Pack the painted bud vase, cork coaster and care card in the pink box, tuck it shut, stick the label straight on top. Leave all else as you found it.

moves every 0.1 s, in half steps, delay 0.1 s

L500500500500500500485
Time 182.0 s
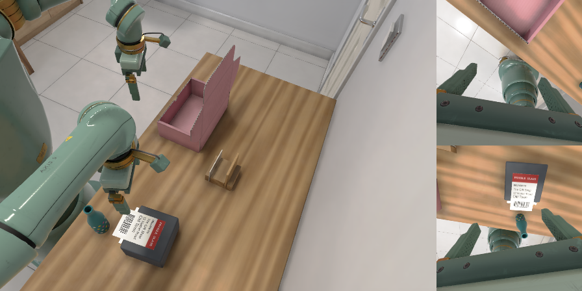C556 R461650321499600500499500400110e430587256 L453657407499600500498500400110e427610474

L515506490500506500500
L540518473500516500477
R499498498 L564530458500526500500
L579536451500530497480
L583536447500532497500
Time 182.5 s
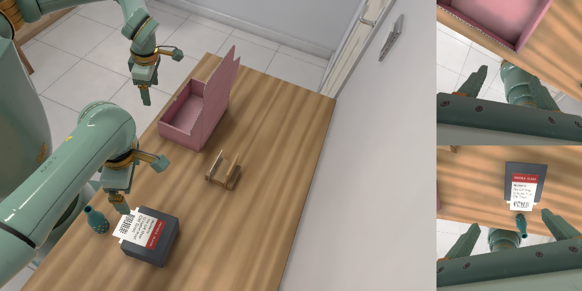C556 R461650321499600500499500400110e430587256 L465663399499600500481500402055e435615464

L584538444500534497489
R498500501 L575534449500530497500e530544426
L558526463499522498500
L536518478499514498500
L514506491499506496500
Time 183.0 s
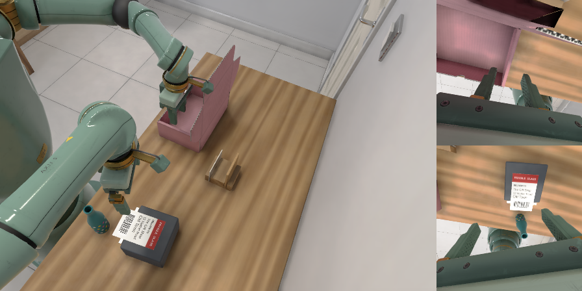C556 R461650321499600500499500400110e430587256 L483671388498600500459500409044e442624447

hold
L500498500
hold
L500518500
L500548500500502500500
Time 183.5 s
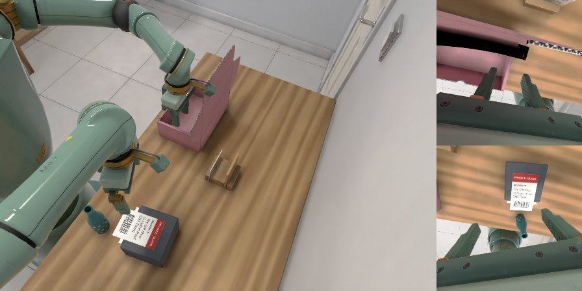C556 R461650321499600500499500400110e430587256 L484672387500600500458500409044e442625447

L500566500
L499566498
L497560500
L498552501
L498536501
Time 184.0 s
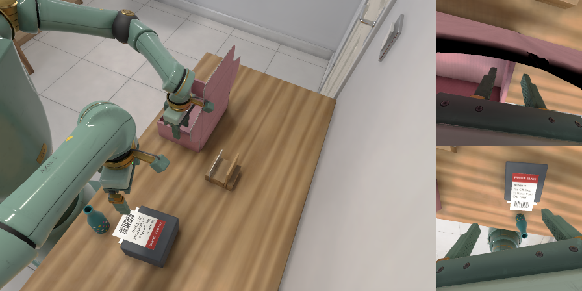C556 R461650321499600500499500400110e430587256 L483689387500600500457500410044e440634445

L500516500
L500502500
hold
L498498501500500500464
hold
hold
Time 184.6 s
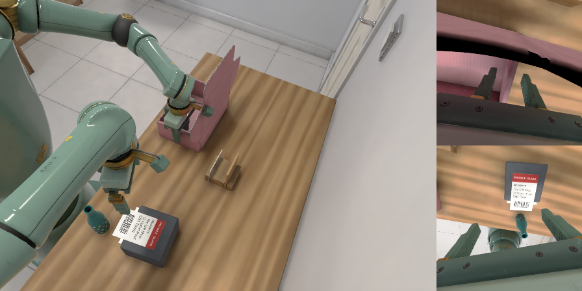C556 R461650321499600500499500400110e430587256 L483692387500600500457500410043e439637445

hold
L500498500500500500497
hold
L502498506
L513498528
L524498555
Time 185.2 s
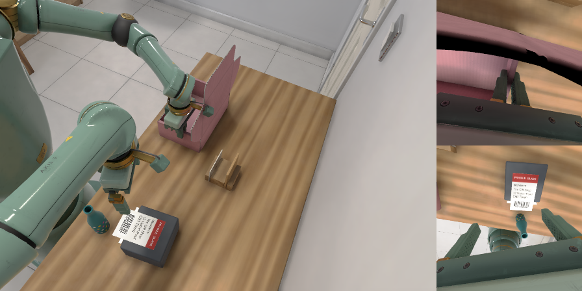C556 R461650321499600500499500400110e430587256 L484692388500600500457500410009e439637445

L532498567
L532498567
L532498567
L532496567
L528498562
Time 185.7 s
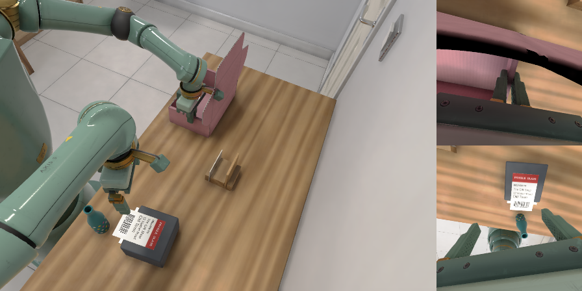C556 R461650321499600500499500400110e430587256 L493692407500600500457500410009e436636453

L524498551502500499521
L512498527
hold
hold
hold
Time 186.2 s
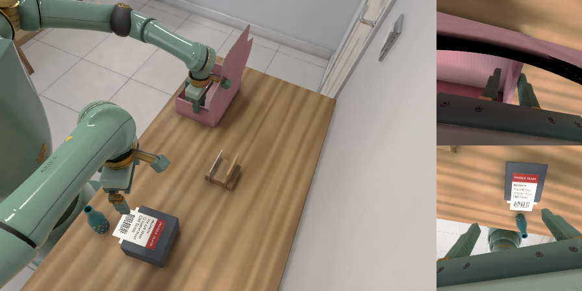C556 R461650321499600500499500400110e430587256 L497692416500600500457500410030e436635454

hold
L500468500
L497438497499500498506
L492434484495500491500
L486450465490500482515
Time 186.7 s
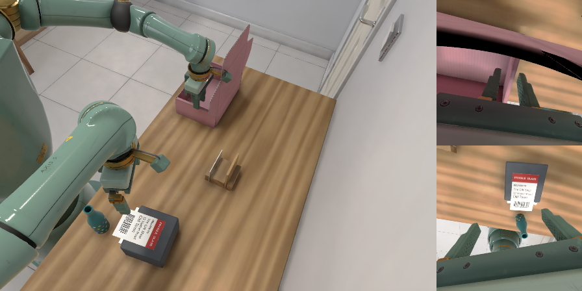C556 R461650321499600500499500400110e430587256 L497683415502600500457500410036e436632456

L485472450490500475500
L484492443487498472509e479530515
L486504436485498469500
L489510436485500469510
L492516437485500469500
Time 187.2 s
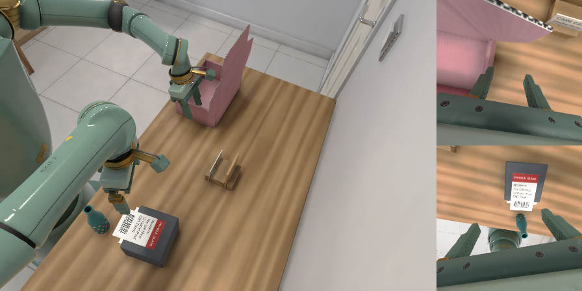C556 R461650321499600500499500400110e430587256 L493679398530594487458501409064e431638460

L498518437485500469511
L502518436485500469500
L505520437485500469511
L512522439485500469500
L519522441486502467513
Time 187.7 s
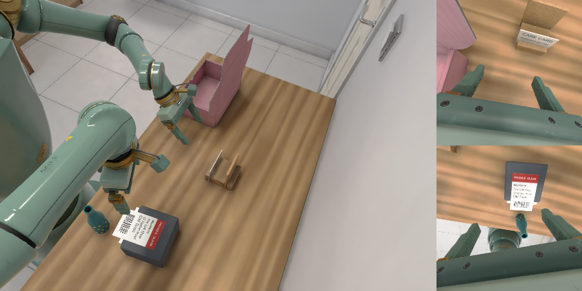C556 R461650321499600500499500400110e430587256 L494684382554581476459501409086e427647458

L528516446486502467500
L536510452485500469511
L542500460484500471500
L541494471487500475500
L524496485492500484500
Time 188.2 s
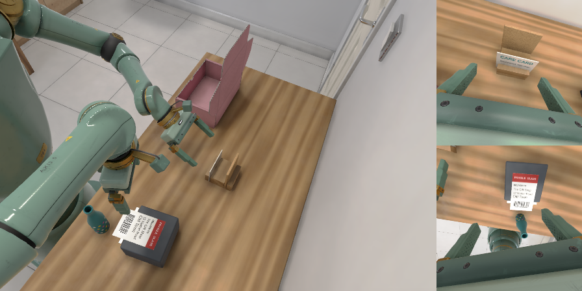C556 R461650321499600500499500400110e430587256 L504686369575557466458500409110e424659448

L507498496
hold
hold
L509508485500502500500
L517516470
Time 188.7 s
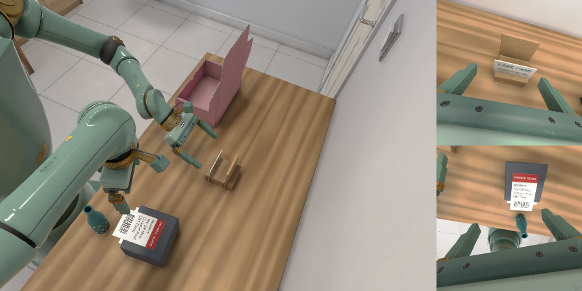C556 R461650321499600500499500400110e430587256 L506687367576554464458499409110e424659447

L524518470
L529520479
L529520484
L524516488e515492480
L513508494
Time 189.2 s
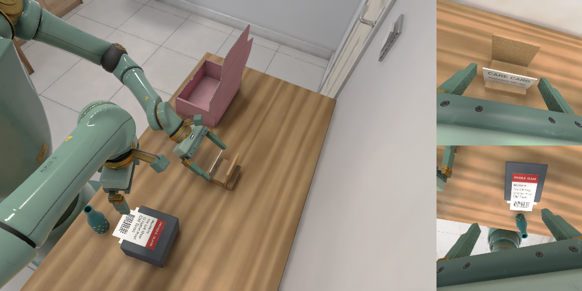C556 R461650321499600500499500400110e430587256 L513692361576554464457500410110e428659438

L504502499
hold
hold
L498500501500500500477
hold
hold
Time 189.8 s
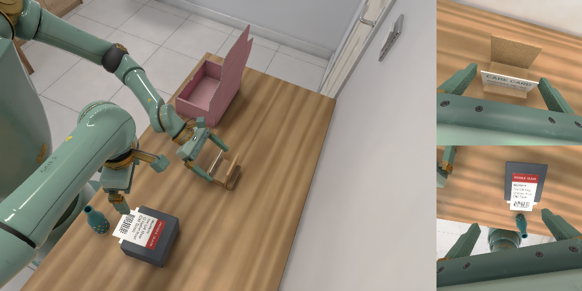C556 R461650321499600500499500400110e430587256 L514693361576554464457500410089e428659438

hold
hold
L499498498502500499496
hold
hold
hold
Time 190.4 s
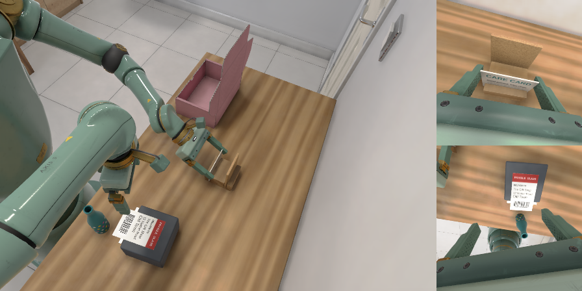C556 R461650321499600500499500400110e430587256 L514693361576554464457500410089e428659438

L498470501
L494444502
L477440513504500505500
L458452527508502509500
L438468544511502514500e494482552
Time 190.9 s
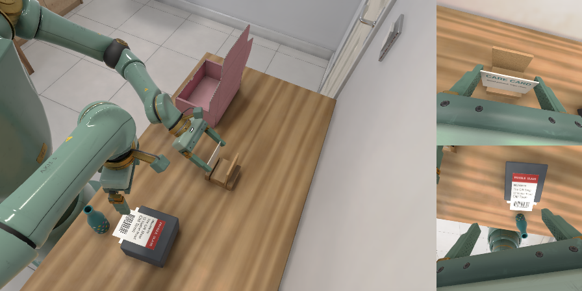C556 R461650321499600500499500400110e430587256 L509681364574557465457502410089e429655443

L425478557515500519500e489480559
L426480571516500523500e490472563
L440478581519500526500
L460476593520500530500
L481476596518500532500
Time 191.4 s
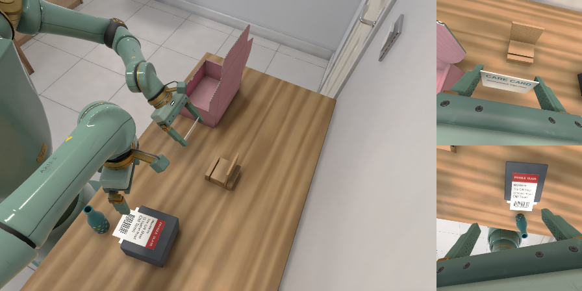C556 R461650321499600500499500400110e430587256 L493676381562574474456506410089e426650457

L499478599517500533500
L514482602518500534500
L526488601515500534500
L533494600515498534500
L534506599514496533500
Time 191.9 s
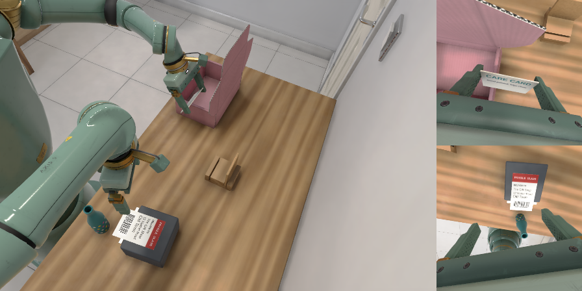C556 R461650321499600500499500400110e430587256 L496672411533594488454505412089e427633468

L535516596514496533500
L529526592511496532500
L523534585511494530500
L516534573510494525500
L509528552507496518500
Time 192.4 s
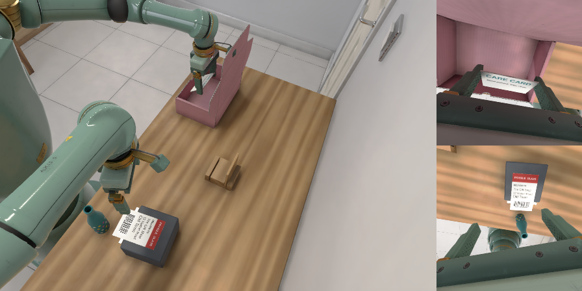C556 R461650321499600500499500400110e430587256 L503678433506600497456500410089e432629463

L504516527505498509500
hold
L498500501
hold
hold
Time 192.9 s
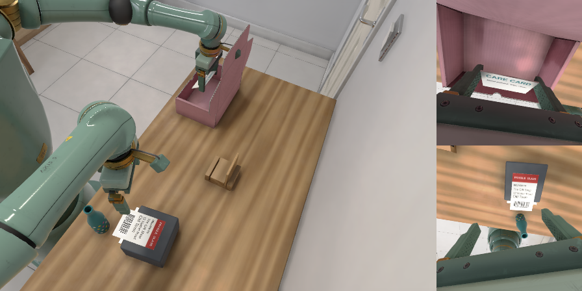C556 R461650321499600500499500400110e430587256 L504681439500600500457500410089e435629460

hold
L502530493
L504562486
L503578487
L502574493
L500560497
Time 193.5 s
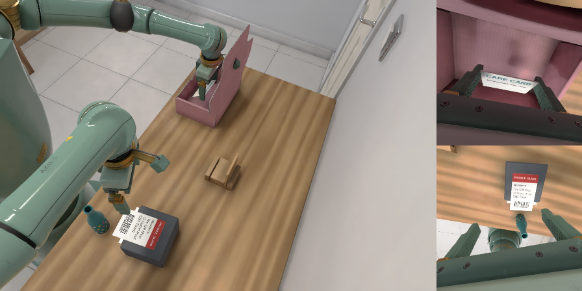C556 R461650321499600500499500400110e430587256 L505693437499600500457500410089e435634456

L502542499
L504532499
L507524496
L505514496
L500506497500500500510
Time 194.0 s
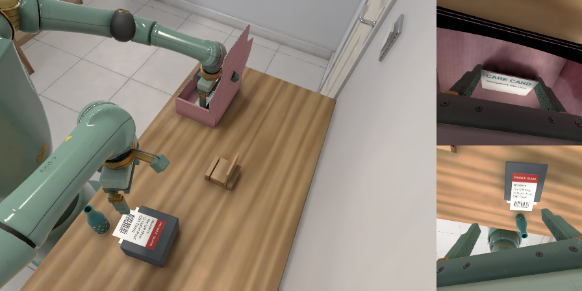C556 R461650321499600500499500400110e430587256 L506704436500600500457500410089e436638451

L499502498500500500508
hold
hold
hold
hold
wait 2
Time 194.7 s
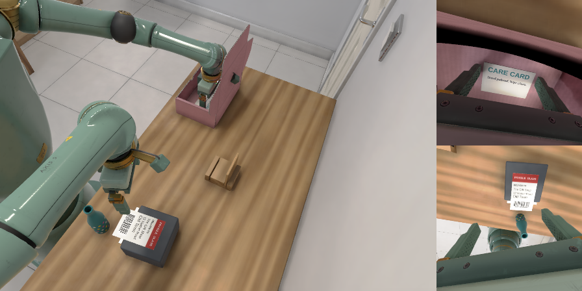C556 R461650321499600500499500400110e430587256 L506705436500600500457500410098e436638450

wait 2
L498466501
L497432500
L499410498
L496404495499500498500
L488414476495502491500
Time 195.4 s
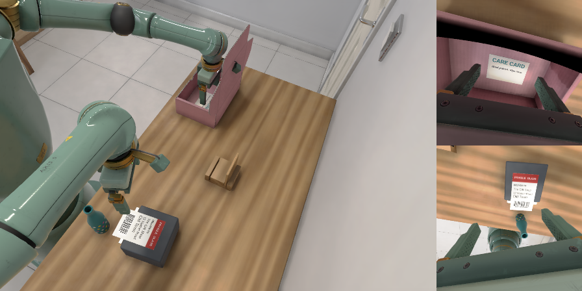C556 R461650321499600500499500400110e430587256 L506688435501600500457500410098e436632456

L476432449492502484503
L465460426488502479500
L460482411485504476500
L460494404486504473500
L461498402486502473500
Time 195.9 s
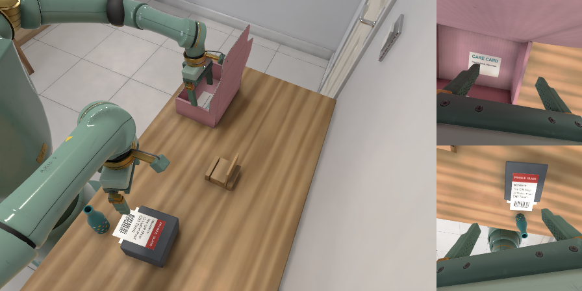C556 R461650321499600500499500400110e430587256 L497678415522597490455501411101e429635465

L464502403486502473500
L468504402484502471504
L476506398484502471500
L487506399484502471500
L500506399483500470500
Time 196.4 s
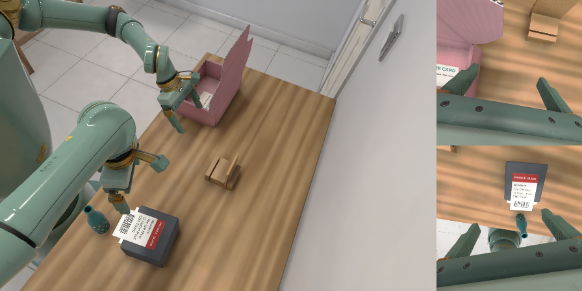C556 R461650321499600500499500400110e430587256 L491679390544587478454501411105e427642463

L515506405485500469503
L536506411483500467500
L556504420482498468500
L574500436484498471500e512518446
L584496451487498475500e516504450
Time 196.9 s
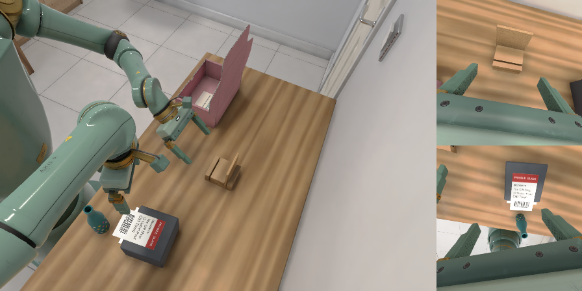C556 R461650321499600500499500400110e430587256 L503681365568565467456500410108e429655445

L574496470491498479500e514500460
L556496483493498485500
L532496495495498491500
hold
hold
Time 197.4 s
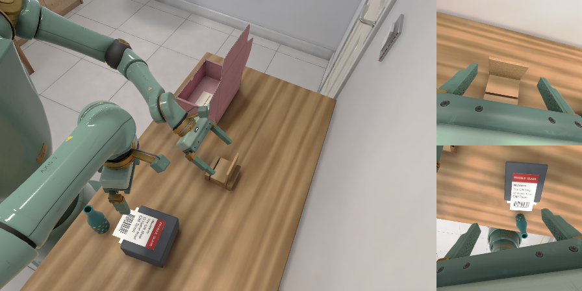C556 R461650321499600500499500400110e430587256 L515680360576554464457500410108e431655438

hold
hold
L500500500
L507504496500494500500
L520514486500482500500
L530520480500480500500
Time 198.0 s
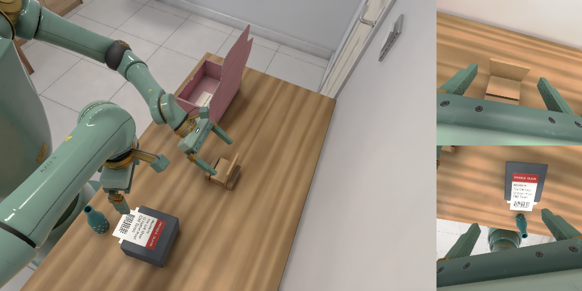C556 R461650321499600500499500400110e430587256 L517681359577554467461500408108e432655437

L532524482500488500500
L533522486500494500500
L532520489
L522514492
L509506495
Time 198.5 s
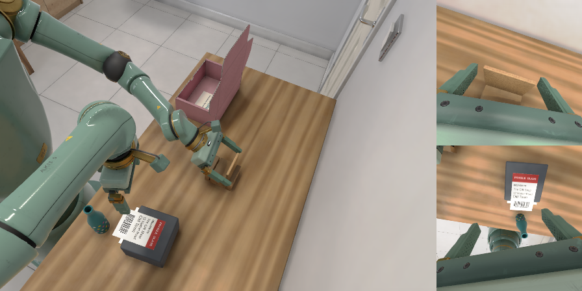C556 R461650321499600500499500400110e430587256 L526688355579555474468500405108e434654423

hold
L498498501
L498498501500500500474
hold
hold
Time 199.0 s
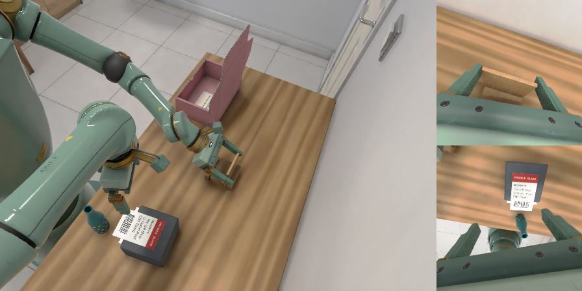C556 R461650321499600500499500400110e430587256 L527688355579555474468500405084e434654423

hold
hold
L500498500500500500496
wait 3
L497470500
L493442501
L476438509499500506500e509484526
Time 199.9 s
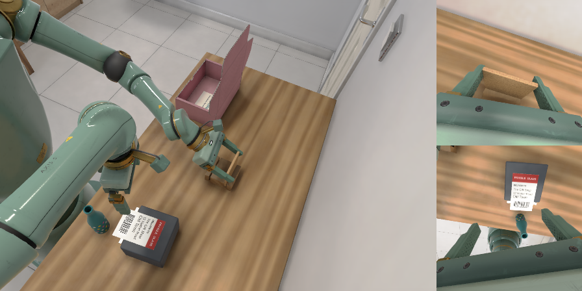C556 R461650321499600500499500400110e430587256 L526683355579555474468500405085e434654423

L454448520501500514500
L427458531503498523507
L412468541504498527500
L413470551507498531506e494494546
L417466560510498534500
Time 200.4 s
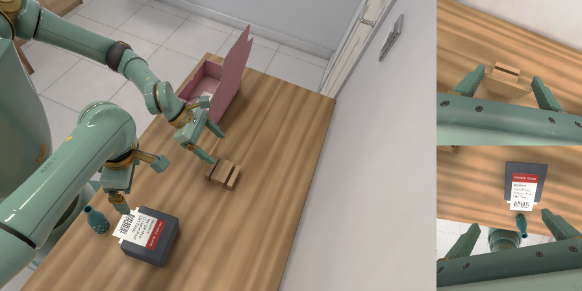C556 R461650321499600500499500400110e430587256 L509671363569568475470497405084e434653433

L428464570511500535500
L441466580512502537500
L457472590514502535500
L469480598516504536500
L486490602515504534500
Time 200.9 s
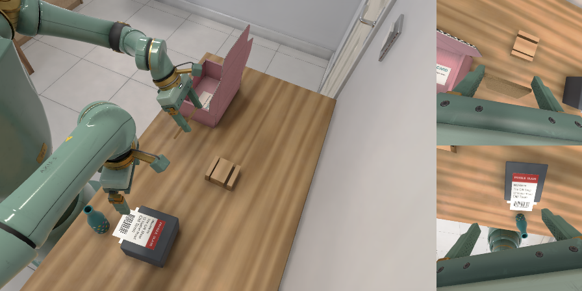C556 R461650321499600500499500400110e430587256 L493663384544588483470497405084e434645447

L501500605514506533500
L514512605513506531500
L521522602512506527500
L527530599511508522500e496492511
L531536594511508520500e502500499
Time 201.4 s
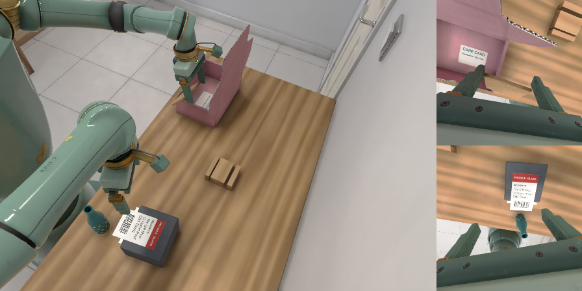C556 R461650321499600500499500400110e430587256 L496666412517598492464499407084e433635459

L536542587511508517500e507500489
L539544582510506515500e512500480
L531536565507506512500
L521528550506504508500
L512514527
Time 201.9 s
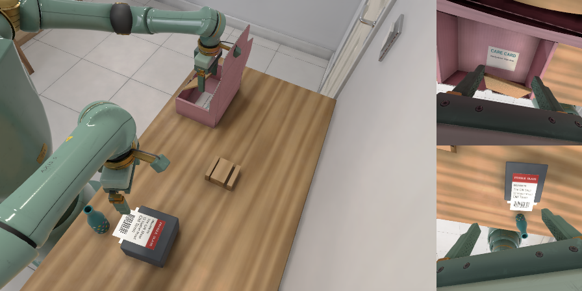C556 R461650321499600500499500400110e430587256 L504677434500600499457499410084e435635455

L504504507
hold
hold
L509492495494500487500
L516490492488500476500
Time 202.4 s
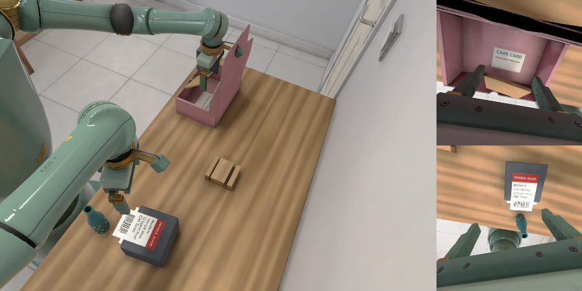C556 R461650321499600500499500400110e430587256 L505678436502600499457500410084e436635454

L509510495489500478500
L502538499493500485500
L498550501494500489500
L497546503496500493500
L496538501499500496500
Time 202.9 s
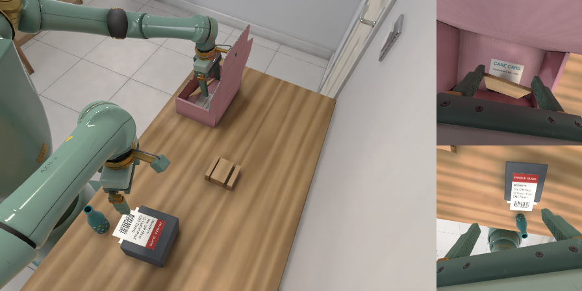C556 R461650321499600500499500400110e430587256 L507686435518598492457500410084e429643460

L500530500
L506526498
L512522493
L514522491
L513524494
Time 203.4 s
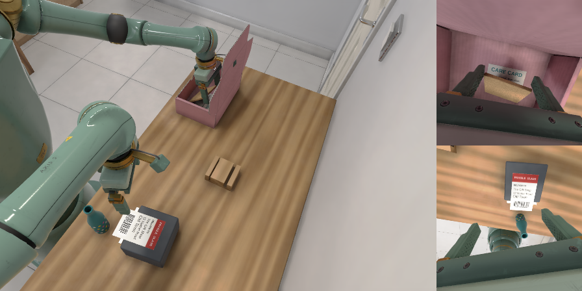C556 R461650321499600500499500400110e430587256 L509693434518598492457500410084e429645457

L513524494499500498500
L512524493
L509524495
L507526496
L505524496
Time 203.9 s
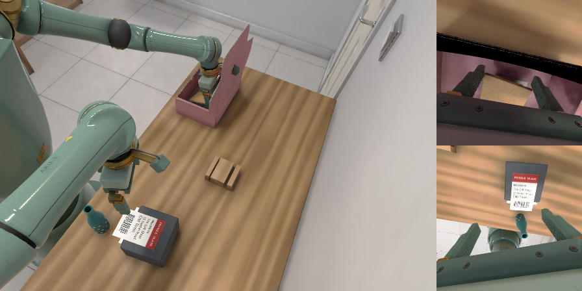C556 R461650321499600500499500400110e430587256 L512700433519598491457500410084e431646452

L503520497
L500512500
L499502498500500500511
hold
L500498500
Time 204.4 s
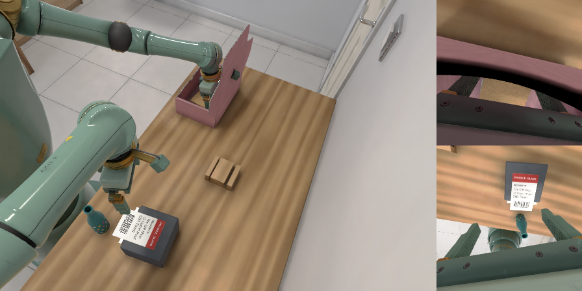C556 R461650321499600500499500400110e430587256 L513704432519598491457500410095e432647450

hold
hold
hold
L497470500
L496442498501500502500
L485440494505500509500
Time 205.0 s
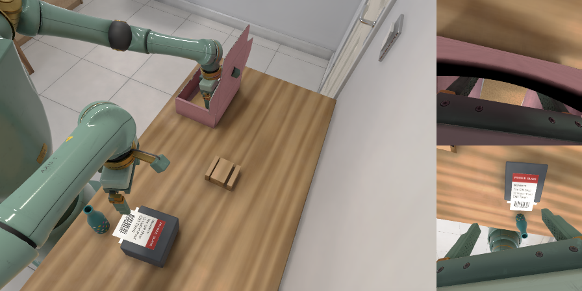C556 R461650321499600500499500400110e430587256 L513698432518598492457500410095e432646451

L470452489508500519500
L462468482510500525500
L461482481512500524500
L469492479508500516500
L478494474
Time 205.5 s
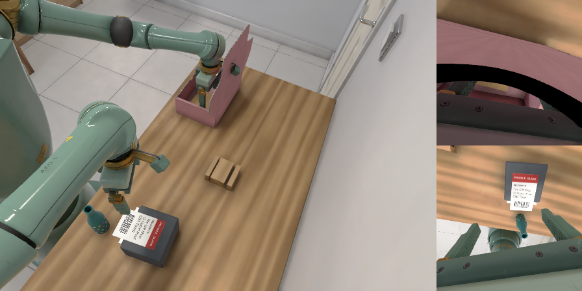C556 R461650321499600500499500400110e430587256 L505691428502600499457500410095e435642450

L479498462
L475500453
L473500445
L469500440
L468500436
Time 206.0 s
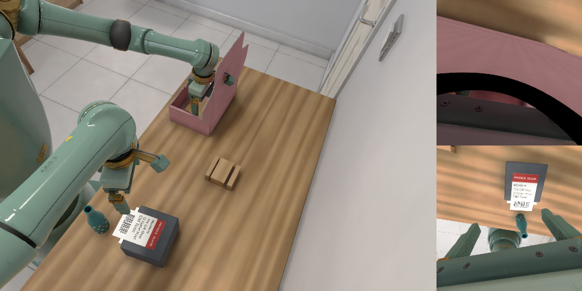C556 R461650321499600500499500400110e430587256 L499690416500600500457500410095e434644448

L469500437
L473498445
L476498455
L487500475
L495500491
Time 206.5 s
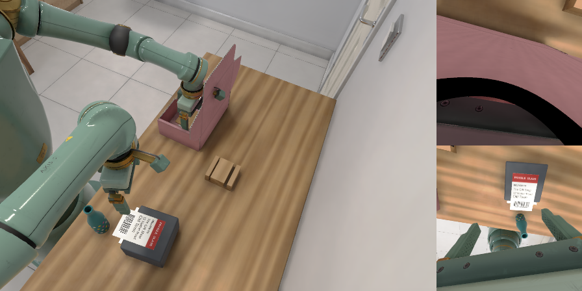C556 R461650321499600500499500400110e430587256 L492690401500600500457500410095e435646445

hold
hold
L502472509
L504448520500500500482
L498440538495506497500
L489444553491512495470e479488556
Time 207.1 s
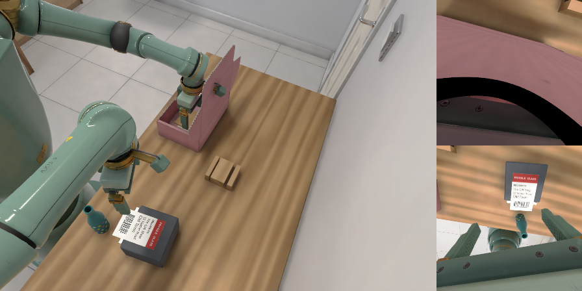C556 R461650321499600500499500400110e430587256 L492683404501600499456500410077e435642449

L479460566486516493500
L474476573485518491485
L478486565486516493500
L483490548491512495500
L489494525495506497500
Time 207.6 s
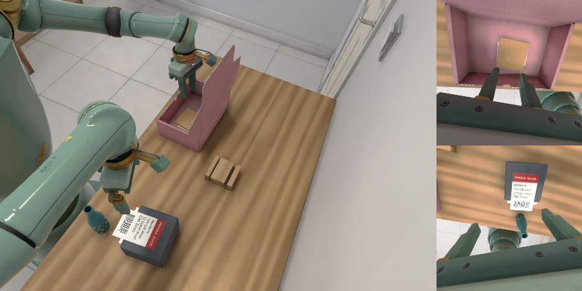C556 R461650321499600500499500400110e430587256 L487675420507599488445493417036e426643464

hold
hold
L500500500
hold
hold
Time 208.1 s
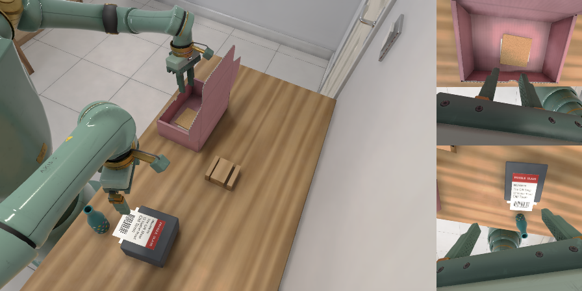C556 R461650321499600500499500400110e430587256 L486675423508599485442492419036e423643467

R499494498 L500494500e501488504
R497480500e496482501 L497480500e499454514
R497462500e490464503 L497462500e495424519
R496450501e488452505 L498448501e496414517
R497448500e488452505 L497448500e496422511
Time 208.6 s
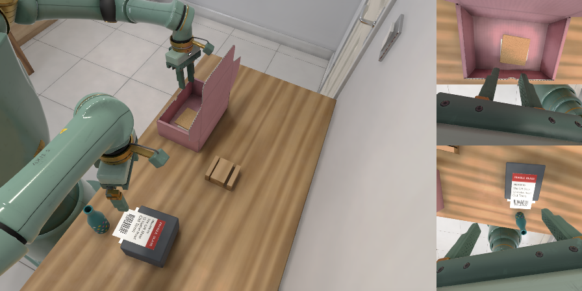C556 R461644321500600500499500400110e429583256 L486669423508599485442493419036e423634469

R500454500e490456503 L498454501e495434507
R500462500e491460505 L500460500e496444501
R500466500e493464504 L500464500e494450499
R500464500e493462504 L499462498e496448498
R500470500e494464505 L499470498e493452498
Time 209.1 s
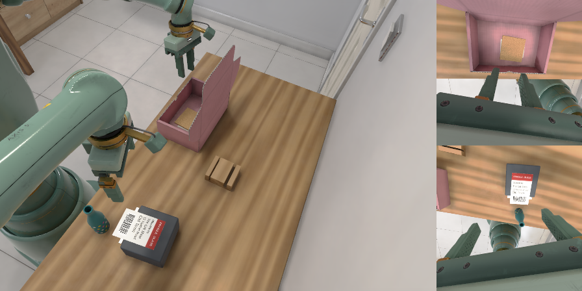C556 R461632321499600500499500400110e426571258 L486657423508599485442492419036e422616470

R500484500e497476503 L500484500e496464498
Le497484500
L500502500
hold
hold
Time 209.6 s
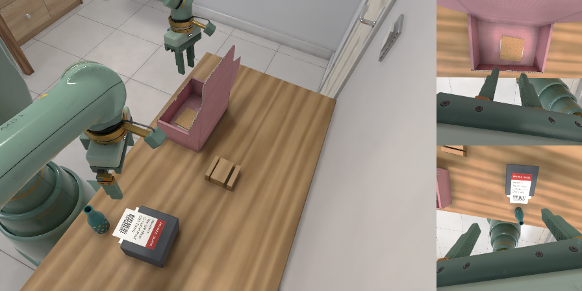C556 R461630321499600500499500400110e425566259 L486655423508599485442492419036e421608470

hold
R498498501
R496500508504500502500
R490502519509502505500
R483504530516504507500
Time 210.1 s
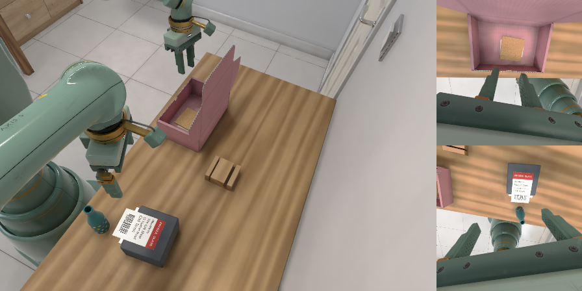C556 R460630323497600503498503400110e426567259 L486655423508599485442492419036e421608470

R477504542522504511500
R472500554528506516500e503520497
R467496564534510519500e502528493
R463490572540512524500e504538492
R460480577546516527500e502544490
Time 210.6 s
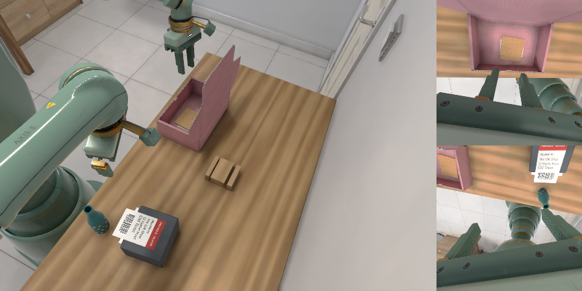C556 R452629339483594531488529405110e427575257 L486654423508599485442492419036e421608470

R460466580549520532500e500550487
R462450583553524539500e500556490
R470434579557526544500e497558490
R476418572560530551500e492564484
R492404556561534559500e489570486
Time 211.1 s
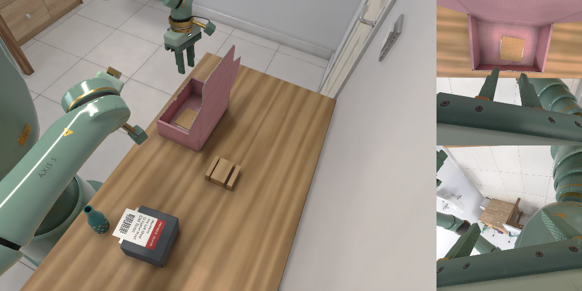C556 R443614360466556575450557435110e427589255 L486655423508599485442492419036e421608470

R512392540562538566500e484572487
R531386519561540571500e478568482
R552386494562542578500
R576394466560540585500
R595410440561540593500
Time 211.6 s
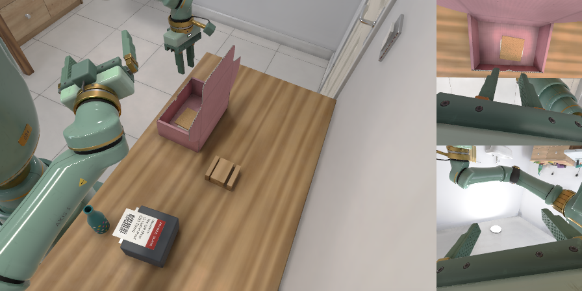C556 R452587364482494598406531484110e422603251 L486655423508599485442492419036e421608470

R609434415560538595500
R615464395560534598500
R619496377560532604500
R614530365560528604500
R599562362558526602500
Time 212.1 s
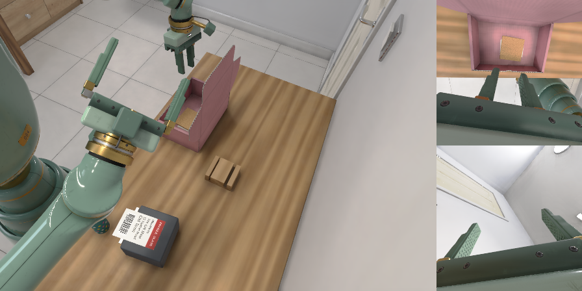C556 R485578334547455576426433506110e407624246 L486654423508599485442492419036e421608470

R583590362558522602500
R558610369559518599500e435540487
R533622382556514596500e433536488
R508632393555512595500e430532490
R484636392554514590500e425526487
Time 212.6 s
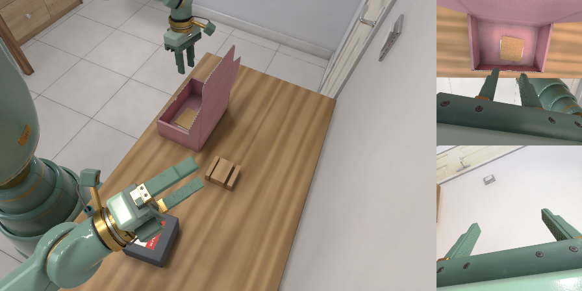C556 R499605303584485552500404471110e393631242 L486654423508599485442492419036e421608470

R463626388549518581500e419516484
R448608393541520572500e422504481
R438590403535520564500e427494480
R432580414531518560500e432488481
R429566426529518554500e438480481
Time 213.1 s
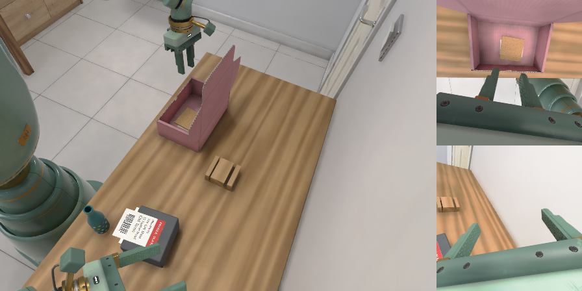C556 R485637272586532539551448431110e369633235 L486654423508599485442492419036e421608470

R429554436525518549500e446476482
R432544449521516545500e453474484
R434534458519512542500e459470485
R439524467515510537500e466472487
R444518473514510533500e471472487
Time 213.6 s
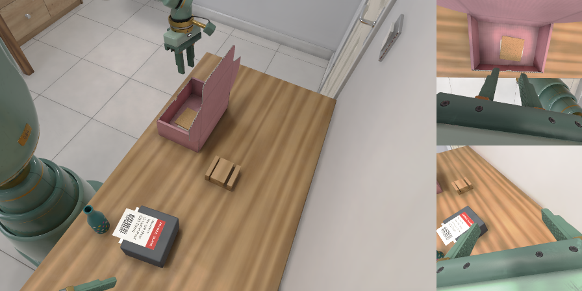C556 R469647259574556537554482418110e357627231 L486654423508599485442492419036e421608470

R449514479511510530500e477472488
R456510484509508526500
R465506490507506521500
R471504493506504516500
R478502495505502512500
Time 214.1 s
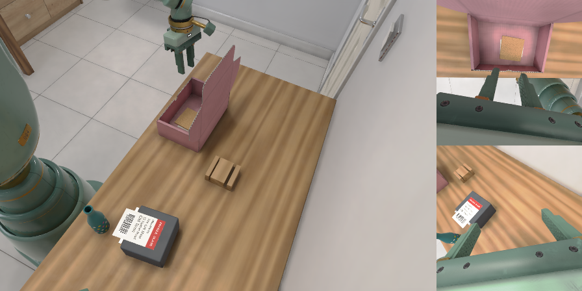C556 R457650254562569537550502413110e351621229 L486654423508599485442492419036e421608470

R486500496504502507500
R493500498501500504500
hold
hold
hold
hold
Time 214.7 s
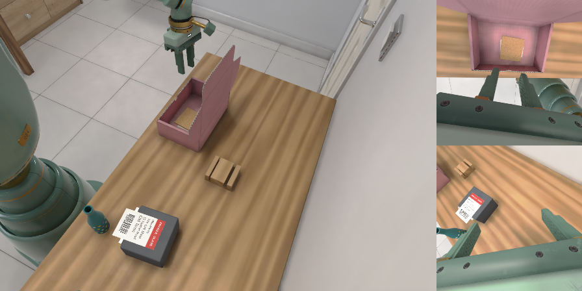C556 R454651254559571538549506413110e350619228 L486654423508599485442492419036e421608470

B500503498
B501509495
B501517491
B501524487
B502531483
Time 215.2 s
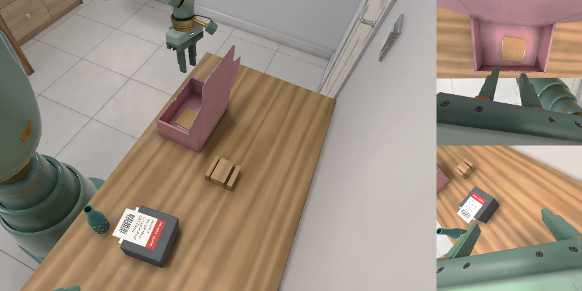C556 R452651257560571537547506412110e348619232 L488654425507599485441492420036e423608473

B503538479
B503543477
B504549473
B504553471
B505558469
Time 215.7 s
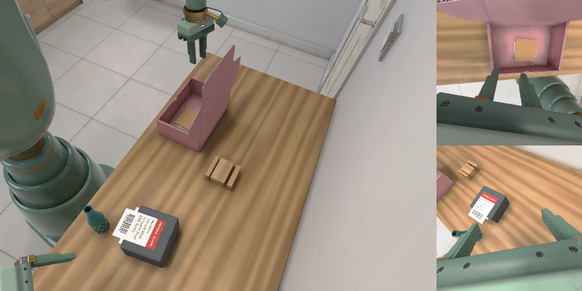C556 R445651273563571531538506408110e338619261 L497654437506599484433492426036e438608492

B505561467
B505562466
B505563466
B505562466
B505561467
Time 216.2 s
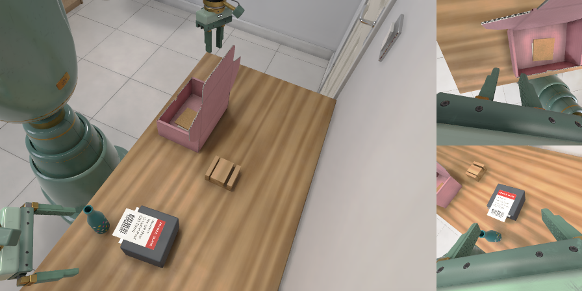C556 R438651293567571523527506404110e331619289 L509654450504599484425492434036e454608509

B505558469
B505557469
B504552472
L499498498 B504548474
B503542477
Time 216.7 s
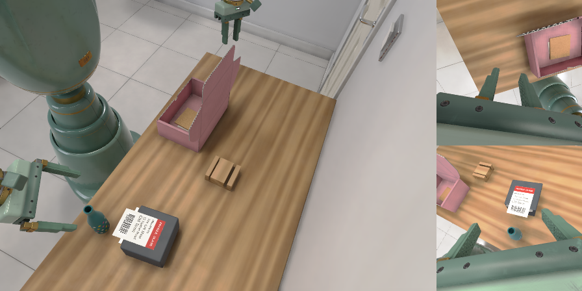C556 R433651316569571515515506401110e327619329 L523654463502599483417492444036e479608530

B502535481
B502528484
B502521488
B501515492
hold
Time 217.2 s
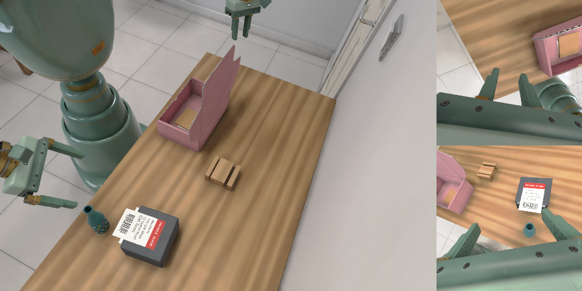C556 R432651326569571511509506401110e327619345 L530655467501599483414492449036e490608537

hold
hold
hold
hold
hold
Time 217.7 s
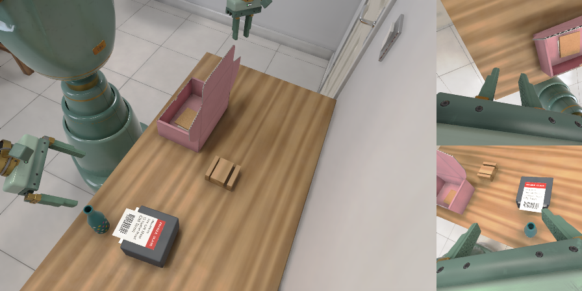C556 R432651326569571511509506401110e327619345 L530654468501599483414492449036e490608537

hold
R492522491499498496495
R484544484500494490488
R479560478500492487500
R477568472499492486492
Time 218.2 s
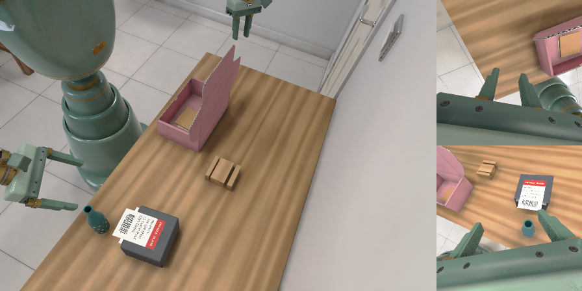C556 R429659323573567514514505401098e326626350 L530654467501599483414492449036e490608537

R476574471499492486500
R474574472499492486494
R476570473497492487500
R477568475497492487496
R481554480498494488500
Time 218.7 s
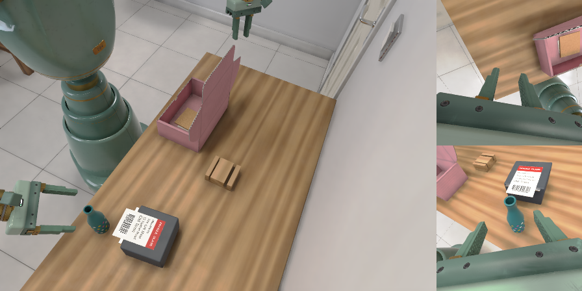C556 R424677316580557519522502402080e329638357 L530654467501599483414492449036e490608537

R486540486498496491500
R492520494
hold
R499500498
hold
hold
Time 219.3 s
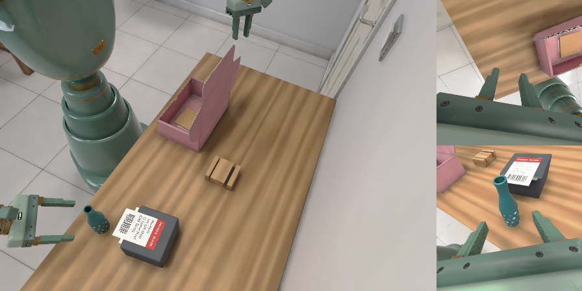C556 R421685313582553521524500403080e334643359 L530654467501599483414492449036e490608537

R522512505
R543526511
R550528513
R546526512
R542526510
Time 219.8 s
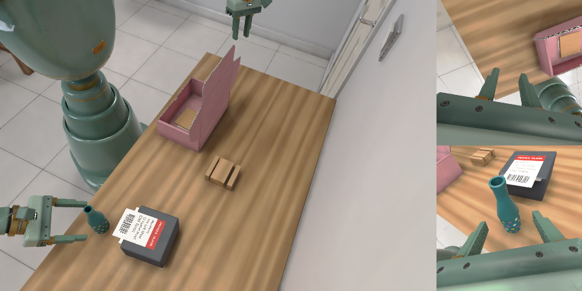C556 R429689315582553521524500403080e339646359 L530654467501599483414492449036e490608537

R535522508
R521514506
hold
hold
hold
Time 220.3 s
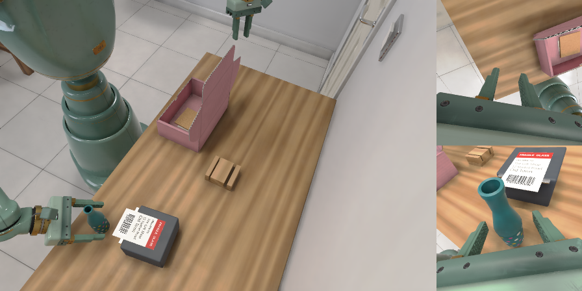C556 R436694317582553521524500403080e346649359 L530654467501599483414492449036e490608537

hold
R500498500500500500460
R500498500500500500460
R500500500500500500460
hold
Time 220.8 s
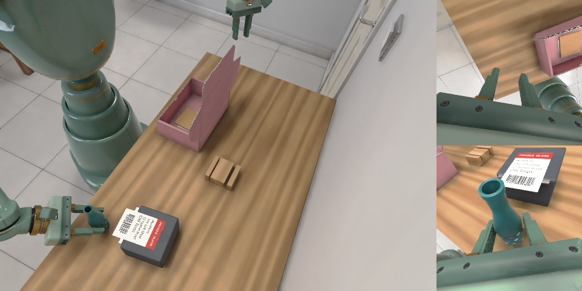C556 R436694317582553521524500403041e346649359 L530654467501599483414492449036e490608537

R500500500500500500495
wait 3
R500472503
R505446509498498501500
R518450534494492508500
R532464561487488516500
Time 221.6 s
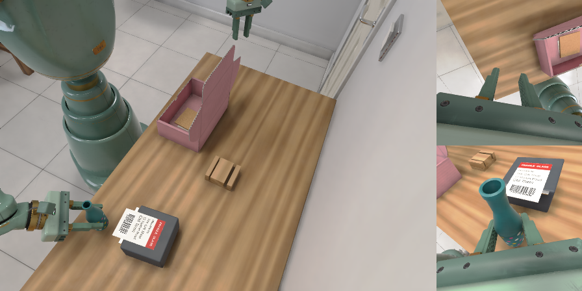C556 R437687318581555521525499403041e343647358 L530654467501599483414492449036e490608537

R541474578484484518500e497486487
R543480584482482520500e510490484
R544480585481482521500e522490477
R544480588481480521500e534490472
R543478587482480520500e548492473
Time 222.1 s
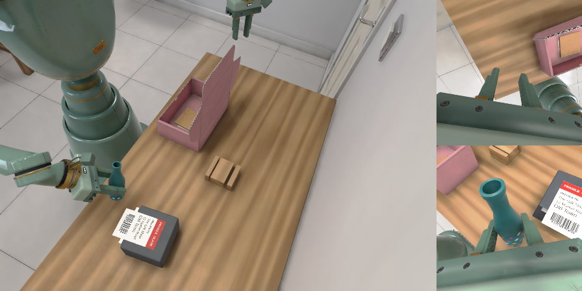C556 R449681341566572521541489410041e343643353 L530654467501599483414492449036e490608537

R541478585484480521500e562498478
R541478585484480521500e574502483
R543478587484480521500e588504490
R541478588484480521500e598506497
R541480588484480521500e608504505
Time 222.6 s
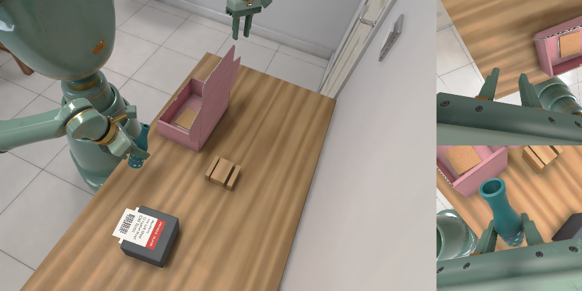C556 R460675365546587518560485422041e362642348 L530654467501599483414492449036e490608537

R543482587484480521500e614500512
R546482587484480521500e619492521
R546486587484480521500e618486530
R546490584487480521500e613480539
R547494583488480520500e610478549
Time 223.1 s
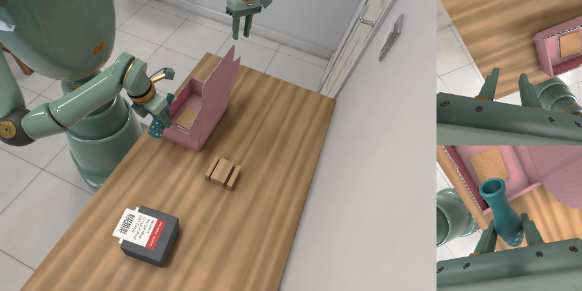C556 R472671389525596510577487437041e393642353 L530654467501599483414492449036e490608537

R550498583488480520500e606474560
R553506580489480522500e600472571
R551510572490482519500e585472578
R544512560491486515500e565478573
R531510544495490509500
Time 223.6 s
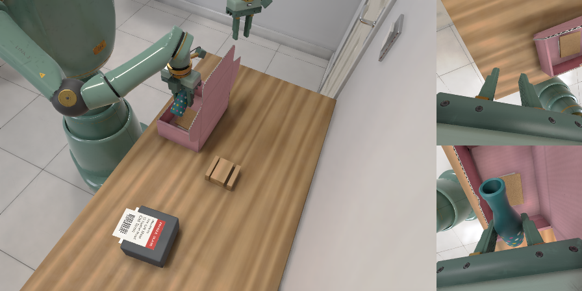C556 R487673411502600501589498454041e424633375 L530654467501599483414492449036e490608537

R518506524
hold
hold
R497500500501500502500
hold
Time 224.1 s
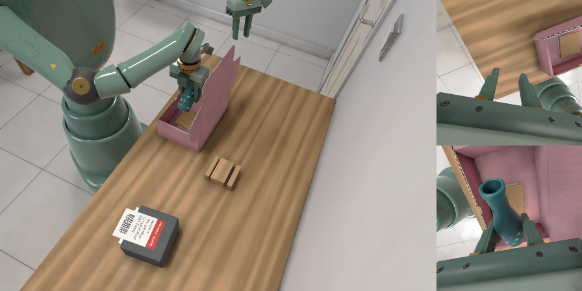C556 R489674414501600500590499456041e427632379 L530654467501599483414492449036e490608537

hold
R499530498
R499562498
R500578500
R500576500
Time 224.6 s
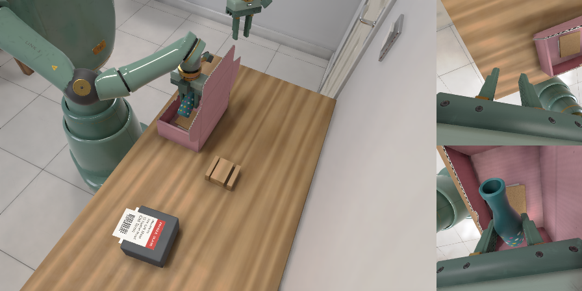C556 R490685414499600500590501456041e425636382 L530654467501599483414492449036e490608537

R498562501
R498540501
R499528506
R505522512
R507522515
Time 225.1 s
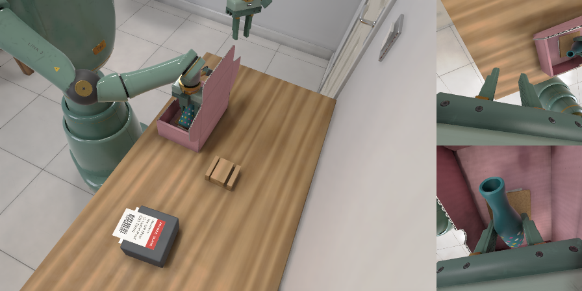C556 R490696415500600500590500456042e423639385 L530654467501599483414492449036e490608537

R506520513
R505518512
R503514510
R502508506
R500504503500500500511
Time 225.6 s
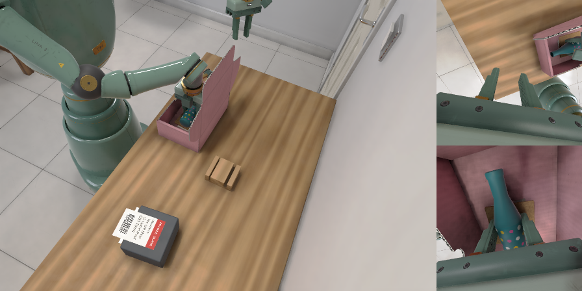C556 R491701418500600500590500456041e425639390 L530654467501599483414492449036e490608537

hold
hold
R500498500
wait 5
R498498501
hold
hold
hold
R500468500 L501500492489512499500
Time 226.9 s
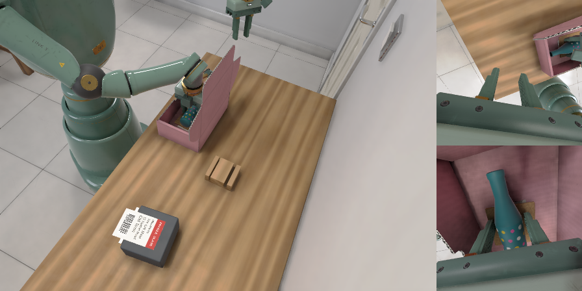C556 R491702418500600500590500456052e425639390 L530654467501599483414492449036e490608537

R499434498 L502502483477522498500
R496412498502500499500 L503504482473526496500
R492406494503500497500 L503504482473526496500
R474420475513500494500 L502502480475526498500
R456438453522500489497 L502502480475526498500
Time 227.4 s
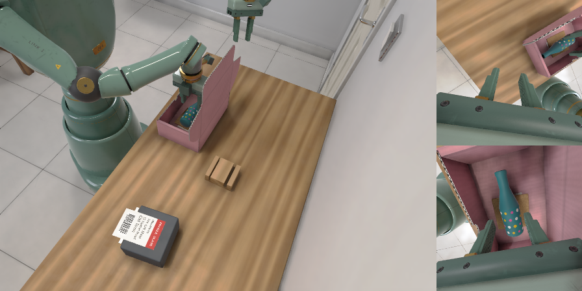C556 R490684418501600501590499457052e425636385 L531655464498594466406487468036e488613539

R445456436528500487500 L501502479473524496500
R446470431530500486500 L499502480473524496500
R451474424531500485500 L499502483473526496500
R460474419533500486496e412516443 L502502483473526496500
R469474415533500486500e423510457 L502500483475526498500
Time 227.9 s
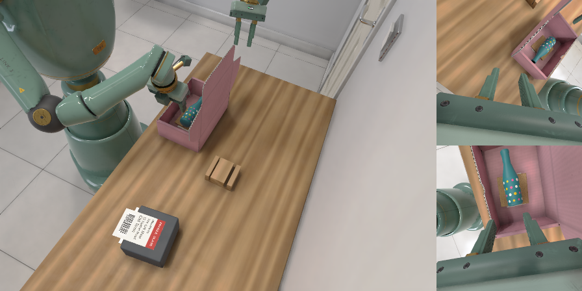C556 R477672399516594529590499456045e401642359 L532656458489581443401485498036e485620538

R479474411531500485500e434502464 L500500484475526498500
R489474411531500485500e452496470 L499500483473524496500
R499472410531500485496e471492477 L499502483473524496500
R513472415531500485500 L500502484475526498500
R526472422531500485497 L500500484476526496500
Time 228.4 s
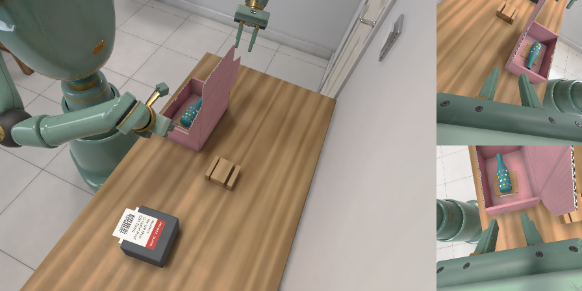C556 R474665377527580554590499456041e390642352 L532657454477567430403490523036e485624533

R542472437531500485500 L501502486476524496500
R553472454531500485500 L500500487476524496500
R557476481525500487500 L499500493486514499500
R551480499518500490500
R531488506509502495500 L498498501500500500500
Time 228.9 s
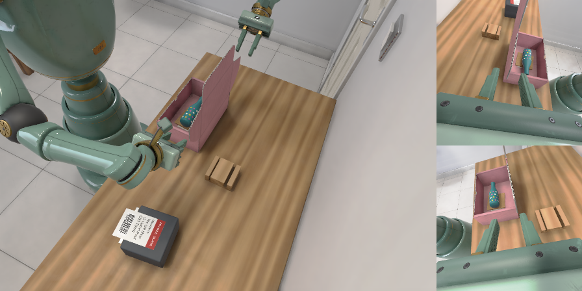C556 R487658362536555575590500457038e404634353 L532657450463553424410500544036e487624522

R509496505502502499500
hold
hold
R505508519 L490510485
R513516538500500500495 L481520471500500500496
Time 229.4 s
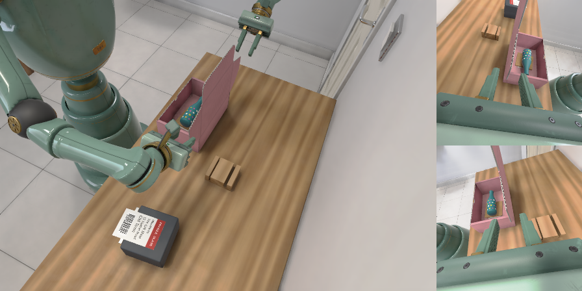C556 R490657363537553576590500456038e405634353 L532657450463553424410500544036e487624522

R517524543 L478524464
R517524540500500500497 L481522464
R516522536 L483524467
R514520530 L487518475
R507512518 L490510485
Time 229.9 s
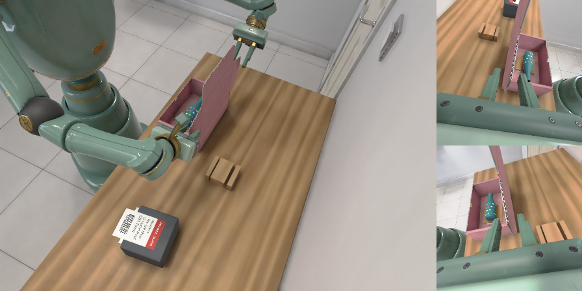C556 R494663373537553577590500456030e407638359 L527663441463553424410500544032e485628518

L496502495500500500497
hold
R500500500
R500500500499500498470 L500500500500500500468
hold
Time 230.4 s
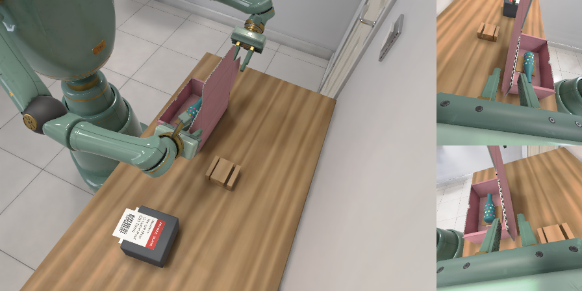C556 R495665375537553576590500456030e407638360 L526665439463553424410500544027e485629517

R498498501500500500500 L498498501
R498498501
hold
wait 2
Le507488512
Le511478517
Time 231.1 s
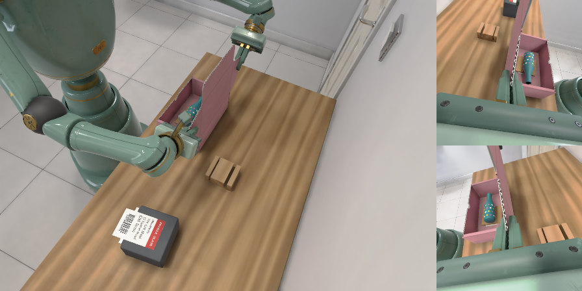C556 R495665375537553576590500456002e407639360 L526665439463553424410500544002e484629517

Le511478514
Le509480511
Re495492488
R500498500e488484473
Re488478466
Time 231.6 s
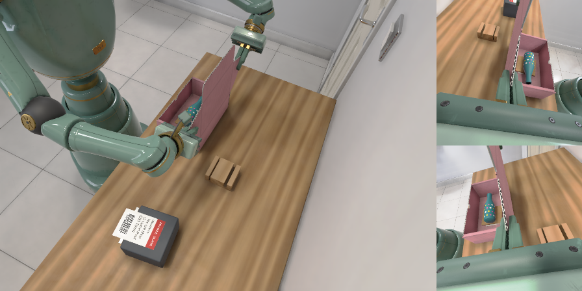C556 R495665375537553576590500456002e407638359 L526665439463553424410500544002e487624520

Re489476468
Re491474471
Re493472472
R497498500500508500500e480480472 L497498500500492500500
R494498502500522500500e454502476 L493500501500478500500
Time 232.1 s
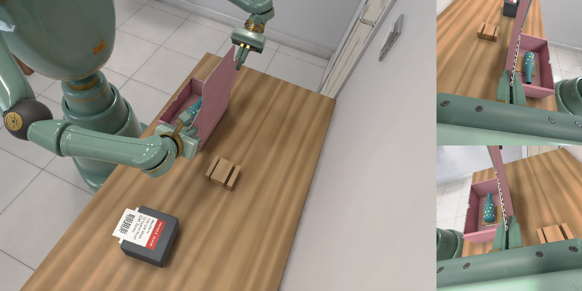C556 R495665375538553576590500455002e404631351 L526665439463553424410500543002e487624520

R489498506500532500500 L488500505500468500500
R488498510500534500500 L487498506500466500500
R491500508500534500500 L488498505500466500500
R492500506500536500500 L488500502500464500500
R491500508500536500500 L488500502500464500500
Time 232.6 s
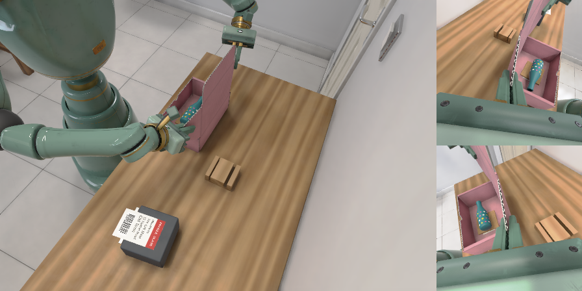C556 R493665377559553561572500431002e389634346 L524665440488553416401500514002e481628536

R492500509500536500500 L488500502500464500500
R492500509499534498500 L488502502500464497500
R492500509499534498500 L488502502500466497500
R492500512499534498500 L488504502500466497500
R493502511499534498500 L487504500500466497500
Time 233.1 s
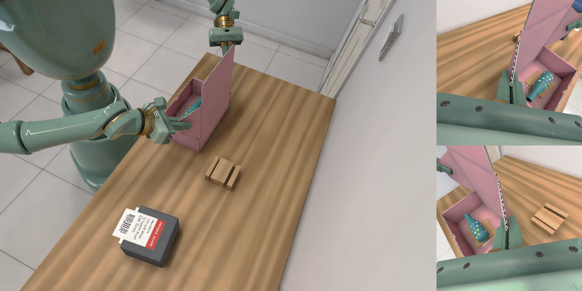C556 R491665379577552538545499411002e378636344 L520665440518552417402501480002e476628548

R495502512499534496500 L486504499499468498500
R495502512498534494500 L485504497497468497500
R496502514498534494500 L486506496496466495500
R496504514499532493500 L487506497495466494500
R496504514498532491500 L487506497495468494500e442566470
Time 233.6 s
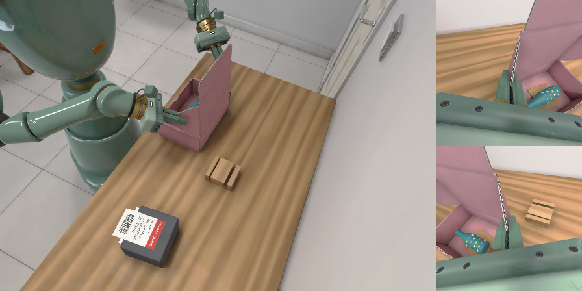C556 R489665383587548509512496401002e372650357 L516665439546548425414503449002e466640548

R495506512500532490500 L487508497494468492500e435564462
R495506512498532488500 L487508497492468491500e426564457
R493506514497532487500 L486510499490468490500e419558452
R493508514499532486500 L486510499490468490500
R493508514500530484500 L487510500488468489500
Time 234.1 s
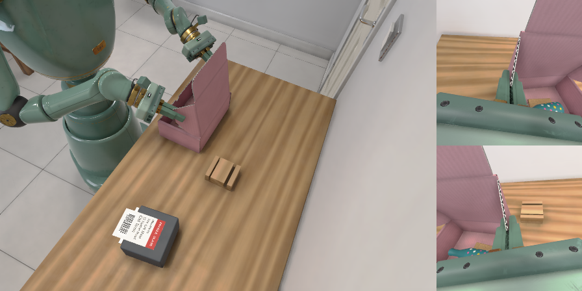C556 R487666386591537480480496402002e369664383 L512666438571537440434504425002e447657537

R492510512499528483500e487512591 L487512500487470487500
R489510512498528481500e488506590 L487514503486470486500
R489512512497526477500e487500585 L485516504483472483500
R488516510494522474500e487496560 L485516507482476478500
R484518508493518472500e487496534 L486520509482482476500
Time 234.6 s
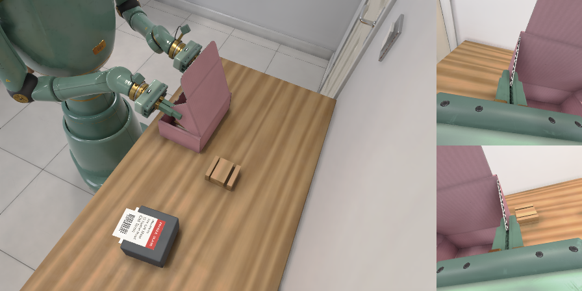C556 R485669390588519457456501410002e365667409 L508669437588519457456499410002e423666522

R482522507489510470500 L488522510483488473500e457502486
R487518506490504475500 L490520510488494476500e483500498
L496510508495496488500e494500499
L501504504e496500495
hold
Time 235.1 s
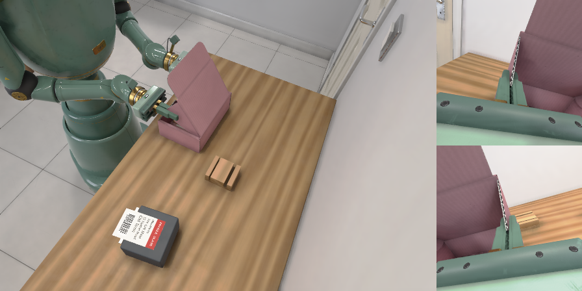C556 R482673392587499451451504413002e363666411 L505672438592499460460496408002e414667519

hold
L503502503502496499518
hold
hold
R500500500499500498500 L501500502500498500500
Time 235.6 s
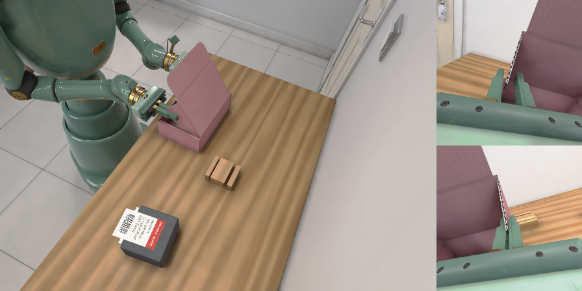C556 R482673392587499451451504413002e363666411 L505673439592498461461497408020e414667519

L492500506500500503500
L476498515501502504500
L461498522504502507500
L449498526503502510500
L451498525502504509500
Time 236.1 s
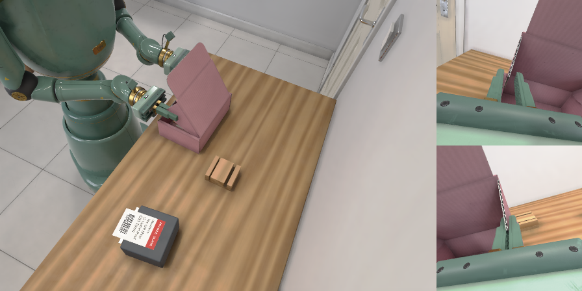C556 R482673392587498451451503413002e363667410 L499672442592503460460496408020e409666522

L461498522502504506500
L483494524505502509492
L514484535507504518500e513494538
Re499498508 L535470536508508525495e557498554
L543458527509512529500e590498550
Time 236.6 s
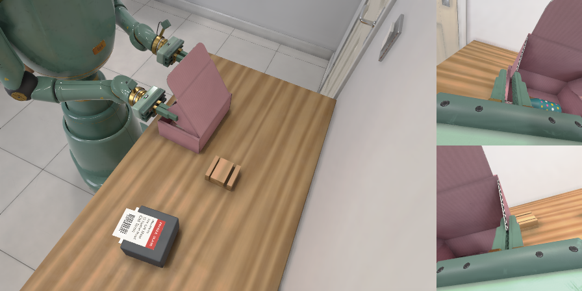C556 R482673392587498451451503413002e363666410 L495670450589516457458495410005e402663531

L539450509510512531500e603498527
L534440490511512532500
L532434479511512532495
L529434476511512532500
L528432474512512534500e598494411
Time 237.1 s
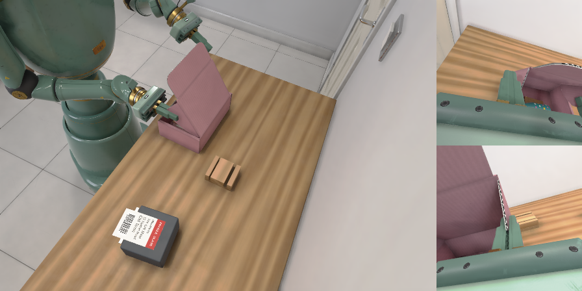C556 R482673392587498451451503413002e363666412 L506652450573547451450489414000e433664529

R497498500502500499500 L520434468511514535500e594484394
L503446456510512531500e571480382
L475462438509510526500e539480377
L454476422509508524500e510478380
L441486416509508521500
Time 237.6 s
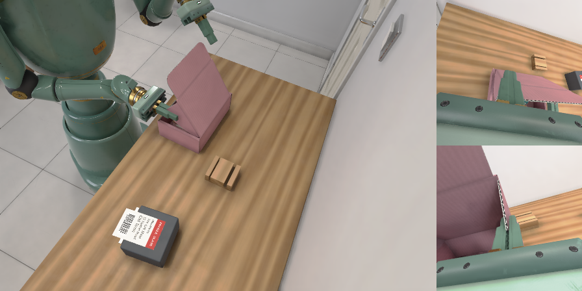C556 R482673392587498451451504413002e362667412 L505640438554567449445482419000e449660505

R500500500 L437492417507506518500
R500500500 L438496419506506516500
L443496428504506515500e488478438
L455496442505504512500e505480462
L471498462504502507500e508484478
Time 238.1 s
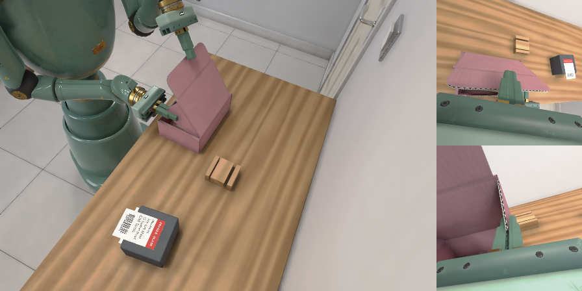C556 R482673392587498451451504413002e363667412 L489638414539578450443478421000e445653479

L486498483501502504500e504492492
hold
hold
hold
hold
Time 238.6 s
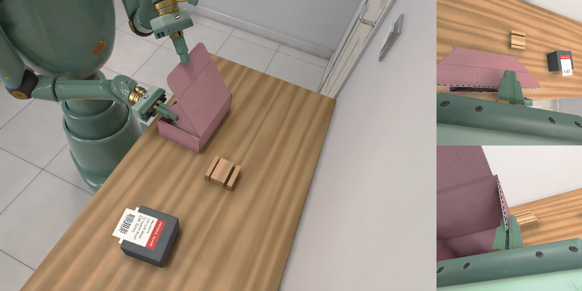C556 R482673392587498451451503413002e363666412 L487638412537579450443477421000e446652478

hold
L501500502
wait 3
L488516505
L476532509
L472536510
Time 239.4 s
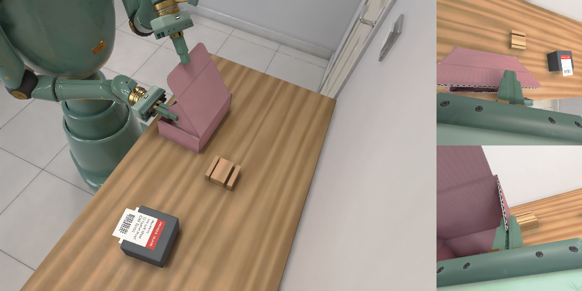C556 R482673392587498451451504413002e363666412 L486639413537579450443477421000e445653479

L472536507
L475542505
L481546502
L490550500e509512542
L499550498
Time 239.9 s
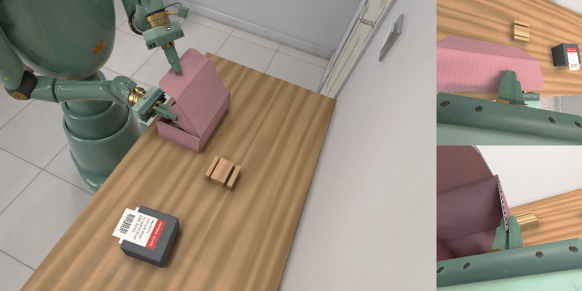C556 R482673392587498451451504413002e363666411 L480651415537578450443477421000e443659491

L500550497
L502548499
L503546497
L506538498
L500512500
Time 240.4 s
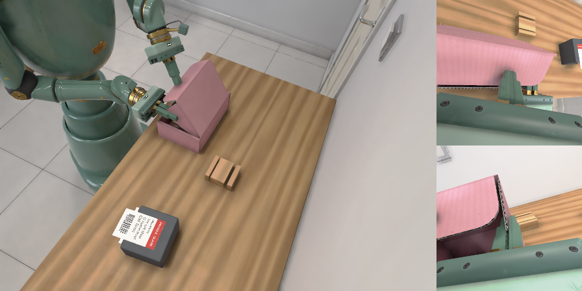C556 R482673392587498451451504413002e363666411 L481663414537578450443477421000e445660499

L494488502
L494486502
hold
hold
hold
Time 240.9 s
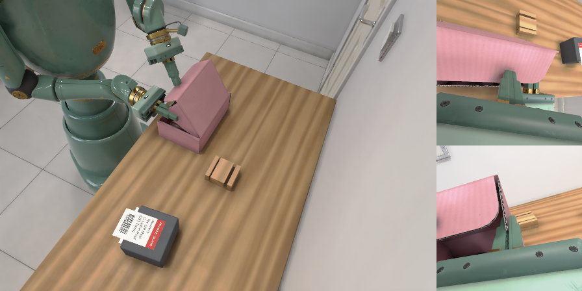C556 R482673392587499451451504413002e363666412 L480662414537579450443477421000e444660498

R498500501500500500518
hold
L502500499
hold
R490500503
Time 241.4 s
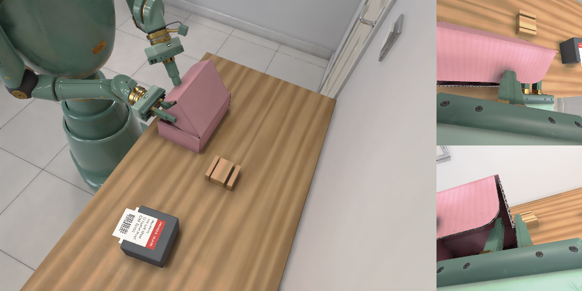C556 R482673392587499451451504413020e363666412 L480662414537579450443477421000e444660498

R472498513501498502500
R457498520503496503500
R448498525504496505500
R451498522503498503500
R461498519501498502500
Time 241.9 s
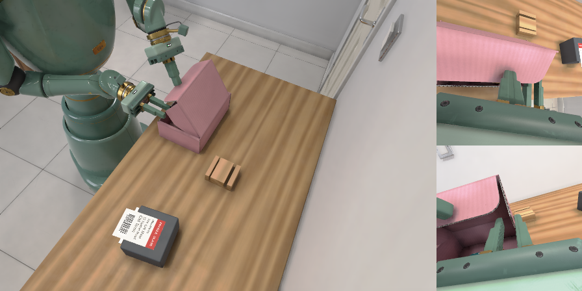C556 R471672397588503453453505412020e351665414 L480662414537578450443477421000e444660498

R473498502506494508496
R482498476514490517500e470494491
R487492462519486520494
R490490459519482520500
R495492463521480522497
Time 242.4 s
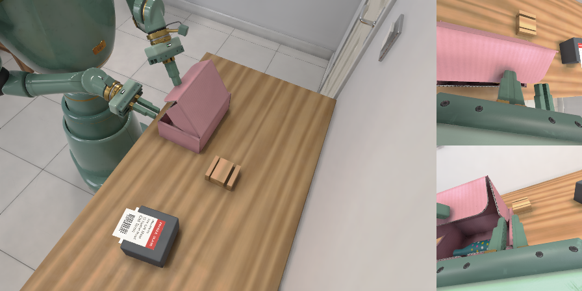C556 R466671391591521464462510408011e343663406 L480662414537578450443477421000e444660498

R505494468520480525500
R518494475520482525500
R530494480520482525500
R537494482523482525500
R539494481523482525500
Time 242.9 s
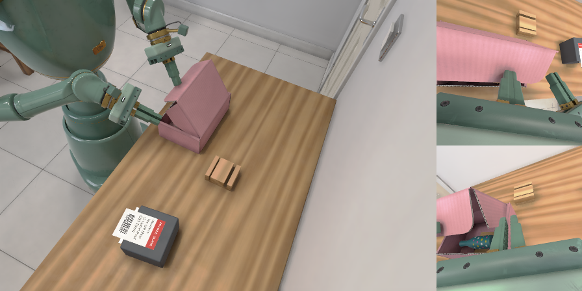C556 R470669384589544484474519405007e350662382 L480662414537579450443477421000e444660498

R539492481520482525503
R537492482520482525503
R539492484522482523490
R539490484522480523500
R538492489522480523500
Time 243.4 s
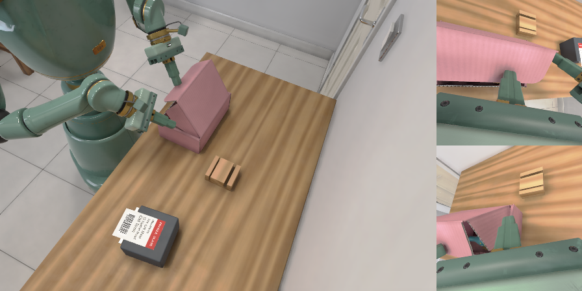C556 R482667379575565512485534407000e373652360 L480662414537579450443477421000e444660498

R537494498522482523500
R540496514522482523500
R541500531520482525500
R542504545520482525500
R544506557522482523500
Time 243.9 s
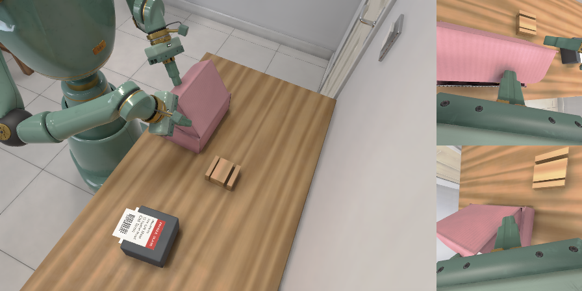C556 R492667383557575534491547412000e389645355 L480662414537579450443477421000e444660498

R540508558519484520500
R535506552517486520500
R524502535511488514500
R510500515
R501500504
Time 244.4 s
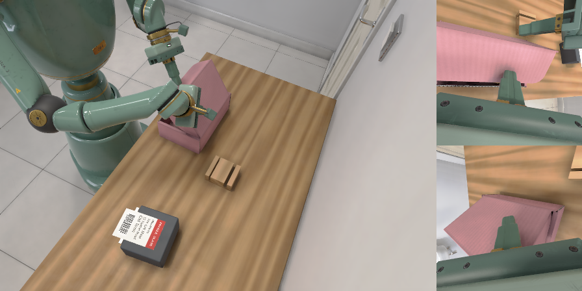C556 R501669396538576552494558419000e408639362 L480662414537579450443477421000e444660498

hold
hold
R496504495 L505500491
R491510492 L509500485
R489510496 L502508490
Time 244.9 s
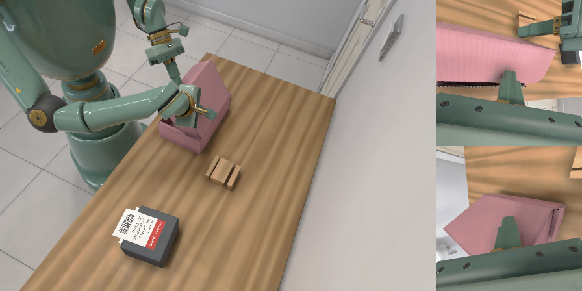C556 R500670395538576552494558419000e408640362 L481662413537579450443477421000e445660497

R488508505 L494516499501500502500
R486508511 L491528505503498503500e497504513
R486510511 L489536506504498505500e496504514
R486512511 L491538505507498505500e495504509
R486512511 L495538504508498506500
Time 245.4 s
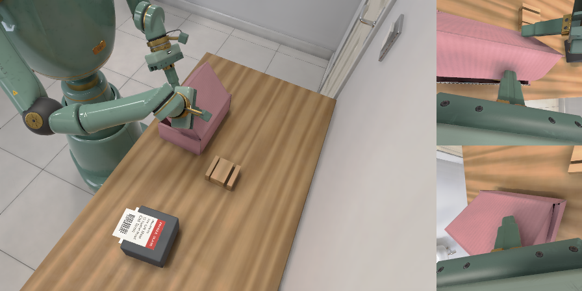C556 R497672397539576552494558419000e405642362 L479669413535581453445478420000e444661499

R488512510 L498536504508498509500
R489512512 L498534504506498508500
R490512510 L498532504508498506500
R489514509 L497530505508498506500
R491514508 L495524507507498505500
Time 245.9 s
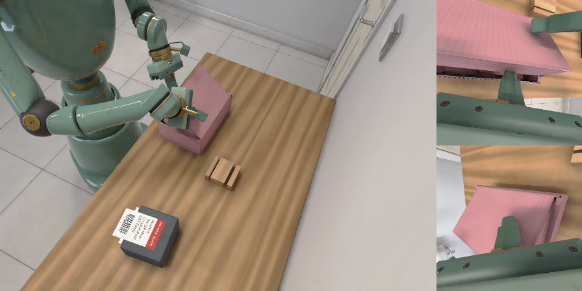C556 R495674398539576552494558419000e403643362 L478677414530586459447479418000e442661499

R492514506 L494520508505498503500
R492514506 L491518508503498503500
R494514505 L489516506
R494514505 L491512505
R494514505 L491506505
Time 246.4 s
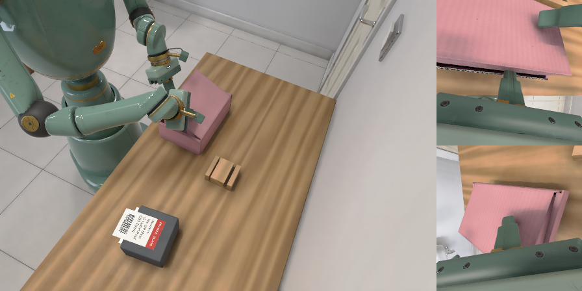C556 R493677399539576552494558419000e401645363 L475683416528588462449480416000e440662500

R494516505500500503500 L487500506
R495516504 L482492510
R495516504 L476482512
R495518504 L476474512e484504500
R497520503 L485468507
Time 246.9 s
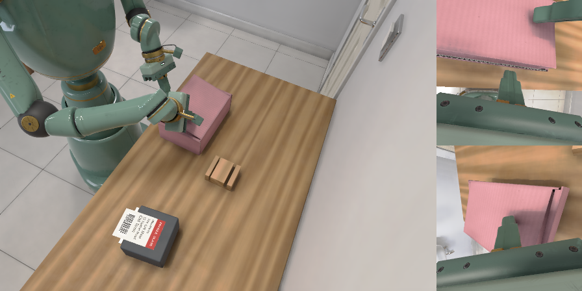C556 R492680400538576552493558419000e400646363 L470680418528588462449480416000e437663501

R497520503 L500466503
R497516503 L528476503
R498514501 L557492503
R498512501 L569512505
R498508501 L568526507
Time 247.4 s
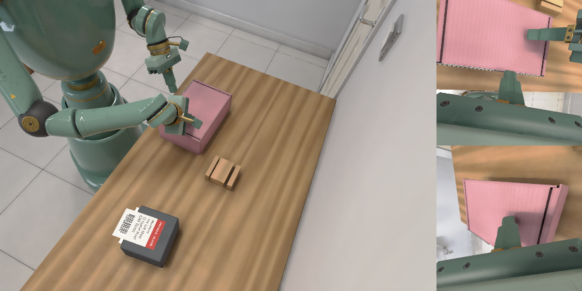C556 R492684400538576552493558419000e399647364 L479676420528588462449481416000e441662499

L542520504
hold
hold
hold
hold
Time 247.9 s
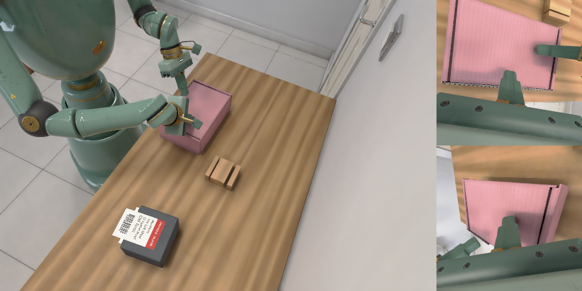C556 R492684400538576552493558419000e399647364 L485679420528588462449480416000e444661501

hold
R498492501 L500518500
R498480501 L500534500
R501470502 L498534501e505500519
R500472500 L498526501
R498482501 L500514500
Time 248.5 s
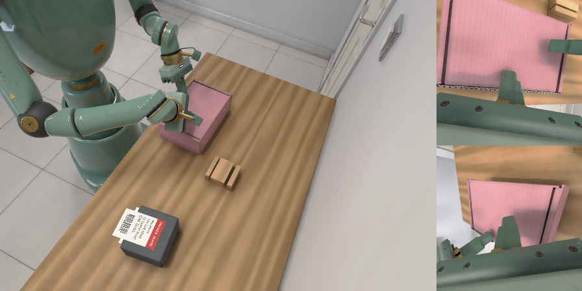C556 R492679400538577552493558419000e400646363 L485685420528588462449481416000e445661504

hold
hold
hold
hold
R488492479491492492500e485504491 L500476500500502500500
R477488459480486482510 L501452502502506499500
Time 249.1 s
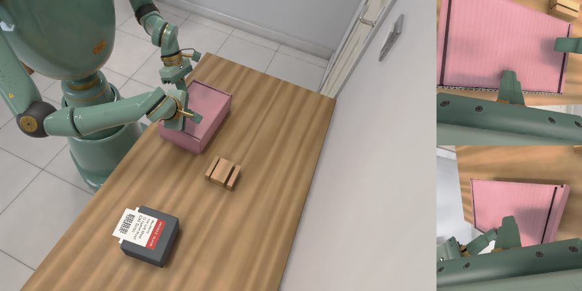C556 R491678398538577551497556417000e398646362 L485684420528588462448481417000e445661504

R472486450476484481507 L507452502504516499500
R471488449476484481505 L515470506506528498510
R471492449476484481500 L522486508506532498507
R469494450476484481505 L523494509506534498500
R470494447476484481500 L522494508506536498500
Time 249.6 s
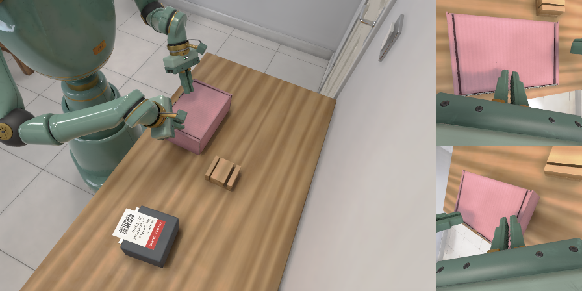C556 R484676385546579541517537409009e389645355 L488677422522589460431485429004e451659503

R467496447476484481500 L520494509506534495505
R467498447475484482500 L520494509506534495500
R466500445475484482503 L520496509506536498500
R468500446476484481500e446496490 L520496509506534498500
R468502446476482481500 L523496509506534498500
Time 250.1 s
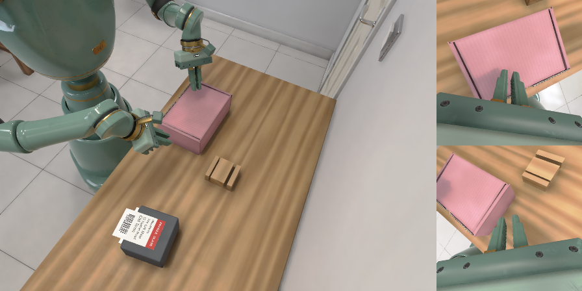C556 R474675369557577529538508408012e372643349 L495675424510591460410492458008e462653507

R466502445476484481500 L522496511507534496500
R464504444476484481504 L522494511506536495504
R466504445476484481500 L520494509505536496500
R466504445476484481500 L522496511506534498503
R467506447476484481500e450490499 L522496511507534496500
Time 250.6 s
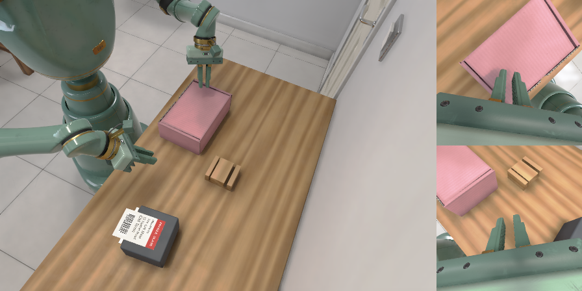C556 R466676355566572523550482415016e359640346 L500675427501593463401496487014e468648507

R467506447476484481504e454492504 L522494511507534496500
R467506447476484481500e457490504 L522494511507534496500
R467506447476484481500e461490503 L522496511505534496504
R467506447476482481500e465494508 L522496511505534496500
R468506449475482479504 L522494511506534495500
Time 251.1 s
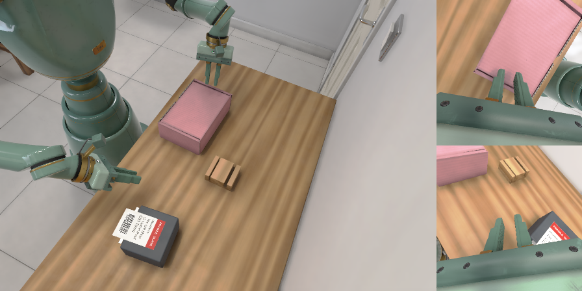C556 R456678338576562519556452432020e345637347 L507674430492595471403499524018e475641504

R469504450475484479500 L522496511507534496500
R467506450475484482500 L519496510506532498500
R469504453475484482500 L512496505503518497500
R470504454476484481504
R472504453476484481500
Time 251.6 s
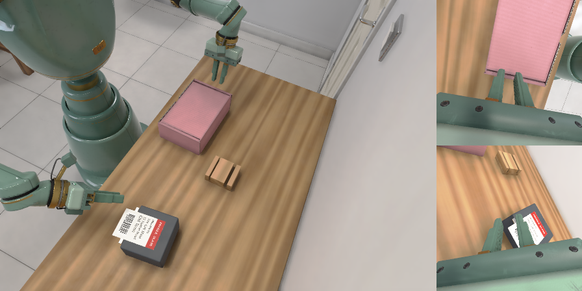C556 R449679326583552519554431452028e341639351 L511673432488597477410500544018e478637502

R472502453475482482500
R474500456475482482500
R476500458476484481504
R475500461476486481500
R478500464479486484500
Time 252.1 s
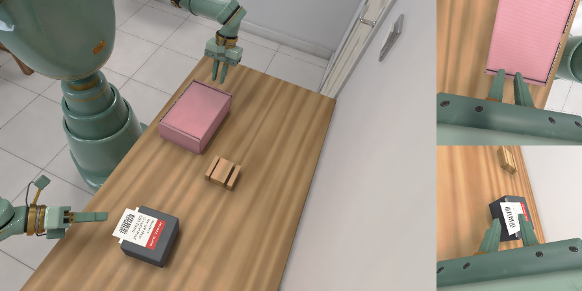C556 R441680313589541522545413478032e345644354 L511673432489597477410500544018e478637502

R486500480487492490500
hold
R500500500500500500500
hold
hold
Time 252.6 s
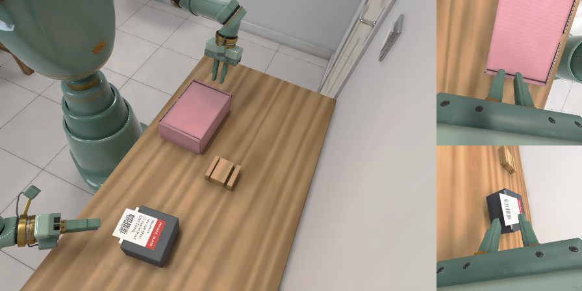C556 R439680310590536524540409487032e348645354 L511673432489597477410500544018e478637502

R516508507
R534514513
R541516513500502500500
R539516509
R536514509
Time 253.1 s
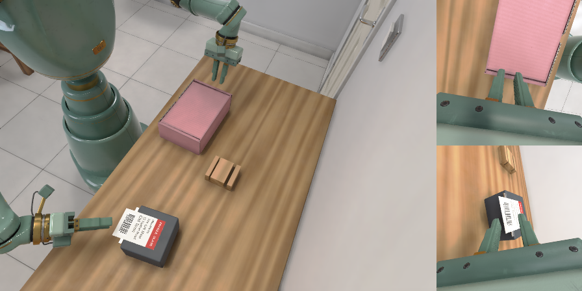C556 R446683312590536523540409487032e353647355 L511673432489597477410500544018e478637502

R530512509
R518508506
hold
hold
hold
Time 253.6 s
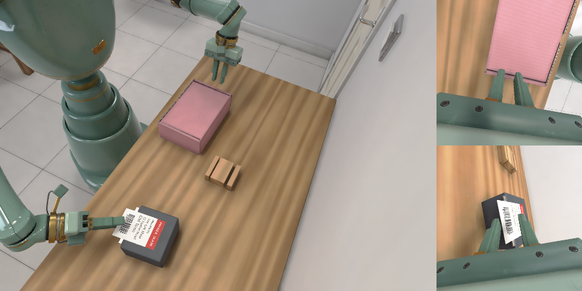C556 R452685313590536523540409487032e358648355 L511673432489597477410500544018e478637502

R500498500500500500468
hold
hold
hold
hold
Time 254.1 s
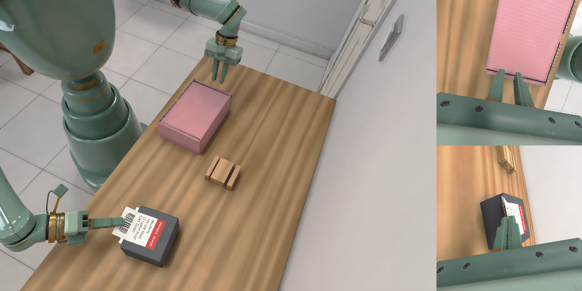C556 R452684313590536523540409487000e358648355 L511673432489597477410500544018e478637502

hold
Re493494495
Re487488487
Re486484483
R496490501
R492464499
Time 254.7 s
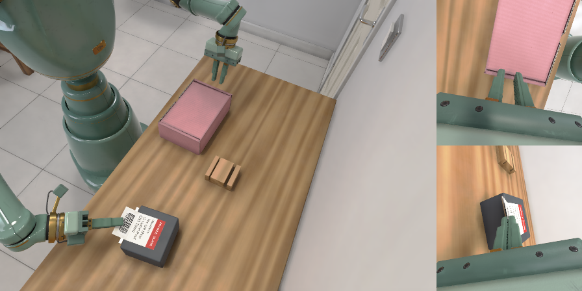C556 R452685313591536523539409487000e356646353 L511673432489597477410500544018e478637502

R487442500
R487434500
R494438505
R501442517
R513456541
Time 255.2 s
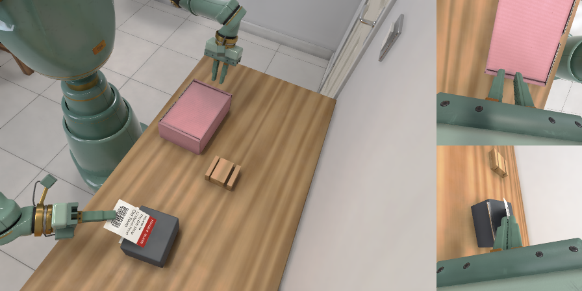C556 R450669314590537523540409487000e346640349 L511673432489597477410500544018e478637502

R526478569500502500500
R535492590
R539494595502502499500
R539494595502504499500
R538494596
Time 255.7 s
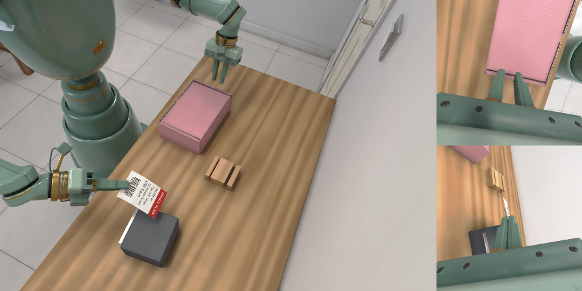C556 R458665335591537521540410485000e342642353 L511673432489597477410500544018e478637502

R539492598500502500500
R539492595500504500500e515514509
R539492598e525532524
R536494594500502500500e535552549
R538494593500504500500e543560568
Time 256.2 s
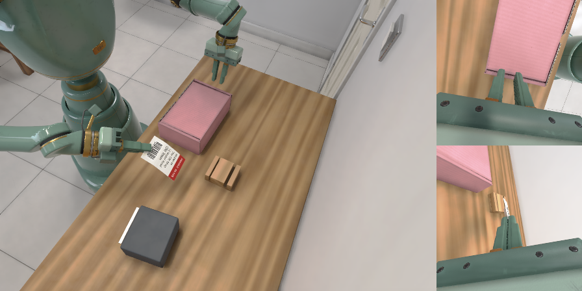C556 R469663361591537518540410484000e348650360 L511673432489597477410500544018e478637502

R538494593500504500500e546558578
R538496593501504502500e550554583
R536498594e551546587
R536498594498504501500
R538502596500504503500
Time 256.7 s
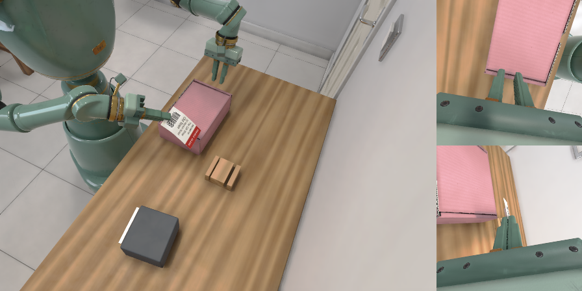C556 R478662385591537516540410482000e358662378 L511673432489597477410500544018e478637502

R539506595501504502500
R537512592501504502500e540512599
R532514583501504502500
R526512566
R516508541498502501500
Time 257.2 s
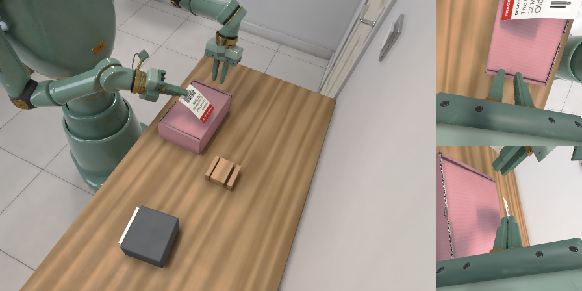C556 R488664410591539512540411480000e370667404 L511673432489597477410500544018e478637502

R506504516
hold
hold
hold
hold
R500512503500502500500
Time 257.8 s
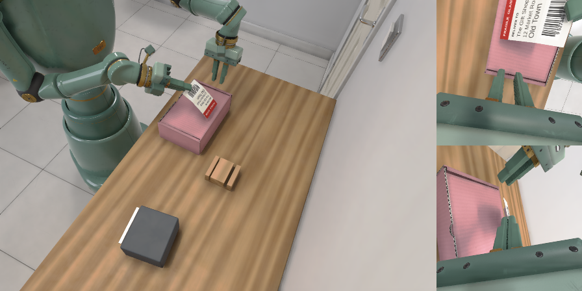C556 R490665416591539511541411481000e371666409 L511673432489597477410500544018e478637502

R499524506500504500500
R495530507500504500500
R492530506 L497500497
R489526506 L486506473500502500500
R487526506 L474514444
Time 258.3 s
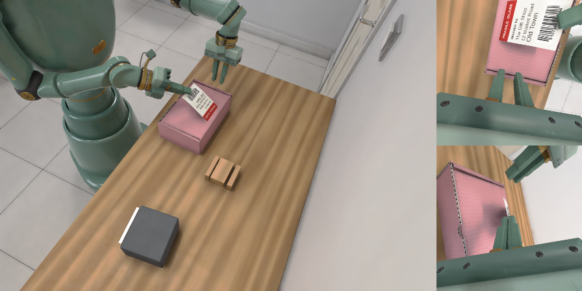C556 R490671417592539509540411480000e369666411 L511673431489597477410500544018e478637502

R487526506 L465520423500502500500
R487526506 L460524417
R488528507 L464526428499502498500
R491526505 L474526446
R495516504 L487530472
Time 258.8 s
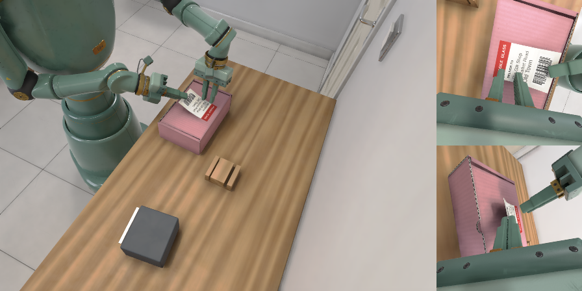C556 R486679419591539509540411479000e364666411 L502680411488597477411500546018e473636485

R498506501 L495532491500500500500
L499528498
L500520500
L500512503
L500512503
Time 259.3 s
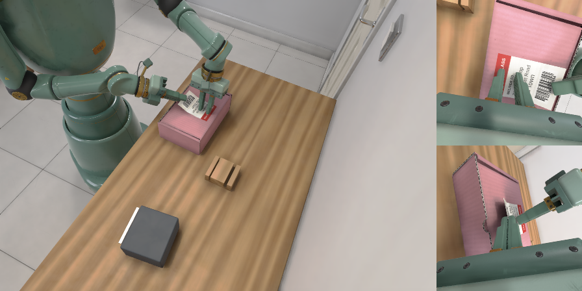C556 R486681419592539509540411480000e364666411 L501685409488597477411500546018e471636483

hold
hold
R498496501500500500512e498500510
R498492501
hold
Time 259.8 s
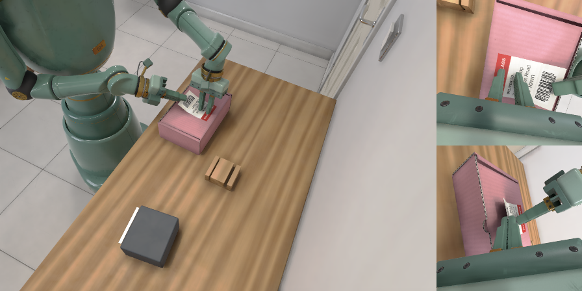C556 R486681419592539509540411479005e364666411 L501686409488597477411500546018e471636484

R497498497
R482498481
R464496462500500500508
R454486447
R451478434502500499516
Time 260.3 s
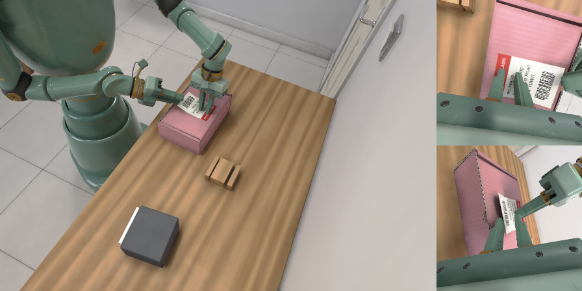C556 R481680415592539509540411480020e359666408 L501686409489597477411501546018e471637484

R458468431e461490437
R466460427500500500516e469488437 L497506503
R470458429 L486484509
R471458433500500500508 L471462516
R474464446 L452466527
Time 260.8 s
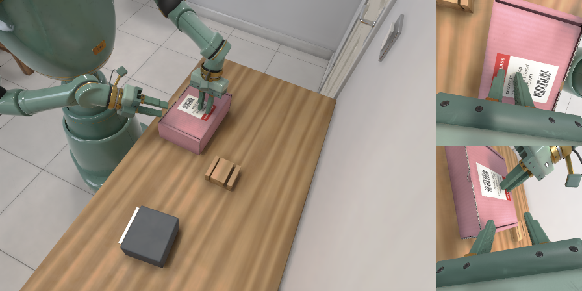C556 R470671396592539509540411479052e349663390 L500685409488597477411500546018e471637485

R481474461 L440490534e481538539
R489486480 L453512525
R498496494 L475526513
L489532506
L495530504
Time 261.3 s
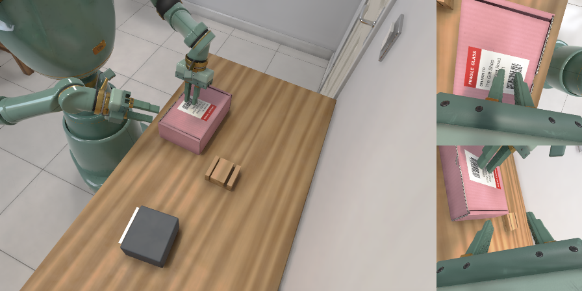C556 R466665387592539509540411479060e345660380 L488684415488597477411500546018e467645493

L497520503
hold
hold
hold
hold
hold
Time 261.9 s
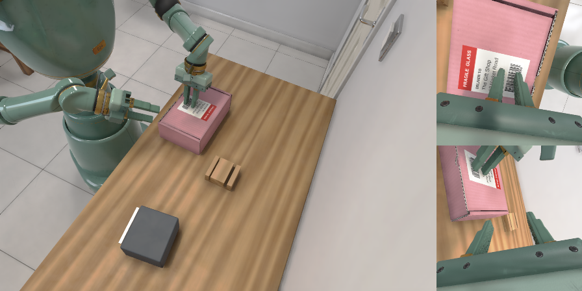C556 R466665387592539509540411479060e345660380 L488686415489597476411501546018e466646493

hold
R502500499
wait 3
L500482503
L501452507501500502516
R500500500 L505426525
L507422546500500500531
L511424561
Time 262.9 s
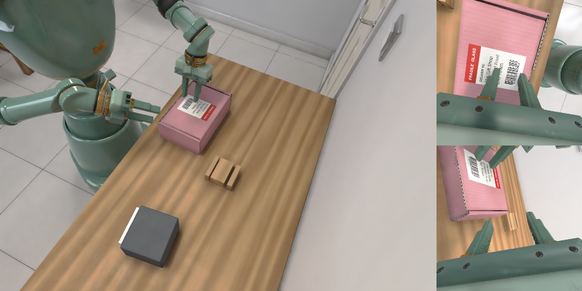C556 R466665386592539509540411479060e346660380 L489677418488597477411500546034e470644495

L514434564501502502509
L512444555e532472546
L507460541501500502500e522478533
L503478523e514486520
L499492508
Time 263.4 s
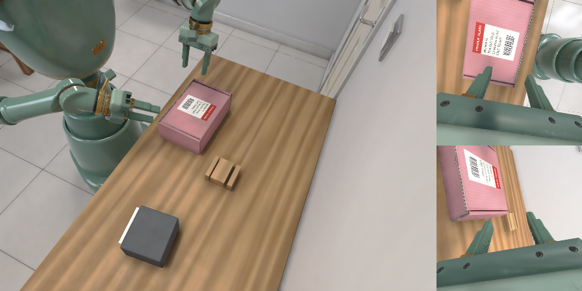C556 R466665387592539509540411479060e345660380 L492660433489597477411500546060e479637509

hold
L500498500
hold
hold
hold
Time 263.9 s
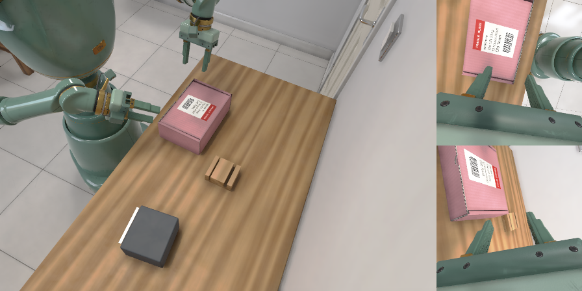C556 R466665387592539509540411479060e345660380 L492660433488597477411500546060e479636509

hold
hold
hold
hold
hold
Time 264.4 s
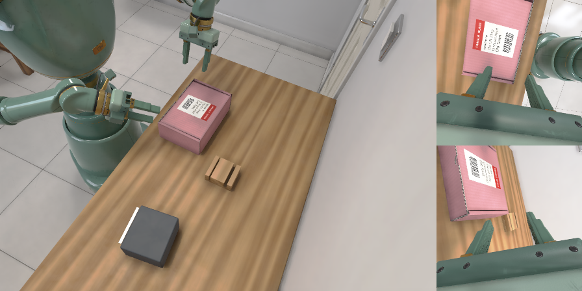C556 R466665387592539509540411479060e345660380 L492660433488597477411500546060e479636509

hold
hold
hold
hold
hold
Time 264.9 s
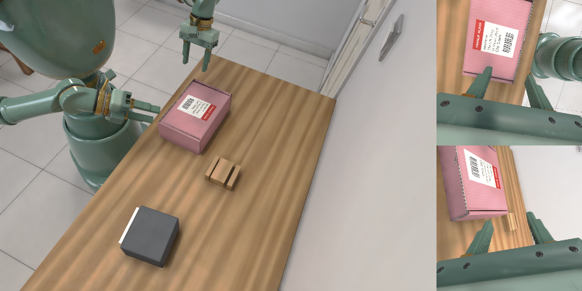C556 R466665387592539509540411479060e345660380 L492660433488597477411500546060e479636509

done
